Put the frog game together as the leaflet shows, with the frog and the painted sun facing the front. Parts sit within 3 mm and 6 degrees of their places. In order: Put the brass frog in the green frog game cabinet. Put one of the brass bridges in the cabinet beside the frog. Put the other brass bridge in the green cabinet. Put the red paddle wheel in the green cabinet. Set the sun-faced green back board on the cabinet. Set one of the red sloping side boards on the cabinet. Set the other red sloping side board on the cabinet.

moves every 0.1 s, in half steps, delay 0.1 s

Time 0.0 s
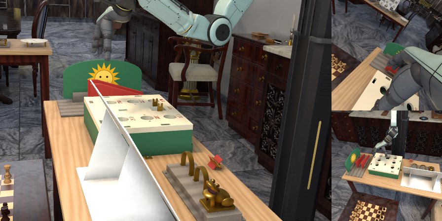C517 R448556592485599493459500591115t519487648i527625649m505626650r484626645e542534609

hold
B497500503
B489500509
B478500518
B467499527
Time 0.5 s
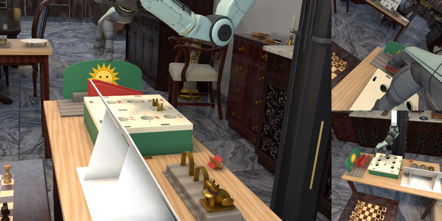C517 R452556590486599493457500591115t519487648i527625649m505626650r484626645e544534608

R509494498 B459499534
B452498539
R503498499 B447498543
B444498545
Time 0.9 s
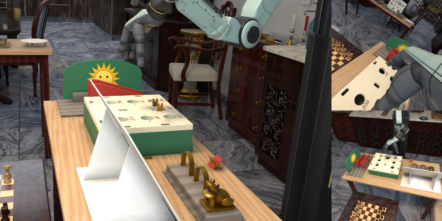C517 R478556573486599491448500585115t519487648i527625649m505626650r484626645e565534603

B443498545
B445498545
B450498541
B456498536
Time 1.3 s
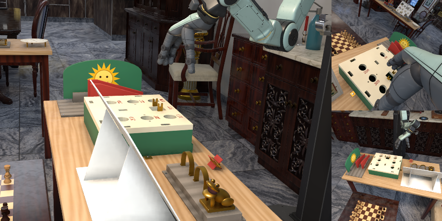C517 R514555558487599490436500577115t519487648i527625649m505626650r484626645e595534600

B464499528
R495502501 B474499520
B485499512
R494504501 B496500506
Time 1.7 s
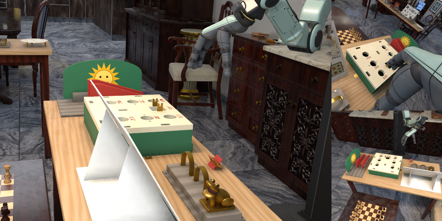C517 R535555552488599489430500572115t519487648i527625649m505626650r484626645e616534600

B509500509
B523500522
B535501536
R496504492 B544502546
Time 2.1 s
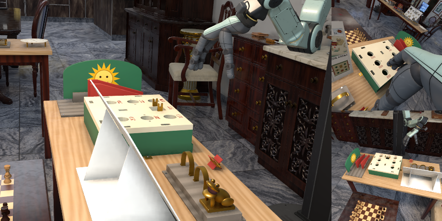C517 R534555544489599488427500568115t519487648i527625649m505626650r484626645e615534597

B549502550
B549502550
R501500501 B545502547
B538501539
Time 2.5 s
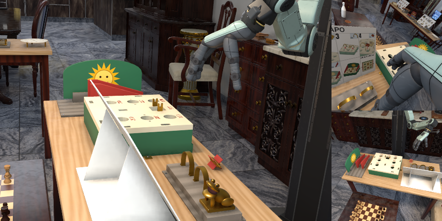C517 R534556513491599487418500557115t519487648i527625649m505626650r484626645e606534579

B527501526
B514500514
R501496507
hold
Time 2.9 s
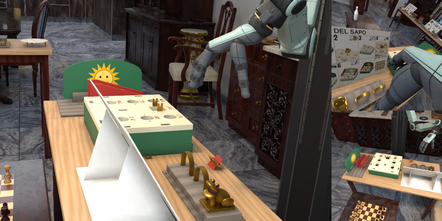C517 R535556499492599486414500551115t519487648i527625649m505626650r484626645e602534567

R501496504
hold
hold
hold
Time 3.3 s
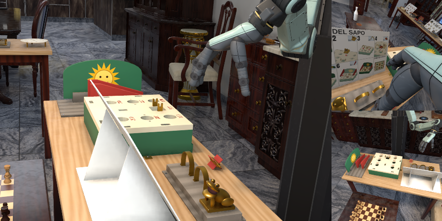C517 R535556500492599486414500551115t519487648i527625649m505626650r484626645e602534568

hold
hold
R500504500
R499520498e500518500
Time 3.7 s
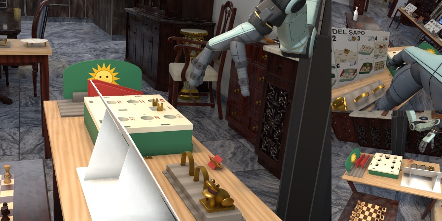C517 R535556500492599486414500551115t519487648i527625649m505626650r484626645e601534568

R500536500e500536500
R501546502e501544502
R500548500e501542502
R500544500e501542502
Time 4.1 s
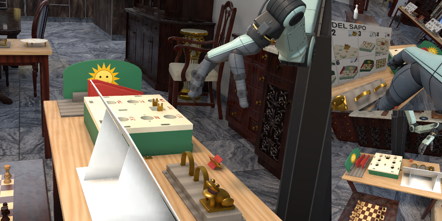C517 R535564500492599486414500551115t519487648i527625649m505626650r484626645e602541568

R500540500e500540500
R500540500e500540500
R500540500e500540500
R500540500e500540500
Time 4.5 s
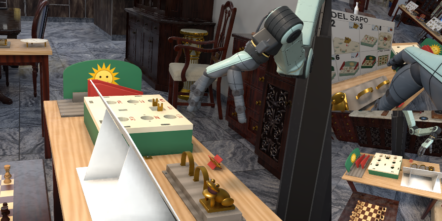C517 R535574500492599486414500551115t519487648i527625649m505626650r484626645e602550568

R500536500e500540500
R500526500e497538497
R500512500e497522497
hold
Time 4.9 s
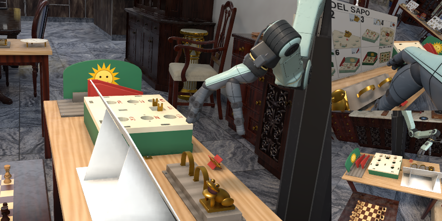C517 R535581500492599486414500551115t519487648i527625649m505626650r484626645e602559568

hold
hold
hold
E499500
E484500
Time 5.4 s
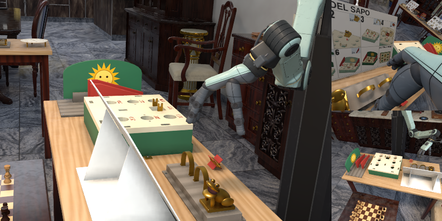C517 R535581500492599486414500551115t519487648i527625649m505626650r484626645e602559568

E455499
E422499
E400499
E396499
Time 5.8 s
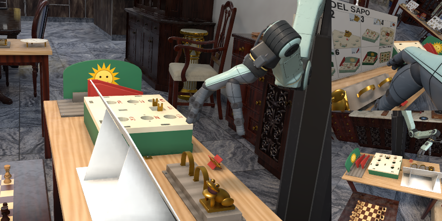C517 R535581500492599486414500551115t519487648i527625649m505626650r484626645e602559568

E413499
E445499
hold
hold
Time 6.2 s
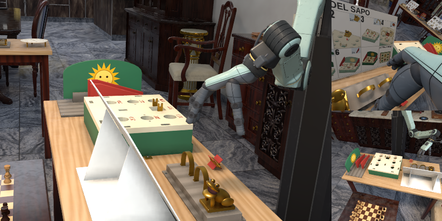C517 R535581500492599486414500551115t519487648i527625649m505626650r484626645e602559568

hold
hold
hold
hold
R500502494502486501500t500502501i500498501m500498500r500498500
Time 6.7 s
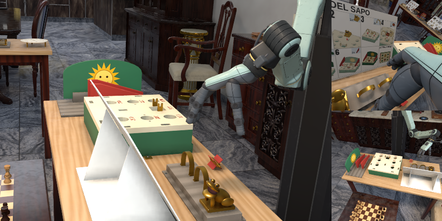C517 R535581500492599486414500551115t519487648i527625649m505626650r484626645e602559568

R499506487501470502500t500505501i500495501m500495500r500495500
R499510487501464502500t500508501i500492501m500492500r500492500
R499510487501464502500t500509500i500491500m500490500r500490500
R498510485501464502500t500510500i500490500m500489500r500489500
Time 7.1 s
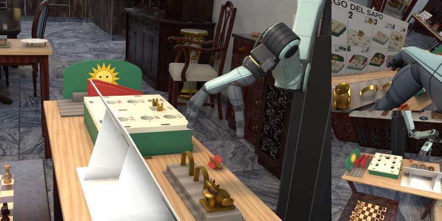C517 R535582497493599486405498531106t520494649i527618650m505619650r484619645e603561571

R498510485501462502500t500510500i500490500m500489500r500489500
R500510485501462502500t500511500i500490500m500489500r500489500
R500508484501464502500t500506500i500490500m500489500r500490500
R500510484501464502500t500505500i500497500m500495500r500495500
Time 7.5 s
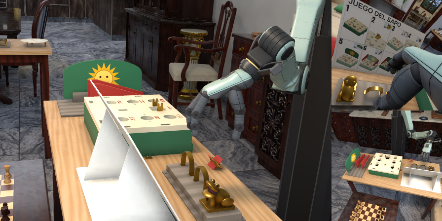C517 R535584494496599486400496502079t520507649i527605650m505605650r484605645e603564575

R498510485501462502500t500504500i500497500m500496500r500497500
R498510485502462501500t500504500
R500510485502462501500t500507500i500496500m500497500
R500510485501464502500t500501500i500500499m500499500
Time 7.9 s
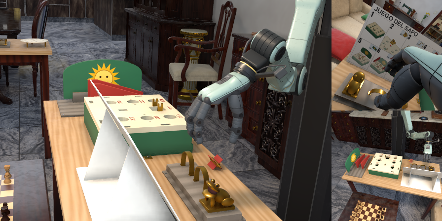C517 R535586490499599488404495473070t520511649i527601650m505600650r484601645e602566578

R500508485501464502500i500500499
R500508485501462502500t500499500i500501500m500501500
R498510485501464502500
R498510485502464501500
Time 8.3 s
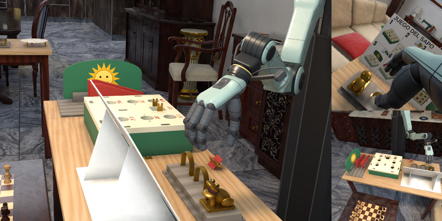C517 R535588487500599490416494447068t520513649i527600650m505599650r484601645e601566580

R498508483502462501500
R500508484499462502500
R500510485499464502500
R498510485502464501500
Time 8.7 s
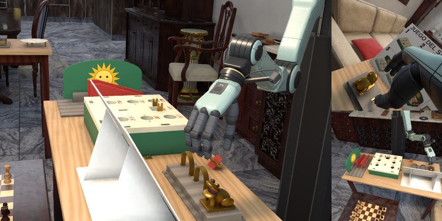C517 R535591483501600491435494424068t520513649i527600650m505600650r484601645e597565580

R498508483502464501500
R498508485501464502500
R500508485501462502500
R500508484502462501500
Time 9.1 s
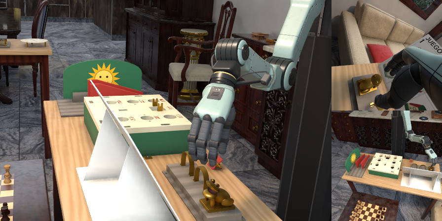C517 R535593480502600494459495409068t520513649i527600650m505600650r484601645e593562578

R500510485502464501500
R500510485501464502500
R500508484501464502500
R500508484502464501500
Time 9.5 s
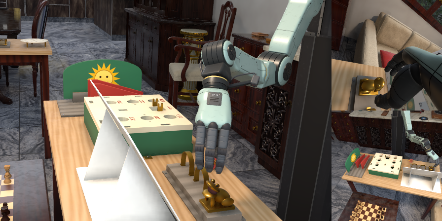C517 R535595476501600496487497401068t520513649i527600650m505600650r484601645e587558574

R498508485502462501500
R498508485501462502500
R500508484501464502500
R502508486502468501500
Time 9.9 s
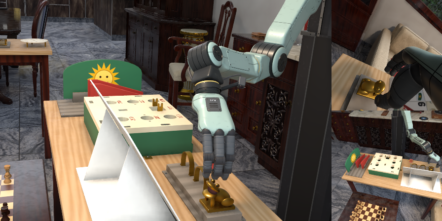C517 R535597473501600499516499401068t520513649i527600650m505600650r484601645e580550569

R501506488502472501500
R500502494
R499500498500496500500
hold
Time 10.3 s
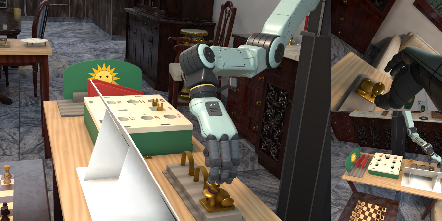C517 R535598471500600500532500405068t520513649i527600650m505600650r484601645e576542563

R500498500
R500502500t500502500i500498500m500498500r500498500
R501522502t500505500i500495500m500495500r500495500
R505546505r500495500
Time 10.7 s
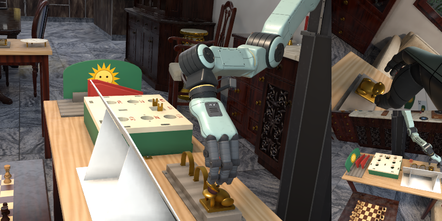C517 R535599471500600500532500405066t520514649i527599650m505599650r484600645e575542563

R505560505t500505500i500495500m500495500r500495500
R503562505t500504500i500495500m500495500r500495500
R499554502t500504500i500495500m500495500r500495500
R500542500t500503500i500495500m500495500r500495500
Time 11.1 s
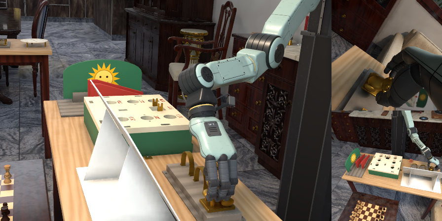C517 R536612472501600500532500405054t520519649i527592650m505592650r484593645e576542563

R500522500t500504500i500495500m500495500r500495500
Rt500504500i500495500m500495500r500495500
R500498500499500502500t499504500i500495500m500495500r500495500
Rt499504500i500495500m500495500r500495500
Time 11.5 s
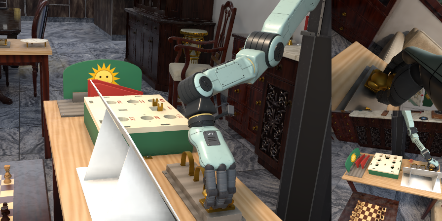C517 R535616472500600500532500405043t520524649i527587650m505586650r484587645e575541563

Rt500504500i500499500m500495500r500495500
Rt500504500m500499500r500495500
R499500502t500505500i500501500m500501500r500495500
Rt500505500r500495500
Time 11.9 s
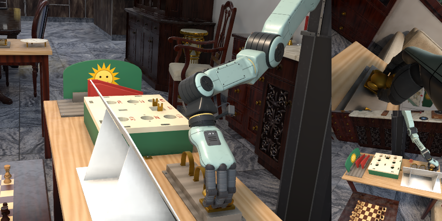C517 R535616472500600500532500405037t519528649i527585650m505583650r484581645e575541563

Rt500505500r500495500
Rt500501500i500498500m500499500r499500500
Rt501510497i500492498m500495498r500502500
Rt502521494i500485497m500492498r500502500
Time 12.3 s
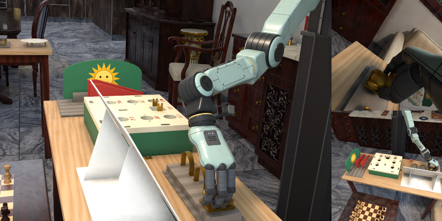C517 R535616472500600500532500405035t519531649i527586650m505584650r484577645e575541563

Rt503529490i500482495m500490497
Rt503529490
R502496501t503529490i500482495m500490497r500499500
R504480501t503528490m501488496
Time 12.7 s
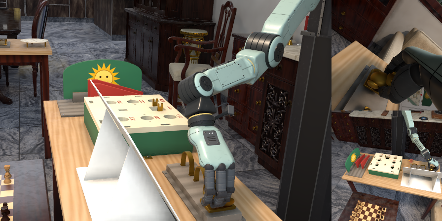C517 R535616472500600500532500405027t520536647i527580649m505583650r484578646e575541563

R504458501t502528490i500484496m501487495
R502434501t502529490m501486495r500499500
R500420500
R500412500
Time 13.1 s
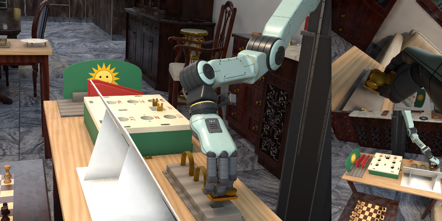C517 R535606472499600500532500405026t521537648i527579649m505583650r484577645e577544564

R498414499
R499432498
R500452500
R500474500
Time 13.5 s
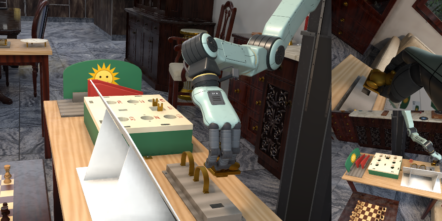C517 R535591472499600500532500405026t521537648i527580649m505583650r484577645e577543564

hold
hold
Rt501528489i500484495m501485495
R501494504500502500500
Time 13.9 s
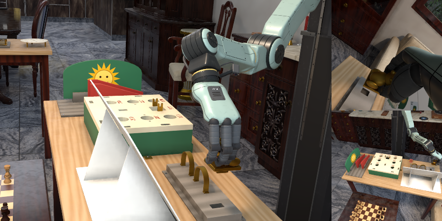C517 R535589472500600500532500405026t521537648i527580649m505583650r484577645e576543564

R495494519499512498500
R486496536499524498500
R479496546498532499500
R476496551498536499500
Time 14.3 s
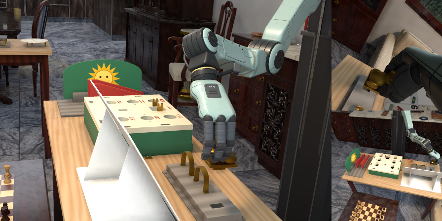C517 R533589477500600499520499402025t521537648i527579649m505583650r484577645e578547568

R477496554499536498500
R478496552499536498500
R478496552498536499500
R477496554500536500500t500528489
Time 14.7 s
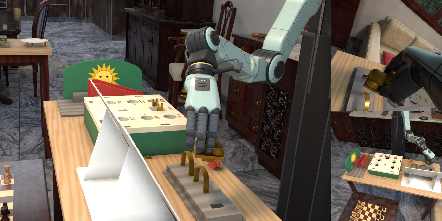C517 R528589488501600497492497400025t521537648i527579649m505583650r484577645e582557578

R477496554501538498500
R478496552499536498500
R478496552498536499500
R475496553500536500500
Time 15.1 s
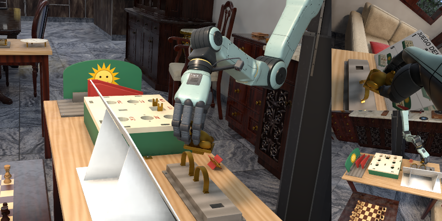C517 R522589500501600495464496407026t520537648i527579649m505583650r484577645e587564586

R478496552501536498500
R478496552499536498500
R478496552498536499500
R478496552500536500500
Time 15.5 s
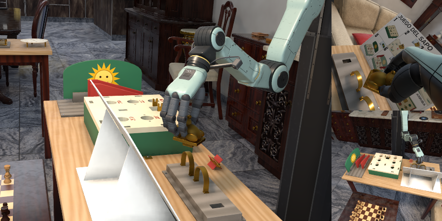C517 R517589512501600494439496421026t520537648i527579649m505583650r484577645e591568592

R478496552500536500500
R478496552498536499500
R478496552498536499500
R478496552501536498500
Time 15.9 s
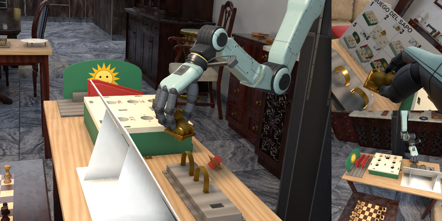C517 R512589523499600492419495441026t520537648i527579649m505583650r484577645e594571597

R476496549501536498500
R475496547500536500500
R476498549500538500500
R476496549500538500500t501528490m500484494
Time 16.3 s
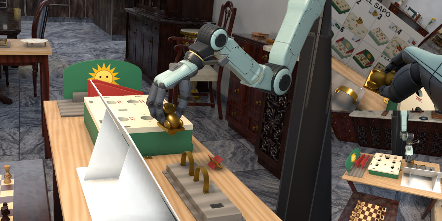C517 R506589534498600492406495466026t520537648i527579649m505583650r484577645e595572599

R475496547500536500500
R475496545500536500500
R475496547500536500500
R473496546500536500500
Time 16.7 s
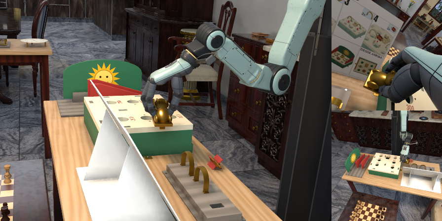C517 R500589545496600492400496495025t520537648i527579649m505583650r484577645e595572600

R473496546500536500500
R473498545502536501500
R473496545502536501500
R474496543500536500500
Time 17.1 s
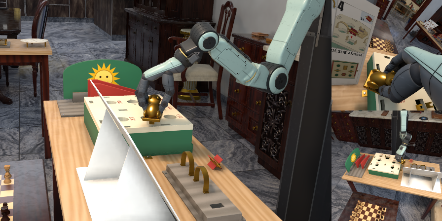C517 R494589555494600494403496523025t520537648i527579649m505583650r484577645e592571600

R473496545500536500500
R473496545502536501500
R473496545502538501500
R473498545500538500500
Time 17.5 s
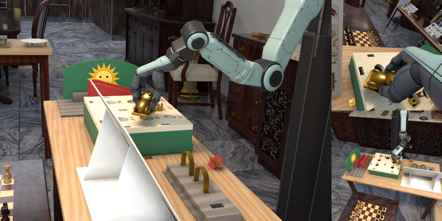C517 R488589565493600496413496549025t520537648i527579649m505583650r484577645e588569598

R471496544500536500500
R474496543502536501500
R473494545501536502500
R473496545499536502500
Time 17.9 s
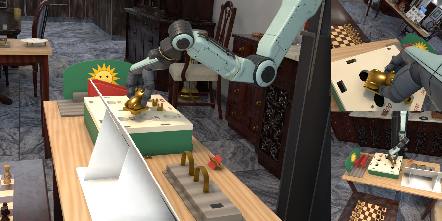C517 R481589575492600498431496572025t520537648i527579649m505583650r484577645e581565597

R473496545500536500500
R471496544502536501500
R473498545500536500500
R474500543500536500500
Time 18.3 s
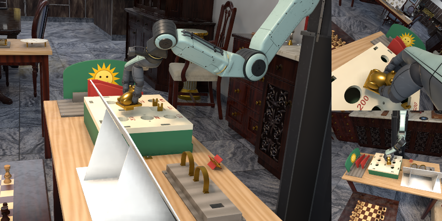C517 R475590585492600500454496589025t519537648i527579649m505583650r484577645e573560596

R477504537500530500500
R484508529500522500500
R494504515502512501500
Rt500528490i499486496m501484494
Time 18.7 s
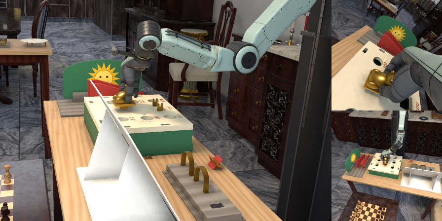C517 R470592593493600502473496596025t520537648i527579649m505583650r484577645e565554596

hold
hold
hold
hold
R499496502499502502500
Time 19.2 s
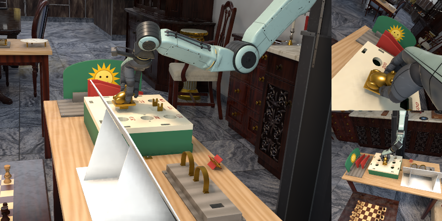C517 R470592593492600503474495596025t519536648i526579649m504583650r484577645e564554596

R497498503499506504500
R497500503
R499504502
R502506501
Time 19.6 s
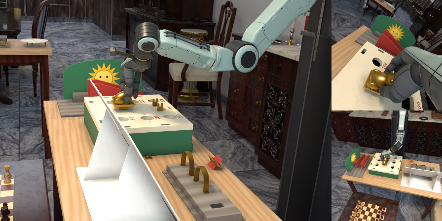C517 R470592593491600503476495597025t519536648i526579649m504583650r484577645e564553596

R502506499
R501506498
R500508500
R500508500
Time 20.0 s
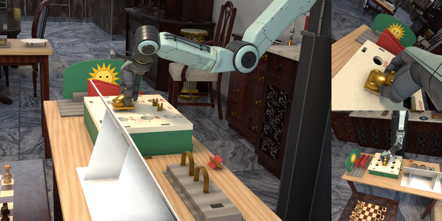C517 R470595593491600503476495597025t518536648i526579649m504583650r484577645e564554596

R500506500
R502506501
R502506501t502528490m502483493
R500504500
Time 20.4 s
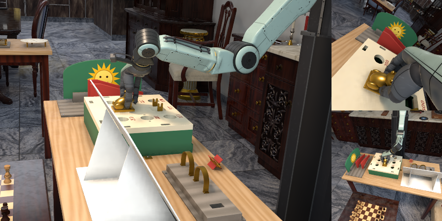C517 R470597593491600503476495597025t518536648i526579649m504583650r484577645e565554597

hold
hold
R500498500
hold
hold
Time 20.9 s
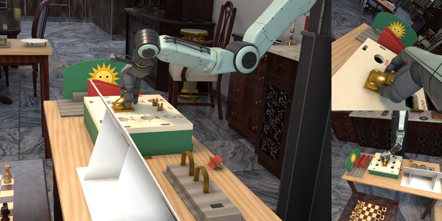C517 R470597593491600502476495597025t519536648i526578649m506583650r484577645e565554597

hold
R500496500
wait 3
R500502500t501520494i500491498m500488496
R500504500499500502500t500506499i500497500m500496499
R499504498t500499500i500501500m501500500
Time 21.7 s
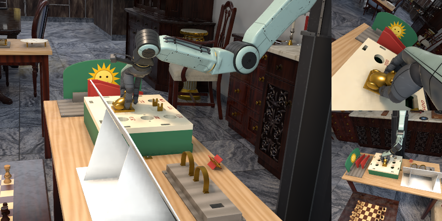C517 R470597593491600503476495597025t519536648i526578649m505583650r484577645e565554597

Rm501501500r500501500
R499504498501500498500t500499500r500502500
Ri500501500m500501500
Rt500497500i500503500m500502500r500504500
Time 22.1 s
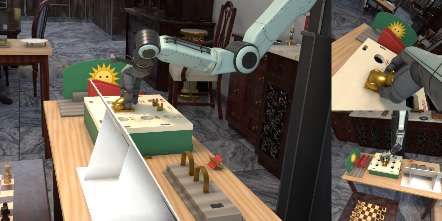C517 R470597593491600502476495597030t518534648i526580650m506585650r484577645e565554597

R500500500t501490500i500508500m499506499r500509500
R500484500t501488500i501513500m499510499r500512500
R500466500i501510500m499507499
R502452501i501503500m500502500r500505500
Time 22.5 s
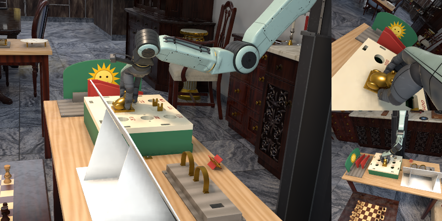C517 R470596593491600503476495597045t519526648i526588650m505591649r484586646e565554597

R502446501m500497500
R500452500
R500466500m500497500
R500484500
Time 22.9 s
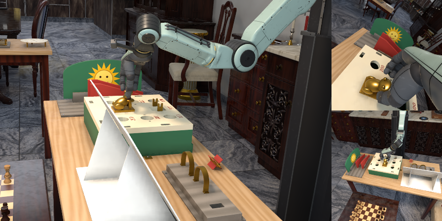C517 R470585593491600502476496597051t519521648i527591650m505592649r484591646e563552596

hold
hold
hold
Rt500497501i499505501m500495498r500499499
Rt500486502i497516502m501477485r500483493
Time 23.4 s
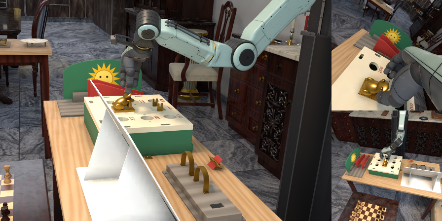C517 R470583593491600502476495597051t519521648i527591650m505590649r484591646e562552596

Rt500478502i494525501m502468466r501465474
Rt501474499i494524498m502470449r502462451
Rt500479497i495518496m502484462r503477447
Rt500487497r502492463
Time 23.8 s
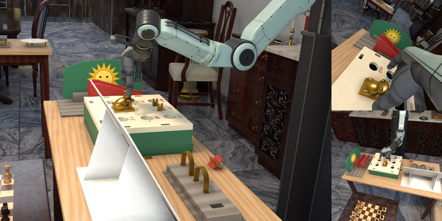C517 R470583593491600502476495597071t520496650i521618650m507554605r486551606e562552596

Rm500499493
Ri500501500m500501494r500500494
Rr500500498
R504498495499500502500t500507501i500491502
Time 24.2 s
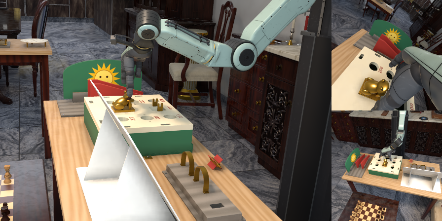C517 R470583593491600502476495597083t519487647i519626648m508552591r487548580e562552596

R511488476498500506500t500510502i500490502
R523478454497498510500t500509501i500491501
R535472431496498514500t500506500i500495500
R543472418493498517500i500496500
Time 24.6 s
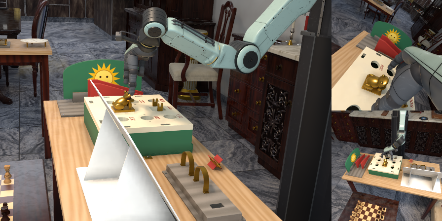C517 R473580586485599501476496597068t519497649i520615650m508553590r487548580e565553594

R548474414493496519500t500501500i500498500
R552482415493496517500t500509501i500491501m500500498r500500498
R555492413493498517500t500502500i500499500m500499500r499500500
R558502416493498517500i500501500r500500501
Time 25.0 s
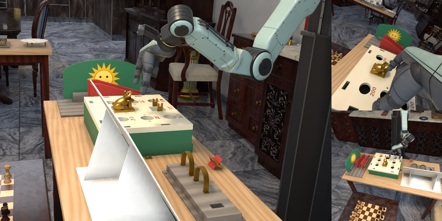C517 R484575567471596495474497597059t519503649i520608651m508553589r487548579e574557587

R562512417493496517500m500500501r500500501
R565520422493496517500
R566530427493496517500
R565538431491496516500
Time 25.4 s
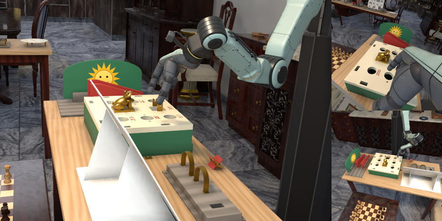C517 R497578548459590490472498596062t520501649i520611650m508553589r486548580e586562583

R565546435492498514500
R566552439494498513500
R567556444494496513500
R566560448494496513500
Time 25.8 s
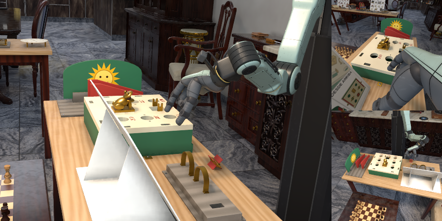C517 R512588534449584485470499596062t520501649i520611650m508553590r486548580e598567582

R563562453495498511500
R555556457495498509500
R544544466496498507500
R529528477496498505500
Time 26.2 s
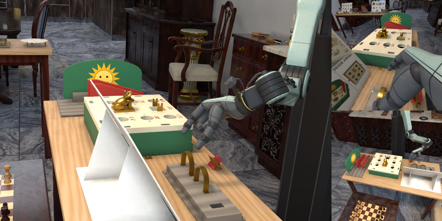C517 R525601524441579481469499595062t520501649i520611650m508553590r486548580e607569583

R513512491
hold
hold
R500500500
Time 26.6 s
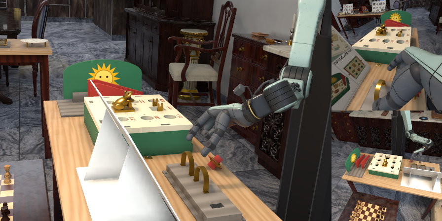C517 R527603522440578480468500595062t520501649i520611650m508553590r486548580e609570583

R498506499t500503500i500499500
R490522497t500505500i500497500
R485540494t500505500i500497500
R481552493t500505500i500497500
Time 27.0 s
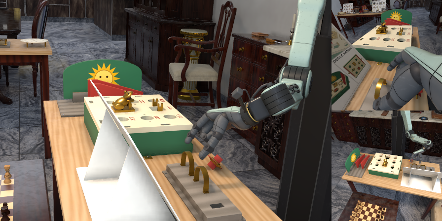C517 R526607521440578480468500595058t520504649i520609650m508553590r486548580e609570583

R481554493t500505500i500497500
R485544496501498498500t500505500i500497500
R490530497t500504500i500497500
R496514499t500504500i500496500
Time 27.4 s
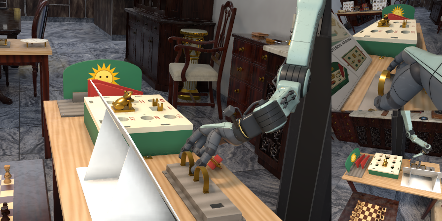C517 R522617520441578480468500595050t520510649i520606650m508553590r486548580e607568580

Rt500504500
Rt500504500i500496500
Rt500504500i500496500
Rt500504500i500496500
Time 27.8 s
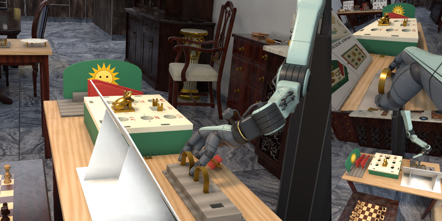C517 R522618520441578480468500595043t520514649i520601650m508553590r486548580e606568580

Rt500504500i500496500
Rt500501500i500499500
Rt500508499i500492499m500500498r500500498
Rt500515498i501485498m500500496r500500496
Rt501519498i502481498
Rm500500496r500500496
Rt501521497i502480498m500500496r500500497
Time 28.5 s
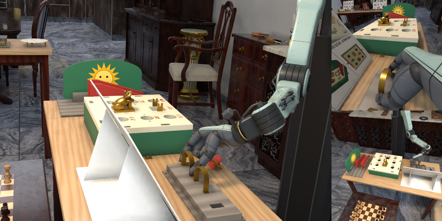C517 R522618520441578480468500595039t520517648i519598650m508553586r486548576e606568580

R500494500r500500497
R500476500m501500496r500501497
R500456500
R500436500t502520497m500500496r500501497
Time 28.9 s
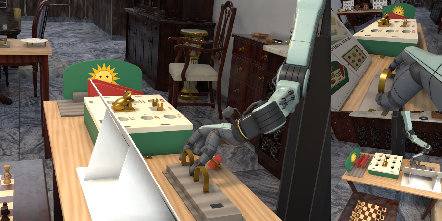C517 R522616520441578480468500595039t519518649i519598650m508553582r486549573e606568580

R499424502
R498420499m500500497r500501497
R498426499
R500444500m500501498r500501498
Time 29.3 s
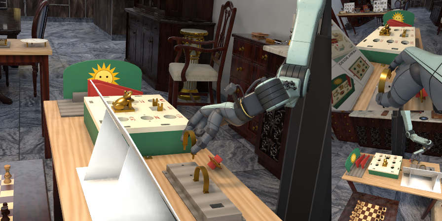C517 R522600520441578480468500595039t519518649i519598650m508553578r486550569e606568580

R500464500
R498482499
hold
R500500500
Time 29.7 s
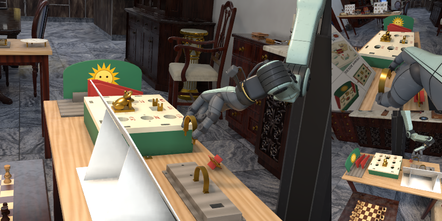C517 R522591520441578480468500595039t519518649i519598650m508554576r486551568e606567579

hold
R498500508
R488500528
R478500552
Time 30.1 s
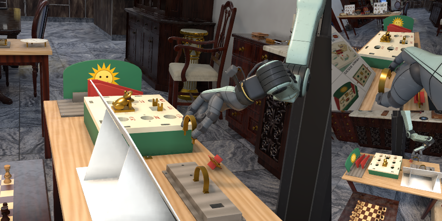C517 R521591521441578480468500595039t519518649i519598650m508554576r486551568e606567579

R467500574
R462498587
R461498591
R461500591
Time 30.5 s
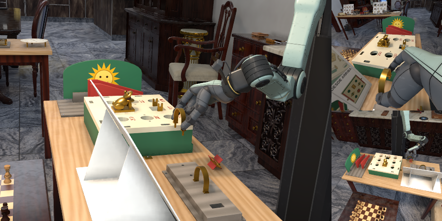C517 R514591538442578479467501595039t519518649i519598650m508554576r486551568e606572589

R460500593
R460500593
R460500593
R460500593
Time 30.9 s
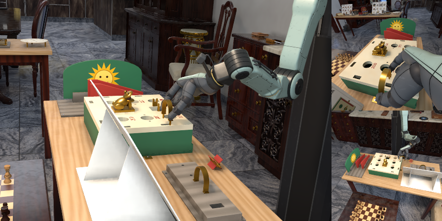C517 R505591559442579479467501595039t519518649i519598650m508554576r486551568e607575601

R461498591
R461498591
R460500593
R458500592
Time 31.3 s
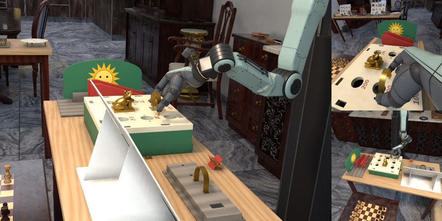C517 R496591579442579479467501594039t519518649i519598650m508554576r486551568e608577609

R459500590
R459500590500502500500
R457502590
R455502589499500502500
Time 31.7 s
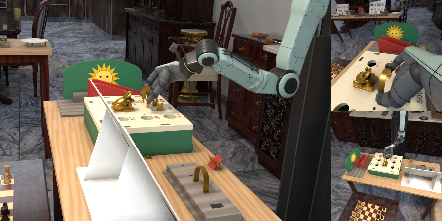C517 R486591599442579479468501595039t519518649i519598650m508554576r486551568e608578615

R455504587
R460506578
R471514554
R481518530
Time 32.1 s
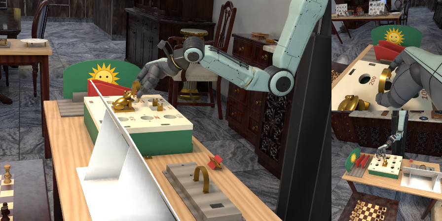C517 R477593617442578478467501594039t519518649i519598650m508554576r486551568e604577618

R491512512
hold
hold
hold
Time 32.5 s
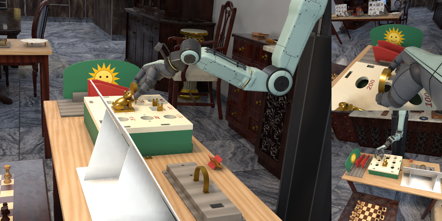C517 R475595620441578479467501594039t519518649i519598650m508554576r486551568e603577619

hold
R499504498501502498500
R497506497
R498508499
R500508500
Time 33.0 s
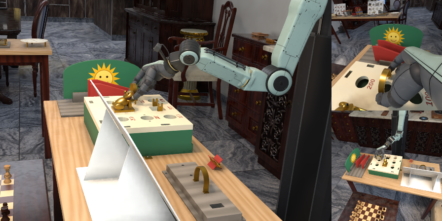C517 R475596620442579480468501595039t519518649i519598650m508554576r486551568e602577619

R502508501
R502508501
R500508500
R500508500
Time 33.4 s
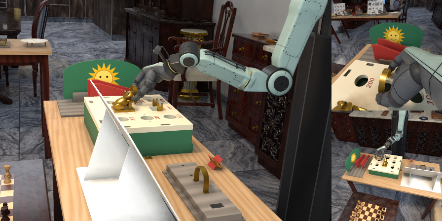C517 R475598620442579480468501595039t519518649i519598650m508554576r486551568e603577619

R500508500
R500506500
hold
hold
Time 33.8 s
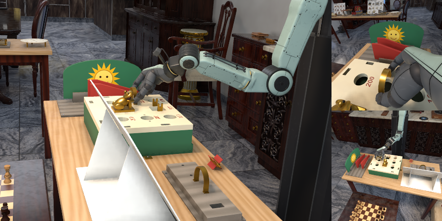C517 R475599620441578480468501595039t519518649i519598650m508554576r486551568e603577619

Rt501513498i501487499r500501500
R500502500499500502500t500503500i500497500r500501500
Rt500499500i500501500r500499500
R500500500501500498500r500499500
Rt500499500i500501500
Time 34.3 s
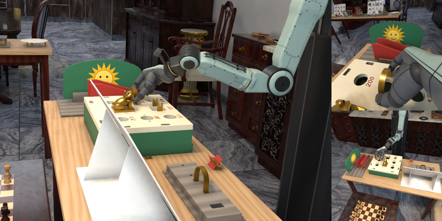C517 R475600620441578480468501595042t520516649i519600650m508554576r486551568e604577619

hold
Rt500497500i500503500
R502496501t500491500i500508500m500499505r500499504
R510476503t500488500i500510500m500499507r500499506
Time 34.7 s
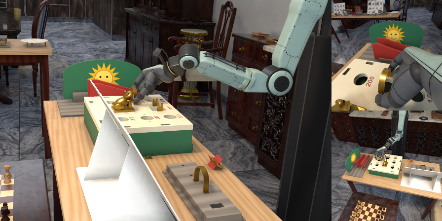C517 R475600620442579480468501595045t520514649i519602650m508554576r486550568e603577619

R520454501t500488500i500510500m500501508r500500508
R537446485i500505500m500500507r500499507
R555454465i500501500m500500506r500499506
R569472446m500499505
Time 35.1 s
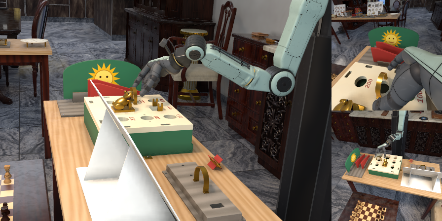C517 R481590618441579480468501595063t520501649i519613650m508553586r487549577e605577619

R575486431
R576494425499500502500
R573498422
R568500417
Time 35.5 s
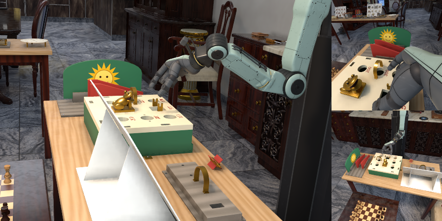C517 R498587603440578480469500595063t520500649i519612650m508552589r487548579e615579619

R563502413
R558506410
R554508407
R549510403
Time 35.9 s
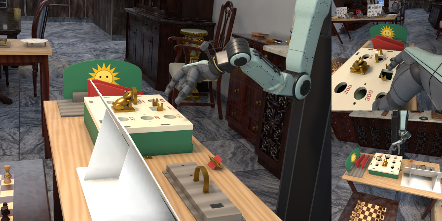C517 R511587584440578480469500595063t520500649i519612650m508552589r487549579e620580618

R545512402498498499500
R543512402
R543512402500498500500
R542512399
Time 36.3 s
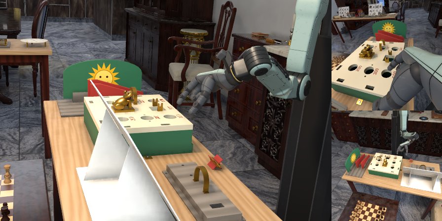C517 R522589563440577480469500595063t520500649i519612650m508552589r487549579e618579612

R542514399
R540514399
R534516397498498499500
R528518398
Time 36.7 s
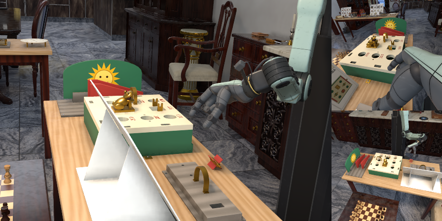C517 R531592541439577480469499595063t520500649i519612650m508552589r487549579e615576600

R524520397
R518522395
R511524397
R505524404498498499500
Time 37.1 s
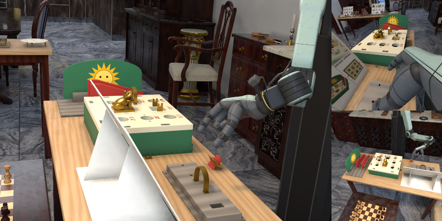C517 R535597518439577480469500595063t520500649i519612650m508552589r487549579e613571584

R501522413
R499520427
R497516443
R499508466
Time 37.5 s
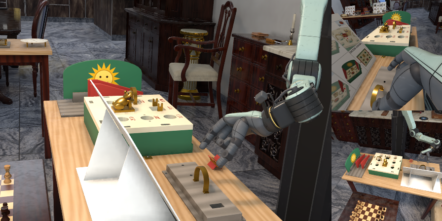C517 R536602501438576480469500595063t520500649i519612650m508552589r487548579e610561567

R499502487
hold
R499500502500500500500
hold
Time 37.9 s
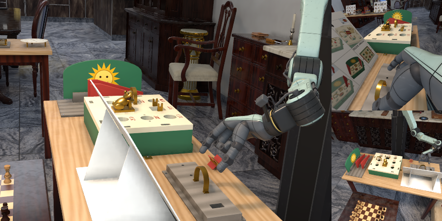C517 R535603498439576479468500595063t520500649i519612650m508552589r487548579e609558563

Rt500501500i500499500
R494514498t500504500i500495500
R488532497t500505500i500495500
R483548495t500505500i500495500
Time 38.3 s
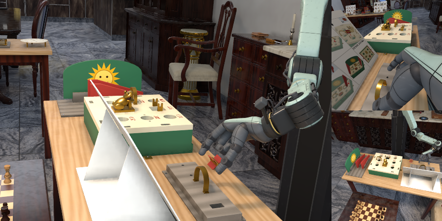C517 R535605498439576480468500595059t520503649i519609650m508552589r487548579e609558563

R481556493t500505500i500495500
R483550495t500505500i500494500
R486538496t500505500i500495500
R494522498t500504500i500495500
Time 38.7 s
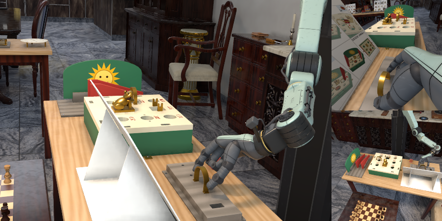C517 R531616496438576480469500595050t520509649i519602650m508552589r487548579e606554559

R498506499t500504500i500495500
Rt500504500i500495500
Rt500505500i500499500
Rt500505500i500501500
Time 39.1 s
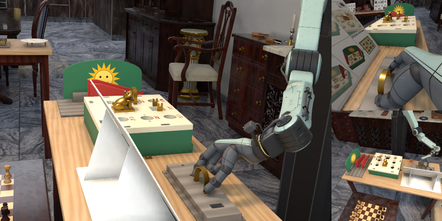C517 R530618496439576480468500595043t520513649i519598650m508552589r487548579e605552557

Rt500501500i500499500
Rt500507500i501490500m500500498r500500499
Rt501514499i502482499m500500496r500500496
Rt501519498i502479498
Rm500500496r500500496
Rt501520497i502479497m500500496r500500497
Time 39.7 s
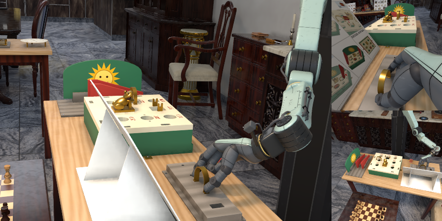C517 R530618496439576480468500595040t520516649i520596650m508553586r487549576e605552557

R501486498m500500496r500500497
R501466498m500500496r500501497
R500446500m500500496r500501497
R500428500
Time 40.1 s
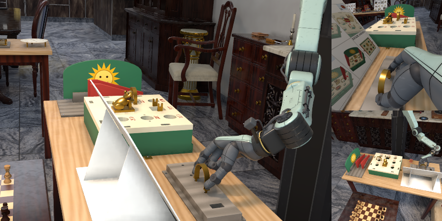C517 R530615496439576480468500595039t519516649i519596650m508553581r487549572e605553558

R500420500m500500497r500501497
R500420500
R498434499m500501498r500501498
R498452499
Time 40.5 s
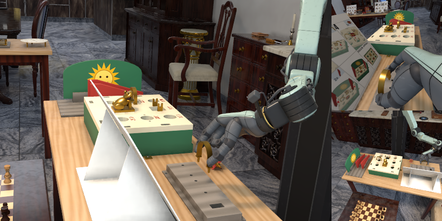C517 R530598496439577479468500595039t519516649i519596650m508553577r486550569e606556561

R500474500
R500490500
hold
hold
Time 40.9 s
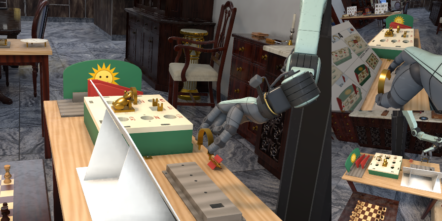C517 R530591496439576480468500595040t519516649i519596650m508554576r486551568e606555561

R489500524
R476500549
R466500572
R458498584
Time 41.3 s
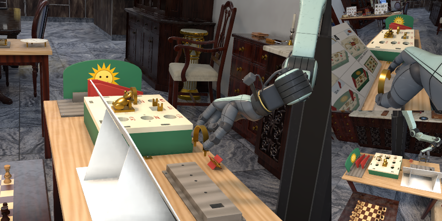C517 R527591503439576479468500595040t519516649i519596650m508554576r486551568e606559565

R457500590
R457500590
R456498592
R456498592
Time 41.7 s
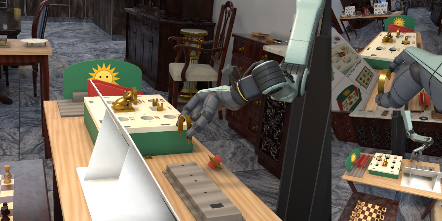C517 R517591523439577479468500595040t519516649i519596650m508554576r486551568e605567579

R454500591499502502500
R455500589
R457500590
R457500590
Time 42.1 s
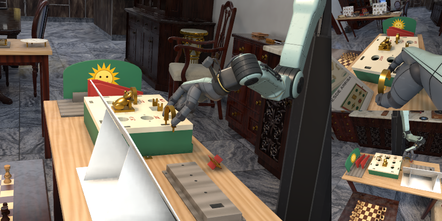C517 R507591543439576479468501595040t519516649i519596650m508554576r486551568e604572592

R456502592
R454502591
R455502587502502501500
R460504580
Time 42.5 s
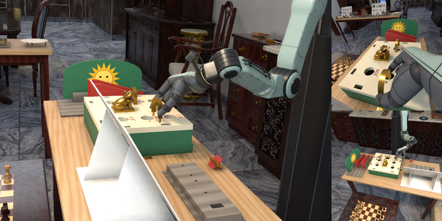C517 R496591564439576479468501595040t519516649i519596650m508554576r486551568e605575602

R467512559
R478520535
R491514516
R499504504
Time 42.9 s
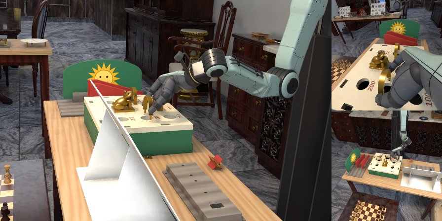C517 R490594575439577480469500595040t519516649i519596650m508554576r486551568e605576607

Rt503520498i502480497r500501499
hold
R500500500
R500502500498502499500
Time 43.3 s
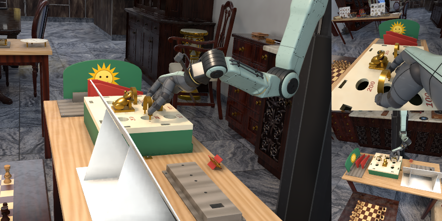C517 R490594575439576480469500595040t521516649i519596650m508554576r486552567e605576607

R498504499496502499500
R498508499
R500510500498500499500
R502510501
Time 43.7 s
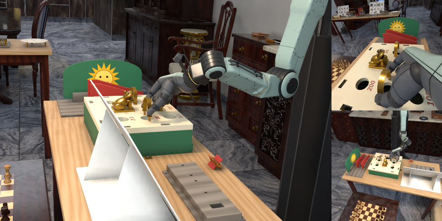C517 R490596575439576479470502595040t521516649i519596650m508554576r486552567e605576607

R502512499t500520497
R501514498
R501516498t497519497
R500500500500500500500
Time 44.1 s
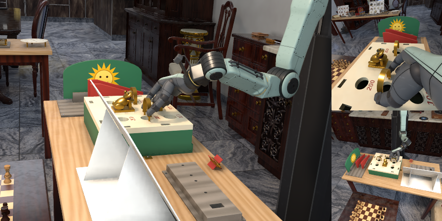C517 R490597575438576478470503595039t523517649i519597650m508554576r486552567e605576608

R501498498
hold
hold
R500498500
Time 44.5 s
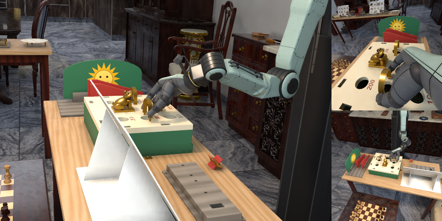C517 R490597575438576479470502595039t519517648i519597650m508554576r486552567e605576608

hold
hold
R501502498501500498500t502518498
R502506499
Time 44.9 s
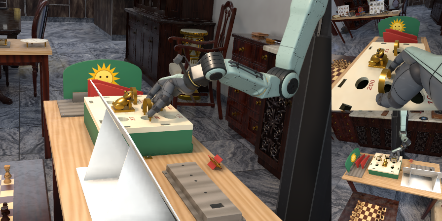C517 R490597575439576479470502595039t519517648i519597650m508554576r486552567e605576608

R502508501
R500510500
R501510498
R501508498
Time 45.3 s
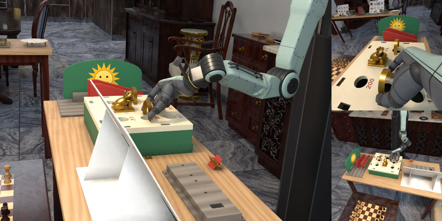C517 R490599575439576479470502595040t519517648i519597650m508554576r486552567e605576608

hold
hold
R500502500499500502500t501509499i501489499
Rt501500500i499500500
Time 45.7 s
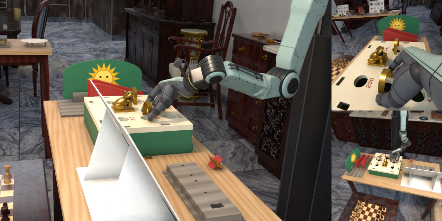C517 R490599575439576479470502595040t519517648i519597650m508554576r486552567e605576608

Rt500499500i500501500
R500502500499500498500i500501500
hold
Rt500499500i500501500
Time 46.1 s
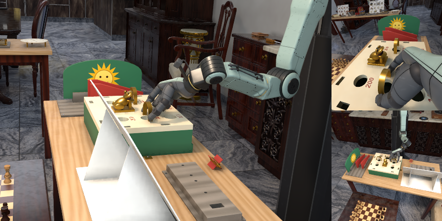C517 R490600575439576479470502595043t519514649i519599650m508554576r486552567e606576608

R500498500t500495500i500505500m500500501r500500501
R500494500t500492500i500507500m500499506r500498506
R508476502t500494500i500504500m500500507r500497508
R515456504t501498500m500500507r500497508
R517450507m500500507r500499506
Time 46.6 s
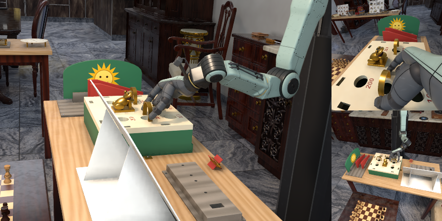C517 R491597575439576479470503595052t519508649i519605650m508553581r487550572e606576608

R515458506i500499500m500499506r500500504
R508476502r500500503
hold
hold
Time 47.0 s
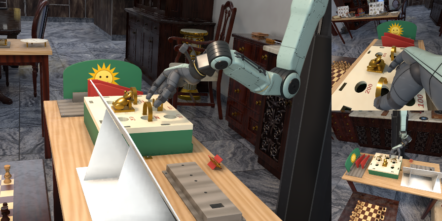C517 R494588577439576479470503595051t520508649i519604650m508552589r487548579e606577608

hold
R522496494508492502500t500502500i500498500
R545492485518486503500t500506500i500494500
R561490481524482504500t500509500i501491500
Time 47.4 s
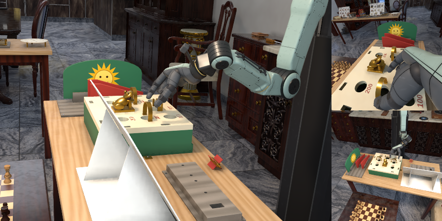C517 R495588576439577479468500595051t520508649i519603650m508552589r487548580e608577609

R568490477526478505500t500511500i500489500
R569494475528476505500t500511500i500489500
R567498475528476505500t500510500i500494500
R563502474528476503500t500502500i500495500
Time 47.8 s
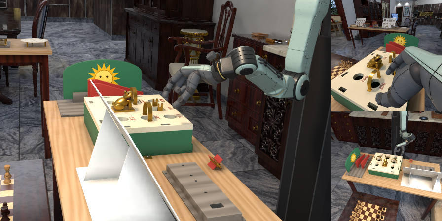C517 R510586571439578485454481586033t520520649i519591650m508552589r487548580e618579614

R561504473528476503500t500502500i500496500
R559506473528476505500t500503500
R557510472528476505500i500496499
R553514471528476503500t500501500i500499500
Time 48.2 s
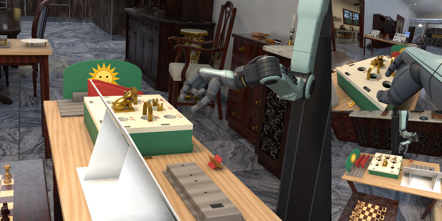C517 R524586566438578491440461570025t519525649i520586650m508552589r487548580e626580621

R552516471528476503500t500501500i500499500
R550520470528476503500t500508498i501493499m500500498r500500498
R548522469528476503500t500501500i500500501m500500501r500500501
R546524469528476505500i500501500r500500501
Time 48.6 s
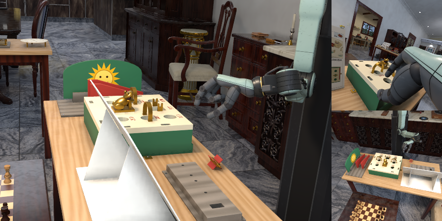C517 R536590560436577497431445548021t520528648i520584649m508552589r487548579e629580628

R544526468528476505500t500496501r500500501
R540530467526476503500
R538532467526476503500
R538534467528476503500
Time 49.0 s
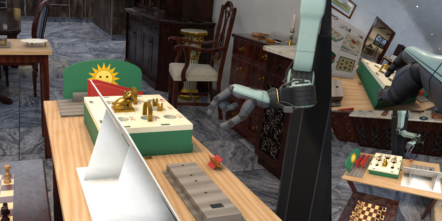C517 R546595553433575502428435522022t520527649i520584650m508552590r487548580e630580632

R537536464528476503500
R535540464528476503500
R532542465526478503500
R524536471522480502500
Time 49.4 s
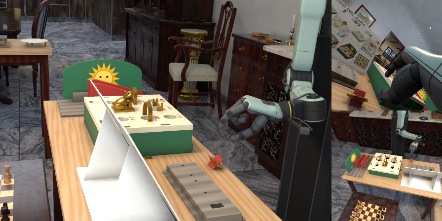C517 R554603545430571506429430494022t520527649i520585650m508552590r487548580e629580633

R516528478516484500500
R509516488508492500500
hold
hold
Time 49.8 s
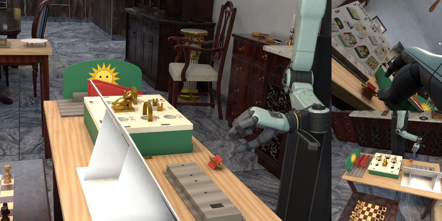C517 R558609540428569507432431477022t520527649i520585650m508552590r487548580e628580632

hold
R487516503501498498500t500505500i500498501
R474532503t500506500i500497501
R466540503t500506500i500496500
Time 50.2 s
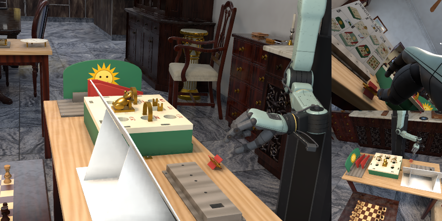C517 R556611541428569507431431476020t520529649i520584650m508552590r487548580e628580633

R464542503t500505500i501494500
R470538504t500504500i501494500
R479530502t500504500i501495500
R489516501t500504500i500494500
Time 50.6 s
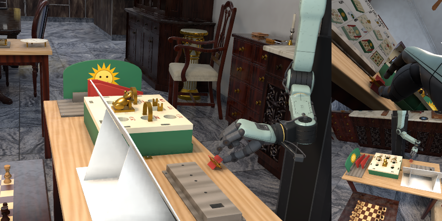C517 R549620541428569507431431476010t520536649i521577650m508552590r487548580e629580631

Rt500504500i500494500
R500500500500498500500t499504500i500494500
Rt500504500i501494500
Rt500505500i501494500
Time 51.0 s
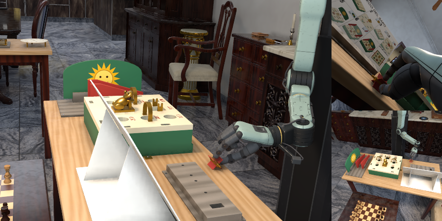C517 R548621541428569506431431476002t519540649i521571651m508552590r487548580e629580630

Rt500505500i501494500
Rt500505500i501494500
Rt500505500
Rt500505500i500499500
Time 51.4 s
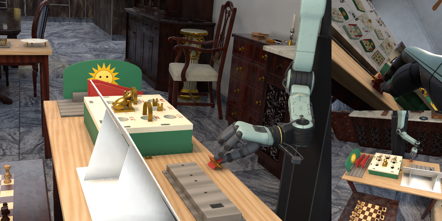C517 R548621541428569506432431476000t520546649i522565651m508552590r487548580e629580630

Rt500503498i500495498m500500499
Rt500506497i501490497m500500496r500500497
Rt501506497i502489496r500500496
Rt501507498m500500496
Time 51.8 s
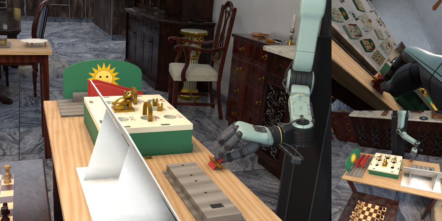C517 R548621541428569506432431476000t520547648i522564651m508552587r487548578e629580630

Rt501508498m500500496r500500496
R500496500i501492498m500500496
R500478500m500500496r500500497
R500456500m500500496r500501497
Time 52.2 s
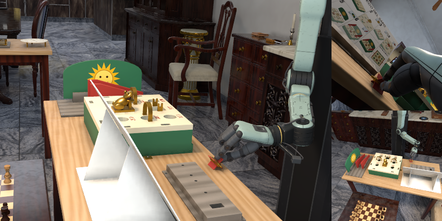C517 R548620541428569506431431476000t520547649i522563651m508552582r487548574e629580630

R500434500
R498418499m500500496r500501497
R498414499
R500420500m500501498r500501497
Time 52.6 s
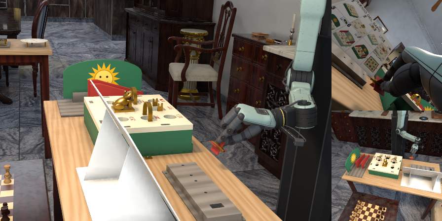C517 R548605541429570506431431476000t519546649i522563651m508552578r487550570e630580633

R500438500
R500458500
R500478500m500501499r500502499
hold
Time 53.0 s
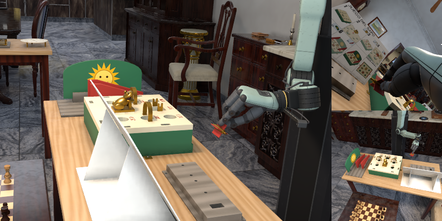C517 R548593541429570506431431476000t519546649i522563651m508553577r487550568e630580633

hold
hold
R481494518502502494500
R458490538504504486500
R442486555505504481500
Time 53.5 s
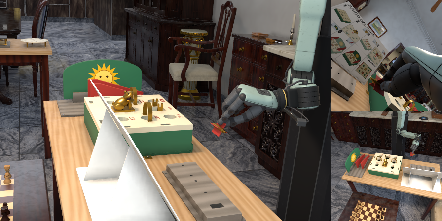C517 R546592543430571507430433476000t519546649i522563651m508554576r486552567e630580633

R436482561506504477500
R433480565506504477500
R430480566506504477500
R428480567506506477500
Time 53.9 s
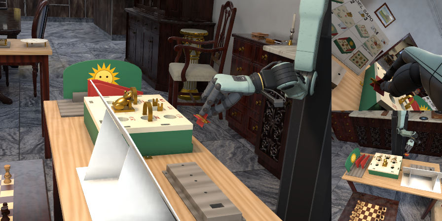C517 R533590556443581512419447475000t519546649i522563651m508554576r486552567e632580632

R428480567506506477500
R430482568508504477500
R430484576508504479500
R431486585504506485500
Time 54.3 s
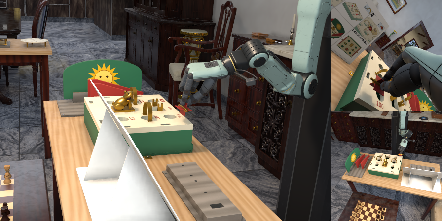C517 R518586571460590518410464476000t519546649i522563651m508554576r486552567e627580623

R436492590503506490500
R444496592
R450502592502502501500
R458510580502502501500
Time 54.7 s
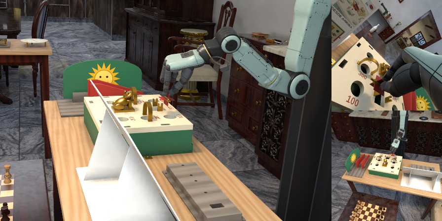C517 R503585591468593521406473478000t519546649i522563651m508554576r486552567e619580620

R475524547
R491534516
R499524502
hold
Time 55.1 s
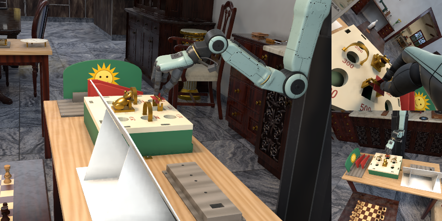C517 R497590602469592522406473478000t519546649i522563651m508554576r486552567e618580621

hold
hold
R502500499
R504500499498502499500
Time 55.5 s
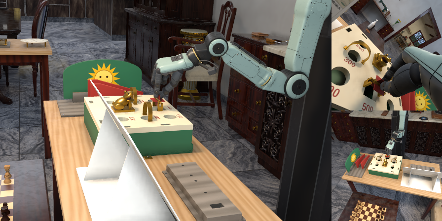C517 R497591602468592522406473478000t519546649i522563651m508554576r486552567e619580621

R504500499496502499500
R502502499
R502506501
R500508500
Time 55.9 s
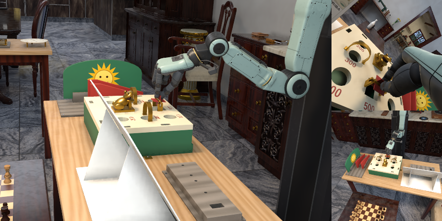C517 R498591602469593521406473480000t519547649i522563651m508554576r486552567e619580621

R501510498t503508497
R501508498
R502508499
hold
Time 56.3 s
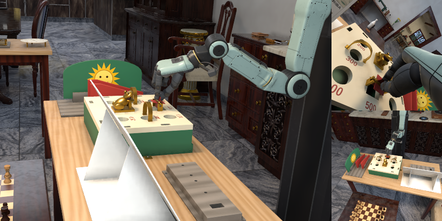C517 R498593602469593521406473480000t519547648i522563651m508554576r486552567e620580622

hold
hold
R501496496
R501488496
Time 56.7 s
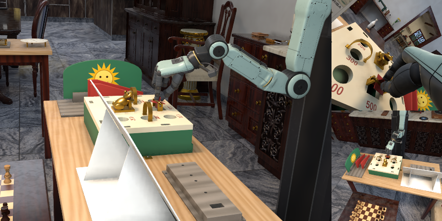C517 R498593602469593521406473480000t519547648i522563651m508554576r486552567e620580622

R501486498
R500486500
R500490500
hold
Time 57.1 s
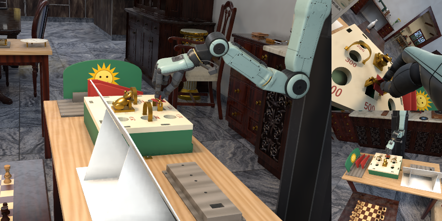C517 R498591602469593521406473480000t520547648i522563651m508554576r486552567e619580621

hold
hold
R500500500504500501500
R500502500512498503500
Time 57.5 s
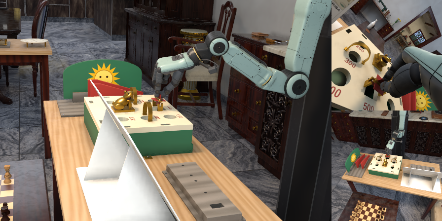C517 R498590602469593521406473479000t520547648i522563651m508554576r486552567e619580621

R501504498514498504500
R501508498508498502500
R500510500
R499510502
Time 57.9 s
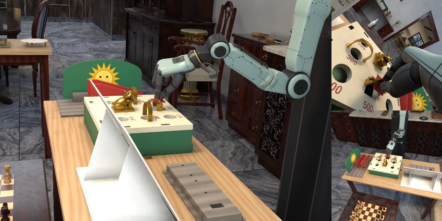C517 R498592602467590527407473476000t520547648i522563651m508554576r486552567e620580621

R500508500
R500510500
R500508500
hold
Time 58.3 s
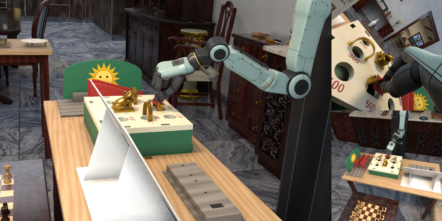C517 R498594602467590527407473476000t520547648i522563651m508554576r486552567e621580622

hold
R502500501t502506499i501494498
R502500501498500499500t500502500i500498500
Rt500499500i500501500
R500500500502500501500
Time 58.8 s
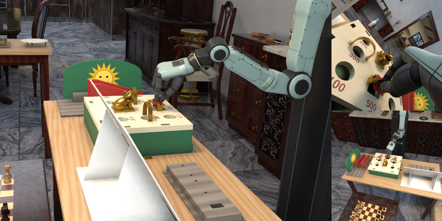C517 R498594602467591527407473476000t519546649i522564651m508554576r486552567e621580622

Ri500501500
Rt501500499i500503500
Rt501498499i499506500
R501496498t501494500i498514500m500499504r500498503
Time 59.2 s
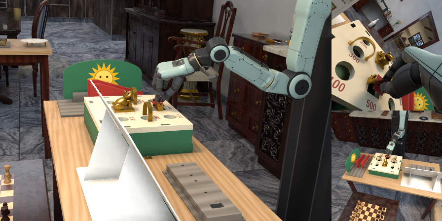C517 R498594602467590528407473476000t519544649i523562650m508554576r486552567e621580622

R504476495t500489500i498515498m500499507r500497507
R508454494i498518499m500500507r500497508
R510448494t500495500i499507499m500500505r500498508
R508456494t500500501i500501501m500501504r500499506
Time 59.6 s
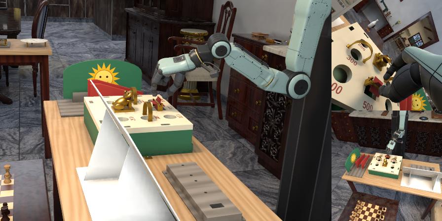C517 R499589601467590527407473476012t519534648i521577649m508553582r487549573e620580621

R504476495t500502500m500500503
R501492498t500502500m500500503
hold
Rm500500502
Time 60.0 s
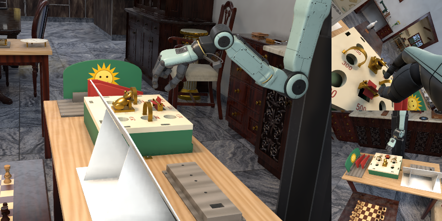C517 R500583600467590527407473476012t519534649i521578650m508553586r487548579e618579620

hold
Rt500495501i500507501m499500506
Rt499481503i501519503m499501524
Rt500466502i505535502m497525550
Rt500462498i507533499m497563553
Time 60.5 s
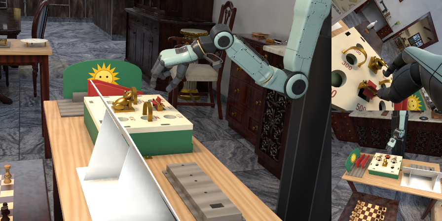C517 R500583600467590528407473476030t519523651i521591653m508552604r487548579e617579620

Rt501470496i507526496m501562535
Ri506514497m503547511
Ri503508498m503520500
hold
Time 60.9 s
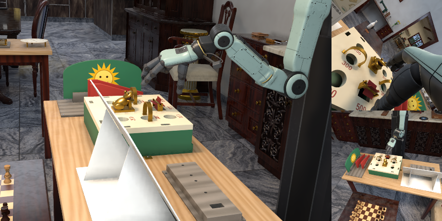C517 R500583600467590528407473476115t520488648i530624650m508620650r487548579e617579620

hold
R486498521493508502500t500502501i500495501m500497500
R473494545486516505500t500505501i500492501m500493500
R462490564482522505500t500509501i500490500m500490500
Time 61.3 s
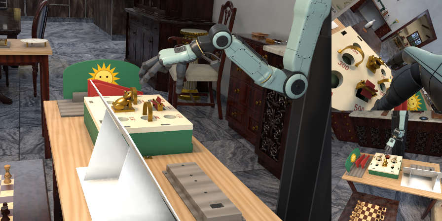C517 R498582603467591526406471481115t520488648i530622650m508623649r487548579e617579620

R453486574478528504500t500511501i500490500m500489501
R451486580478530504500t500510501i500490500m500489501
R451488580478530506500t500506500i500490500m500489500
R453488581478530506500t500504499i500489500m500489500
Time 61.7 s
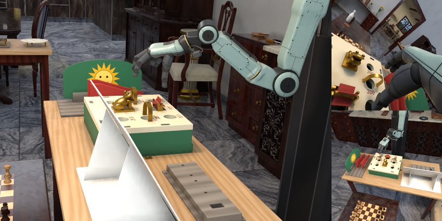C517 R488580620469593517406467506089t520501651i530609650m508609650r487548579e610578621

R453486581478530506500t499502498i500489500m500489500
R451486580478530506500t499506499i500489500m500489500
R451488580478530506500t500508500i500489500m500489500
R453488581479528507500t500510500i500495500m500495500
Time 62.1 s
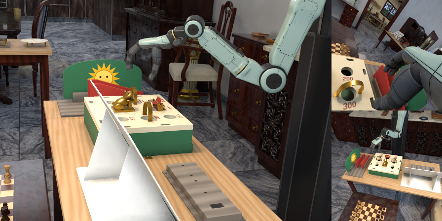C517 R477577637467594506412467533070t519506649i530595650m508595650r487548579e600576624

R453488581479530507500t500511500i500495500m500495500
R454488579478530506500t500511500
R452488578478530506500t500505500i500499500m500499500
R451488580478530506500t500502499i500497499m500497499r500500499
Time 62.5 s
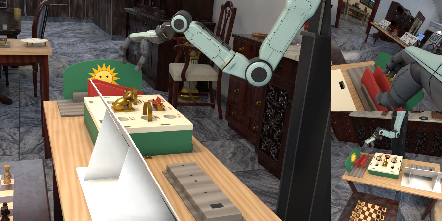C517 R466575654464593497423472557051t519519649i530589650m508589650r487548579e589572629

R453488581479530507500t500501500i501500500m500499500r500500501
R454488579479530507500t500504500
R454488579478530506500t500503500i500500501m500499500r500500501
R454488579478530506500t500507499i499497499m500497499r500501497
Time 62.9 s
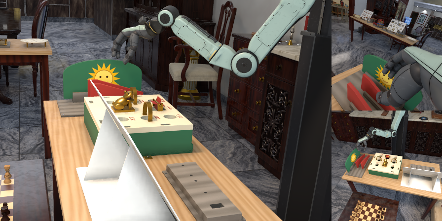C517 R455572672459590490439481577048t520521649i531589650m508588650r487548580e577566636

R454488579479530507500t500502500i499500500m500501500r500501500
R454488577479528507500i500501500
R455488573480528505500r500500502
R465490559484524504500
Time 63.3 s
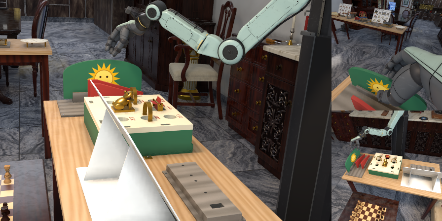C517 R444570689452586484459494591045t520524649i530588650m508588650r487549580e565556645

R477494539489516503500
R488496520495508503500
hold
hold
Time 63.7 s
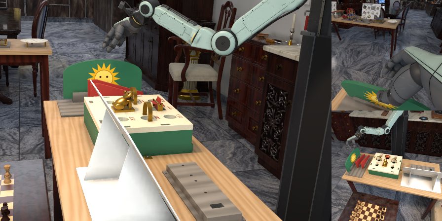C517 R440568697449584482468500595046t519524649i530588650m508589650r487549580e559549650

hold
R493520496t500502500i500498500m500498500
R489542495t500505500i500495500m500495500
R487554494t500509500i500491500m500491500
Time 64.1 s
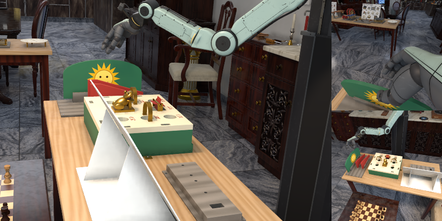C517 R439571696449584483468500595044t520525649i530587650m508588650r487549580e559549650

R487556494t500510500m500490500
R489548495t500504500i500495500m500495500
R492536498t500503500i500496500m500496500
R496518499t500502499i500497499m500498499r500500499
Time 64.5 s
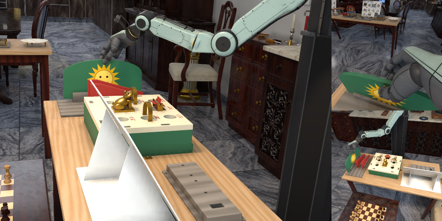C517 R436583695449584483468500595026t520534649i530579650m508578650r487549580e559549649

Rt501512497i499493498m500493498r500500497
Rt502522494i499489497m500489496r500500496
Rt502521493i499490497m500490496
Rt501514495r500500497
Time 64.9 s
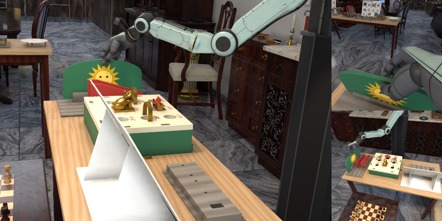C517 R436584695449584483468500595008t520544646i530571648m508571648r487549577e559549648

Rt502511499i497487494m498487493r500500501
Rt504524491i497487495
Rt505526489m498488494
Ri499490496m500490495
hold
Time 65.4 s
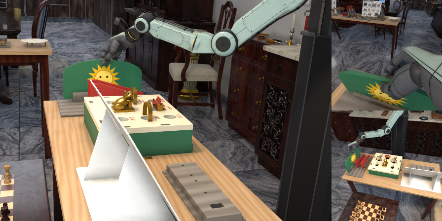C517 R435584695448584483468500595006t520544647i528570647m506570647r487549577e559549648

hold
Rt504525489
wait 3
R502480501
R502458501
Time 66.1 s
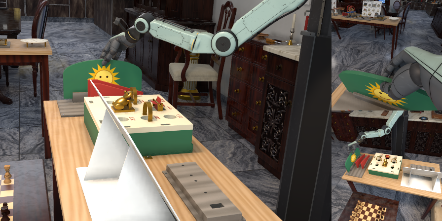C517 R435584695449584483468500595006t520545647i528570648m506570647r487549577e559549648

R500440500
R500434500
R500434500
R500436500
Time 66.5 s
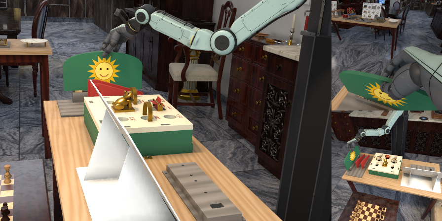C517 R436573695448584483468500595006t520545647i528570648m506570647r487549577e557548649

R500430500
R500422500
R501434498
R501452498
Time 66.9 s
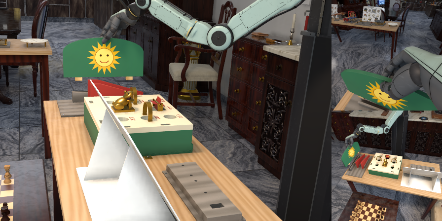C517 R436558695448584483468500595006t521545647i528571648m506570647r487549577e554544650

R500476500
R500492500
hold
hold
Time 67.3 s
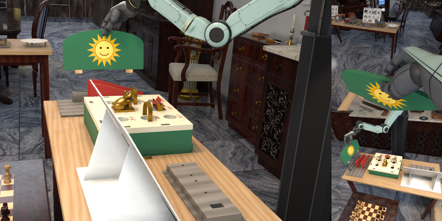C517 R435552695449584483468500595006t521545647i528571648m506570647r487549577e552541651

hold
hold
R498496479500492500500
R493496457500480500500
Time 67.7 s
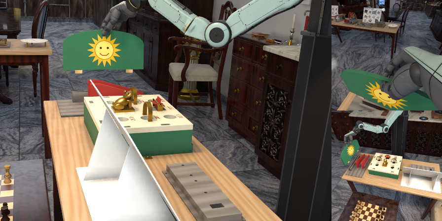C517 R435552695449584482467500594006t521545647i528571648m506570647r487549577e552542651

R490496439501470502500
R486496428501466502500
R486496422501464502500
R486496424501464502500
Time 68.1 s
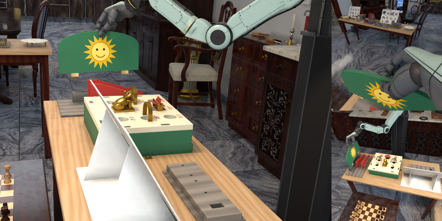C517 R433552680453584472447498585006t521545647i528571648m506570647r487549577e553543648

R488496424499464502500
R490496423499464502500
R492496423499464502500
R494496422499464502500
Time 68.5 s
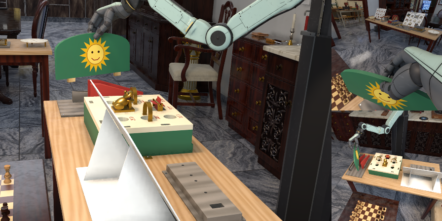C517 R430552662461584461426497567006t521545647i528571648m506570647r487549577e552544646

R497496420499464502500
R499500419499462502500
R503500420499462502500
R507500421499464502500
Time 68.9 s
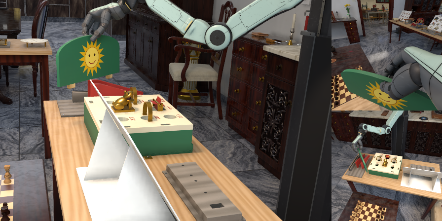C517 R430552644473583452410495543006t521545647i528571648m506570647r487549577e551543643

R510500418500464500500
R512500416500464500500
R516500417498464499500
R517500415498464499500
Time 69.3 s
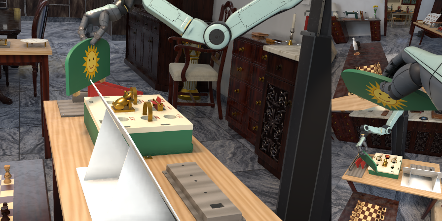C517 R433552625486584447402495517006t521545647i528571648m506570647r487549577e549542640

R519500416498464499500
R519500414499464502500
R519502416500464500500
R517502415498464499500
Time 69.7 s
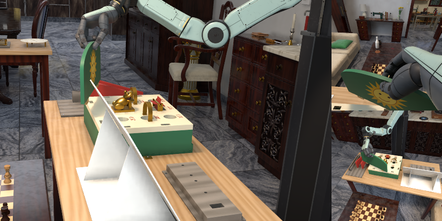C517 R438553606501584445401494489006t521545647i528571648m506570647r487549577e547540635

R520510418498466499500
R524520426500470500500
R523522446500480500500
R517522467498488499500
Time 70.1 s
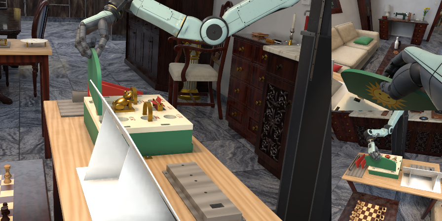C517 R443557589515583447406495465006t521545647i528571648m506570647r487549577e544536629

R510514486
hold
hold
hold
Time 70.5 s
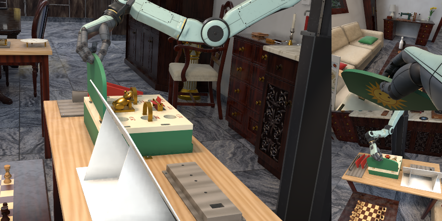C517 R445559586517583447408495462006t521545647i528571648m506569647r487549577e544537628

hold
hold
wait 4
R504498501499498502500
R504500501
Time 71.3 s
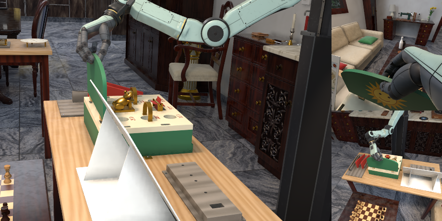C517 R445559586517583447408494462006t521545647i528571648m506569647r487549577e544537628

R504500501499500502500
R504502499499500502500
R502506499
R500506500
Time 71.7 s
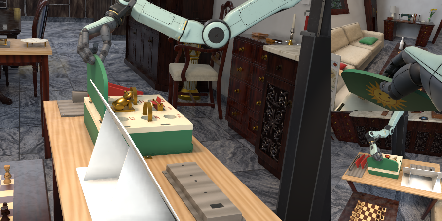C517 R445561586516583447408493462006t521545647i528571648m506569647r487549577e545539628

R500506500
R500506500
R502506501
R502506501
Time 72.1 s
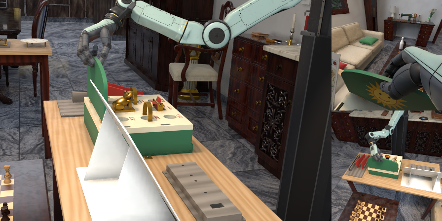C517 R445562586516583447408493462006t521545647i528571648m506569647r487549577e546539628

R500508500
R500508500
R502506501
R502504501
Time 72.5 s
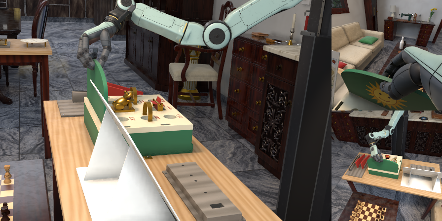C517 R445565586516583447408493461006t521545647i528571648m506569647r487549577e546540628

hold
hold
R500502500t501513496i500494498m500495498
R500502500498500499500t500499500i500499500m500499500
Ri500501500m500501500
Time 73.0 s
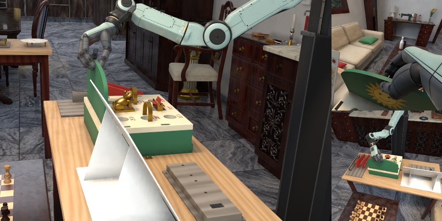C517 R445565586516583447408493461006t521545647i528571648m506570647r487549577e546540628

R500502500502500501500
Rt500500499i500501500m500501500
R500496500i500501500m500501500
R502474501t500495500i500506500m500506500
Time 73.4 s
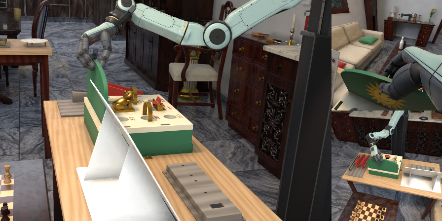C517 R445565586516583447408493461010t521543647i528573648m506571647r487549577e546540628

R507448506498502499500t499486501i501513501m501511501r500500501
R516444525498512499500t499485502i502513502m501512502r500499502
R525454544498524499500t499490501m502508502
R534466559498532499500t499496501i501502501r500500502
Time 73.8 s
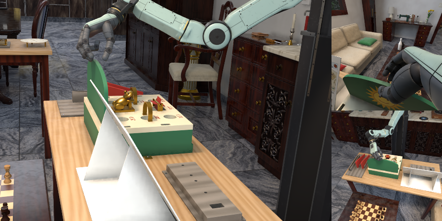C517 R447556588513583446406493465032t521532648i529584649m507581648r487549578e547541629

R535476568496534499500r500500501
R535482570497536497500i501498500
R535482570497536497500
R534484567496536499500
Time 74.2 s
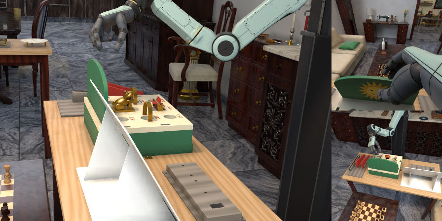C517 R454550602499582443401492491039t520527649i530586650m508584649r487548580e557552633

R534490567496536499500
R530496566497538497500
R526504565497538497500
R520512563499536498500
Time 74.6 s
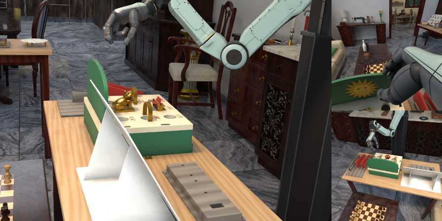C517 R460547617482580443402493520039t520527649i531585650m508584649r487548580e567559635

R516520562498536499500
R513530559498538499500
R509538558498538499500
R503548557498538499500
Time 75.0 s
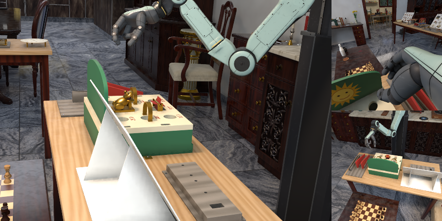C517 R463551631467579448412494547039t520527649i531585650m508584649r487548580e575565635

R497558555499538498500
R494568552499538498500
R490574551498538499500
R488578551498538499500
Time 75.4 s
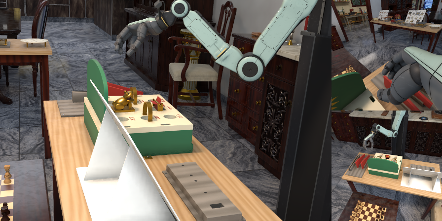C517 R462563644454578458429497571039t520527649i531585650m508584649r487548580e583569634

R488578551498538499500
R489578549498538499500
R489574547498538499500
R491562539500530500500
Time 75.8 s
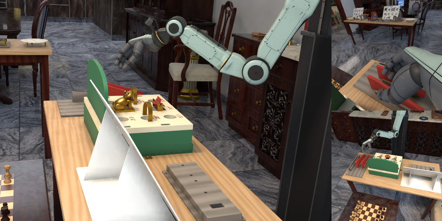C517 R459580656444578470452499588039t520527649i531585650m508585649r487548580e587571632

R493546527500522500500
R496526515500514500500
hold
hold
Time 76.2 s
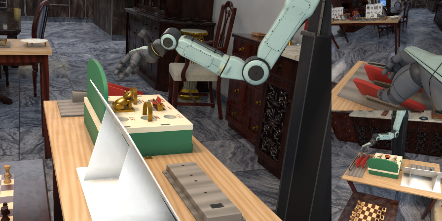C517 R458590663440577479468500595039t520527649i531585650m508585649r487548580e587571631

R494522498t500502500i500498500
R488546497t500505500i500495500m500496501
R487558494t500505500i500495500
R487560494t500505500i500494500m500495500
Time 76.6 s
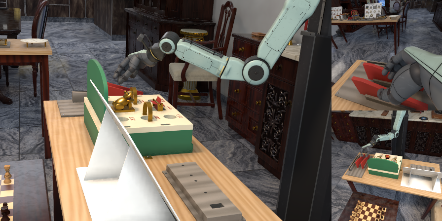C517 R456595663440577480468500595035t520529649i531583650m508584650r487548580e586571631

R489552495t500505500i500494500m500494500
R492538498t500505500i500494500m500494500
R496520499t500504500i500494500m500495500
Rt499505500i500494500m500494500
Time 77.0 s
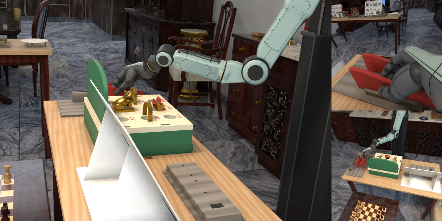C517 R454607662440577480468500595022t520536649i531576650m508577650r487548580e586571631

R500500500t499505500i500494500m500494500
Rt500505500i500494500m500494500
Rt500505500i500494500m500494500
Rt500505499i499497499m500497499
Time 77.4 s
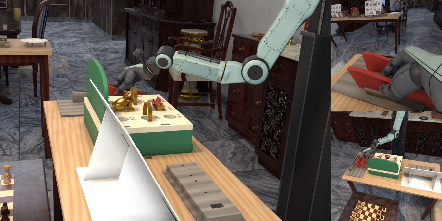C517 R454607662440577480468500595010t519541649i531569651m508570651r487548580e586571631

Rt501514495i498493497m500494496r500500497
Rt503524491i497490495m499490494r500500496
Rt503526490i497488495m499489494
Rt503526490i498487495m499488494r500500496
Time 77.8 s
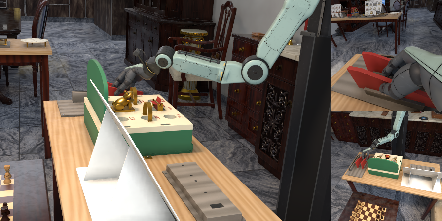C517 R454608662440577480468500595007t519542649i531568650m508568650r487548577e586571631

R500496500
R500476500r500500497
R500452500r500501497
R500438500
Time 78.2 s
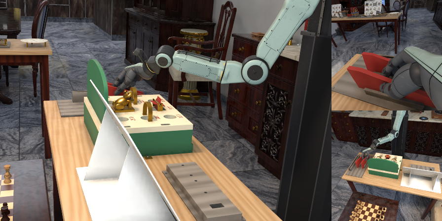C517 R454606662440577480468500595006t519543649i531568650m509568650r487548573e585571631

R500434500r500501497
R500424500
R500418500r500501497
R500428500
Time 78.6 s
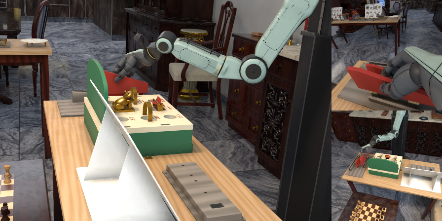C517 R454591662440577480468500595006t519543648i531568650m509568650r487550570e583570631

R500448500
R500474500r500502499
R500490500
hold
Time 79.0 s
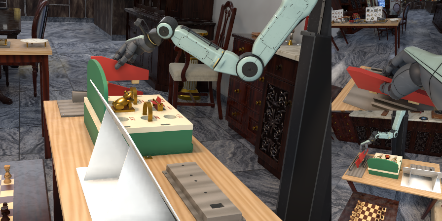C517 R454579662440577480468500595006t519543648i531568650m509568650r487551568e580568632

hold
R508490477
R518478451498500499500
R528468429
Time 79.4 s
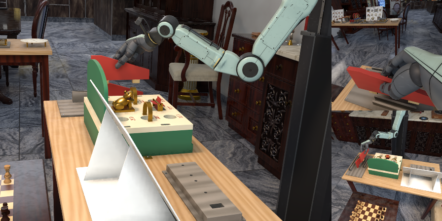C517 R455578658440577480468500595006t519543648i531568650m509568650r487552567e581568631

R533464416
R535466410498502499500
R534468406
R535476404
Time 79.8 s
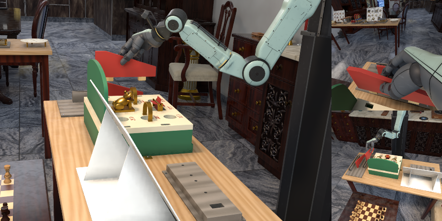C517 R462570640439577480469501595006t519543648i531568650m509568650r487552567e584570625

R533482401
R533486401
R533492401499500498500
R531498401
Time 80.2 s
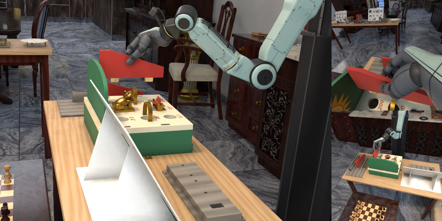C517 R470566619440577480470501595006t519543648i531568650m509568650r487552567e587572617

R532500399
R534500399
R534500399
R531500401
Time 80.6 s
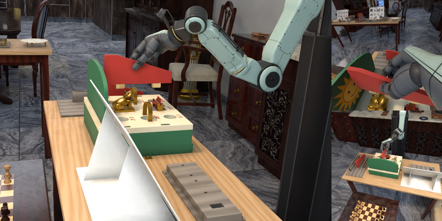C517 R477566597440577480470501595006t519543648i531568650m509568650r487552567e590572609

R531500401500500500500
R531500401
R531502401
R526516405t504525490
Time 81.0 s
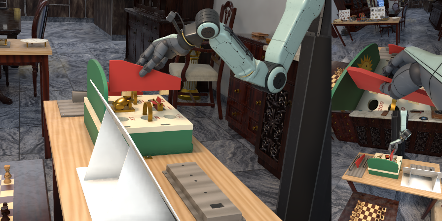C517 R484566574439577480470501596006t519543648i531568650m509568650r487552567e591570600

R519532416498500499500
R507552436
R497566458
R492562477
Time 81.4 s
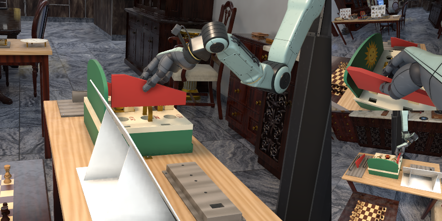C517 R487575558439577481471501596006t520543648i531568650m509568650r487552567e592569593

R493546488
R497524495
R500508500
hold
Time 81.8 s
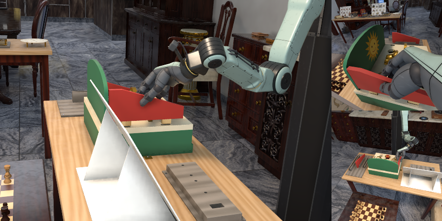C517 R486584555440577480471502596006t520543648i531568650m509568650r487552567e593569593

hold
hold
R498500501
R496504501502500501500
R498506499
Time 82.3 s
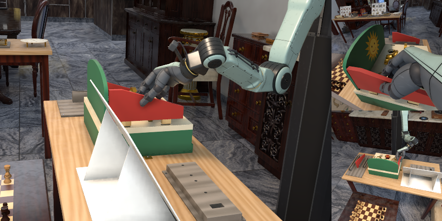C517 R486584555440577480471502596006t520543648i531568650m509568650r487552567e593569593

R500508500
R500510500
R500510500
R502510501
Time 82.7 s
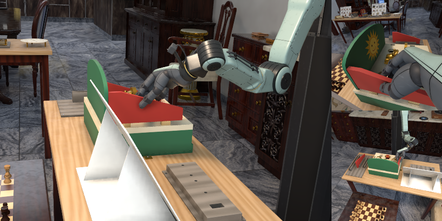C517 R486586555440577481470501596006t520543648i531568650m509568650r487552567e593569593

R502510501
R500510500
R500508500
R500506500
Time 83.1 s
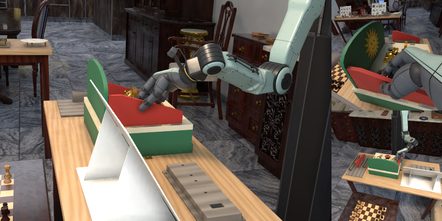C517 R486588555440577481471501596006t520543648i531568650m509568650r487552567e594570593

R500502500
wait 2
Rt502513496i498493498m499494498
R500502500499500502500t501500500i500499500m500499500
Rt500499500i500501500m500501500
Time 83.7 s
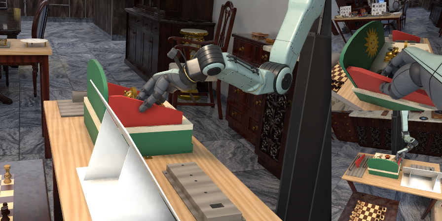C517 R486589555439577481471501596007t520543648i531568650m509569650r487552567e594570594

R498502499501500498500
R498502499t500500499i500501500m500501500
R500496500i500501500m500501500
R506474502t500496500i500506500m500505500r500500501
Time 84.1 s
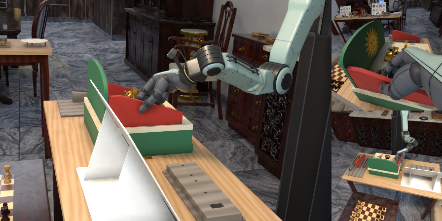C517 R486589555440577481471501596010t520540649i532569650m509570650r487552567e594570594

R511448507t500491500i499509499m500509499r500498505
R511434522t500489501i499511500m500511500r500498506
R504434540t500489500i499511500m499511500r500499506
R487458569t500494500i500507500r500499506
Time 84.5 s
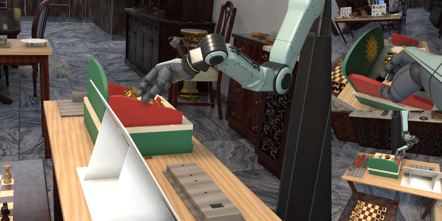C517 R487579558440577480470501596027t520533648i531578650m509579650r487550571e594569594

R474482595r500499506
R470494604r500498505
R469496606
R470500604
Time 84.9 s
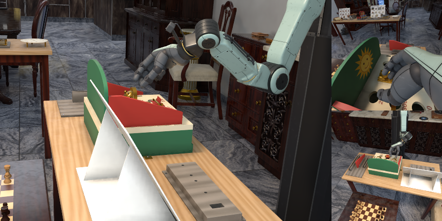C517 R483573576440578480470501595039t520527648i531585650m508586650r487549579e593571601

R470504604501500502500
R470508604
R472512604
R472512604500500500500
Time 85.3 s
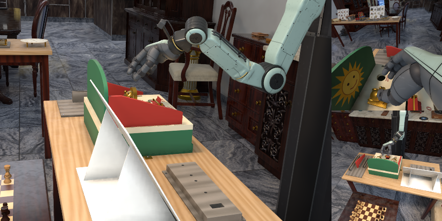C517 R476574599440577480470501595040t520527648i531585650m508586650r487548580e593573610

R470512602
R470514602501500502500
R470514604
R470514604
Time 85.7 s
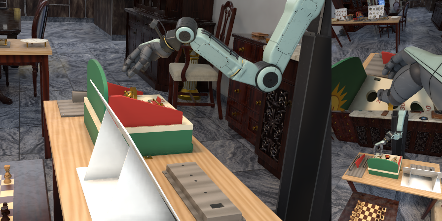C517 R469577622440577479469501595040t520527648i531585650m508586650r487548580e592574618

R470516602
R470518602502500501500
R470522602
R470524602
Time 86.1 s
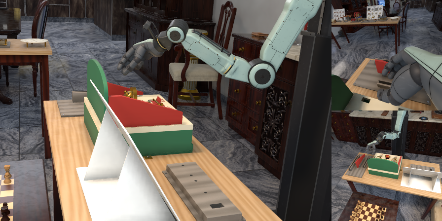C517 R462580645440577479468501595040t520527648i531585650m508586650r487548580e589572625

R471526600
R471530598
R473530592499500502500
R478526573
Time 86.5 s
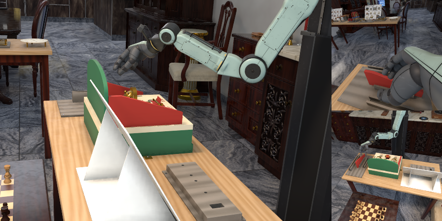C517 R455586668440577479468500595040t520527648i531585650m508586650r487548580e583569634

R486518550
R492508523
R499504504
hold
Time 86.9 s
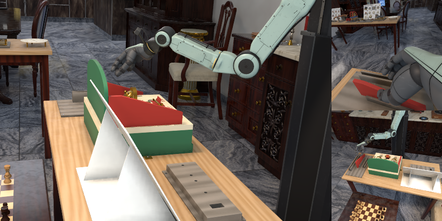C517 R452590680439577479468501595040t520527648i531585650m508586650r487548580e580567639

hold
R492522498502500501500t500502500i500499500m500498500
R486544496t500505500i500495500m500495500
R487558494
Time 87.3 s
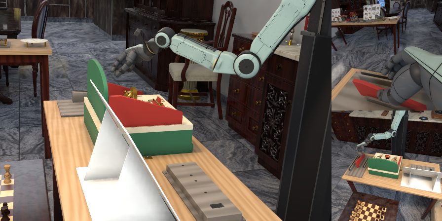C517 R451592680439577479468500595039t520527648i531585650m508585650r487548580e580567638

R487560494t500504500i500495500m500495500
R488552497t500503500i500495500m500495500
R492538498t500503500i500495500m500495500
R496520499t500503500i500495500m500495500
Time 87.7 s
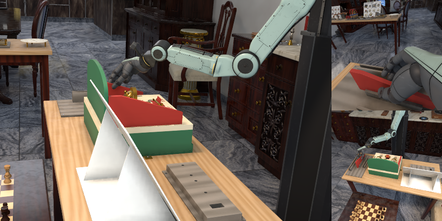C517 R448605678439577479468500595028t520532648i531579650m508579650r487548580e579566638

Rt500504500i500495500m500495500
Rt500504500i500495500m500495500
Rt500504500i500495500m500495500
Rt499504500i500495500m500495500
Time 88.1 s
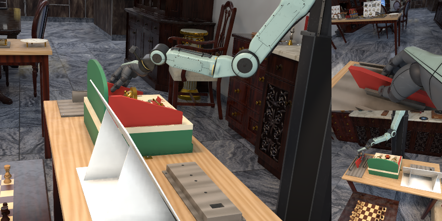C517 R448607678439577480468500595017t520536649i531572650m508573650r487548580e578566638

Rt499504500i500495500m500495500
Rt500504500i500494500m500499500
Rt500504499i499498499m500498499
Rt501513495i498494497m500494496r500501497
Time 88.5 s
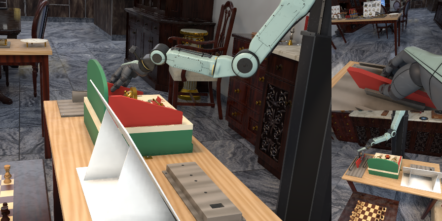C517 R448607678439577480468500595010t519539649i531567651m508568651r487548580e578566638

Rt502522492i497490496m499489495r500500496
Rt503524491i498488495m499488494
Rr500500497
R501496498i498488495r500500497
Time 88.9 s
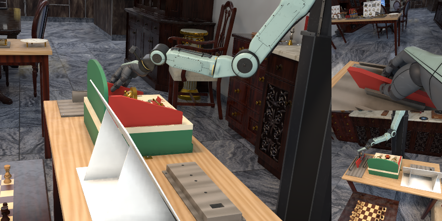C517 R448607678439577480468500595007t519541648i530567650m508567649r487548576e578566638

R501476498r500500497
R500454500r500501497
R500438500r500501497
R500432500
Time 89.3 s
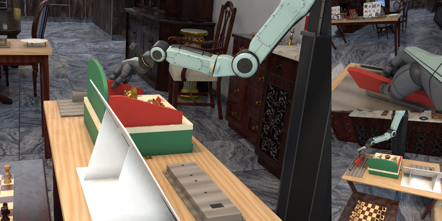C517 R448603678439577480468500595006t519541648i531566650m508567649r487549572e578566638

R500422500r500501497
R500418500
R500428500
R500448500r500502498
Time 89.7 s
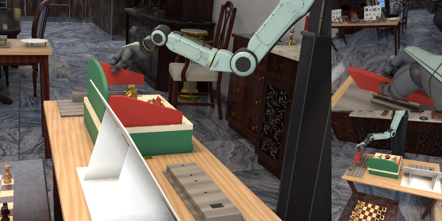C517 R448586678439577480468500595006t519542648i531566650m508567649r487550569e576565639

R500472500
hold
hold
hold
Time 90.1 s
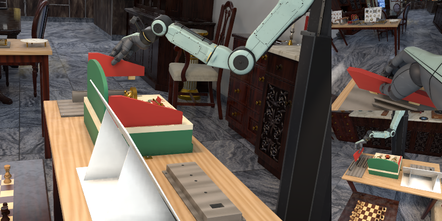C517 R448579678439577480468500595006t519542648i531566650m508567649r487552567e574564639

R509498474
R518498443498500499500
R525500416
R531498401
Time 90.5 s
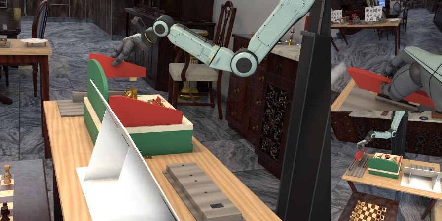C517 R450579670439577479468500595006t519542648i531566650m508567649r487552567e577566636

R535498395498500499500
R533500395
R528502396496500499500
R522506402
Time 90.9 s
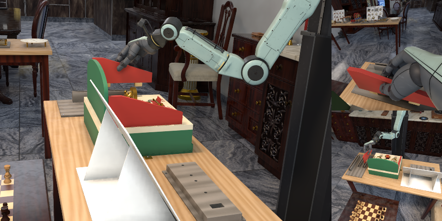C517 R458579647439576479469501595006t519542648i531566650m508567649r487552567e584570627

R508520434
R492530467
R491522487
hold
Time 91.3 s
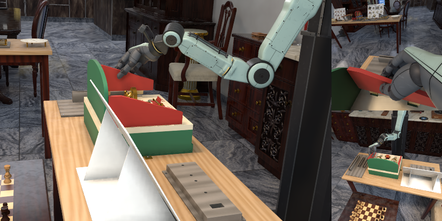C517 R459583635439576478469502595006t519542648i531566650m508567649r487552567e587572622

hold
hold
hold
R500502500
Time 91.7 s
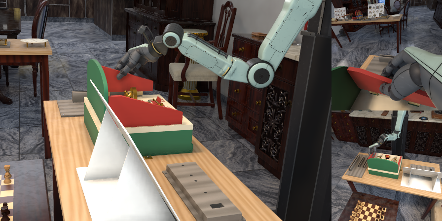C517 R459583634439576478468502595006t519542648i531566650m508567649r487552567e587572622

R500504500501502498500
R500508500
R500508500
R500510500
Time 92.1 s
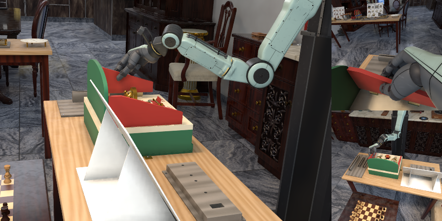C517 R459585634440577479469502595006t519542648i531566650m508567649r487552567e587572622

R500508500
R500508500
R500510500
R502510501
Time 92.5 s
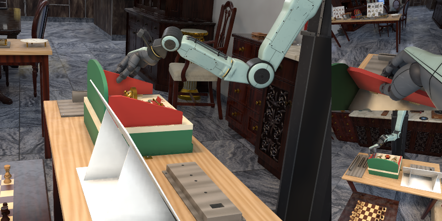C517 R459587635440577479469502595006t519542648i531566650m508567649r487552567e587572622

R502508501
R500508500
hold
hold
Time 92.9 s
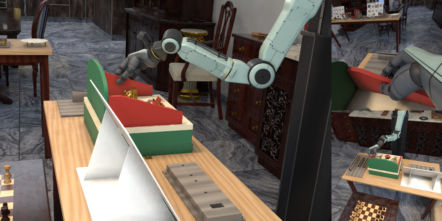C517 R459589635440577479469502595006t519542648i531567650m508567649r487552567e588572622

R500500500
hold
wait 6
R500502500499500502500t502517495i498492497m499492497
R500504500t501505499i499498499m500498499
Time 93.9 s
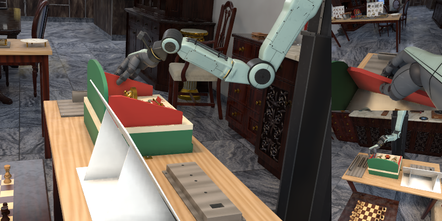C517 R459589635440577479469502595006t519542648i531567650m508567649r487552567e588572622

Rt500499500i500501500m500501500
R500504500501500498500
Rt500499500i500501500m500501500
R500496500
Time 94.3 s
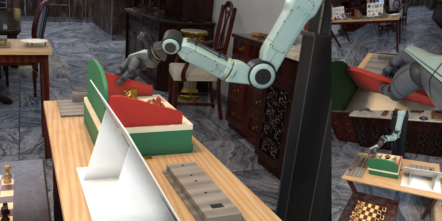C517 R459589635440577479469502595010t520539648i531568650m508569650r487552567e588572622

R506476502t500497500i500503500m500503500
R512454503t500493500i500509500m500508500r500498504
R514436510t500490500i500512500m500511500r500498506
R517430521t500489500i500513500m500513500r500499506
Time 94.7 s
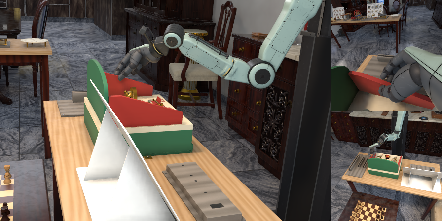C517 R461582635439577479469502595021t519535648i531574650m508574650r487551569e588572622

R523440546t500489500i500512500m500512500r500499507
R525452567t500491500i500510500m500510500r500499506
R526458580t500495500r500498505
R527460584r500499503
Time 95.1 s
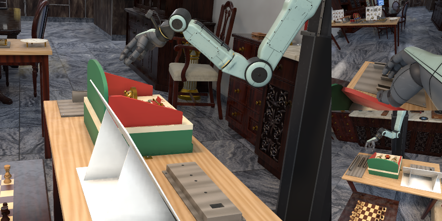C517 R465569647439577479469502595048t519522648i531589650m508589650r487549578e587572625

R527462582
R523464577
R519472561
R514480541
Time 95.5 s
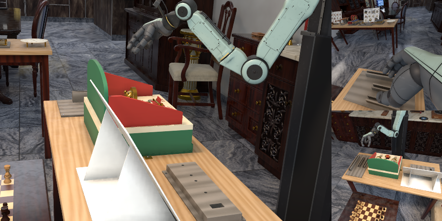C517 R471561664440577478469503595050t519521648i531590650m508590650r487548580e586571632

R507490521
hold
hold
hold
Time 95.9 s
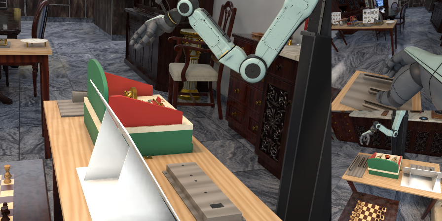C517 R472559668440577478469502595050t519521648i531590650m508590650r487548580e585570635

hold
hold
hold
hold
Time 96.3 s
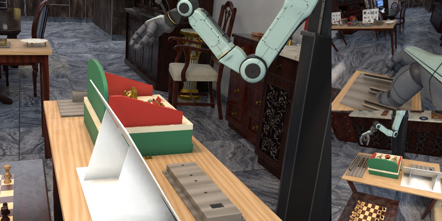C517 R472559668440577479469502595050t519521648i531590650m508590650r487548580e585570635

hold
hold
hold
hold
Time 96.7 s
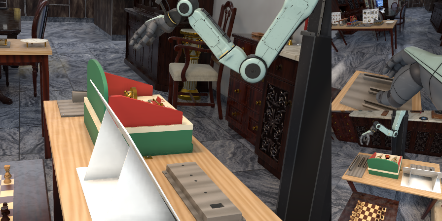C517 R472559668440577479469502595050t519521648i531590650m508590650r487548580e585570635

done
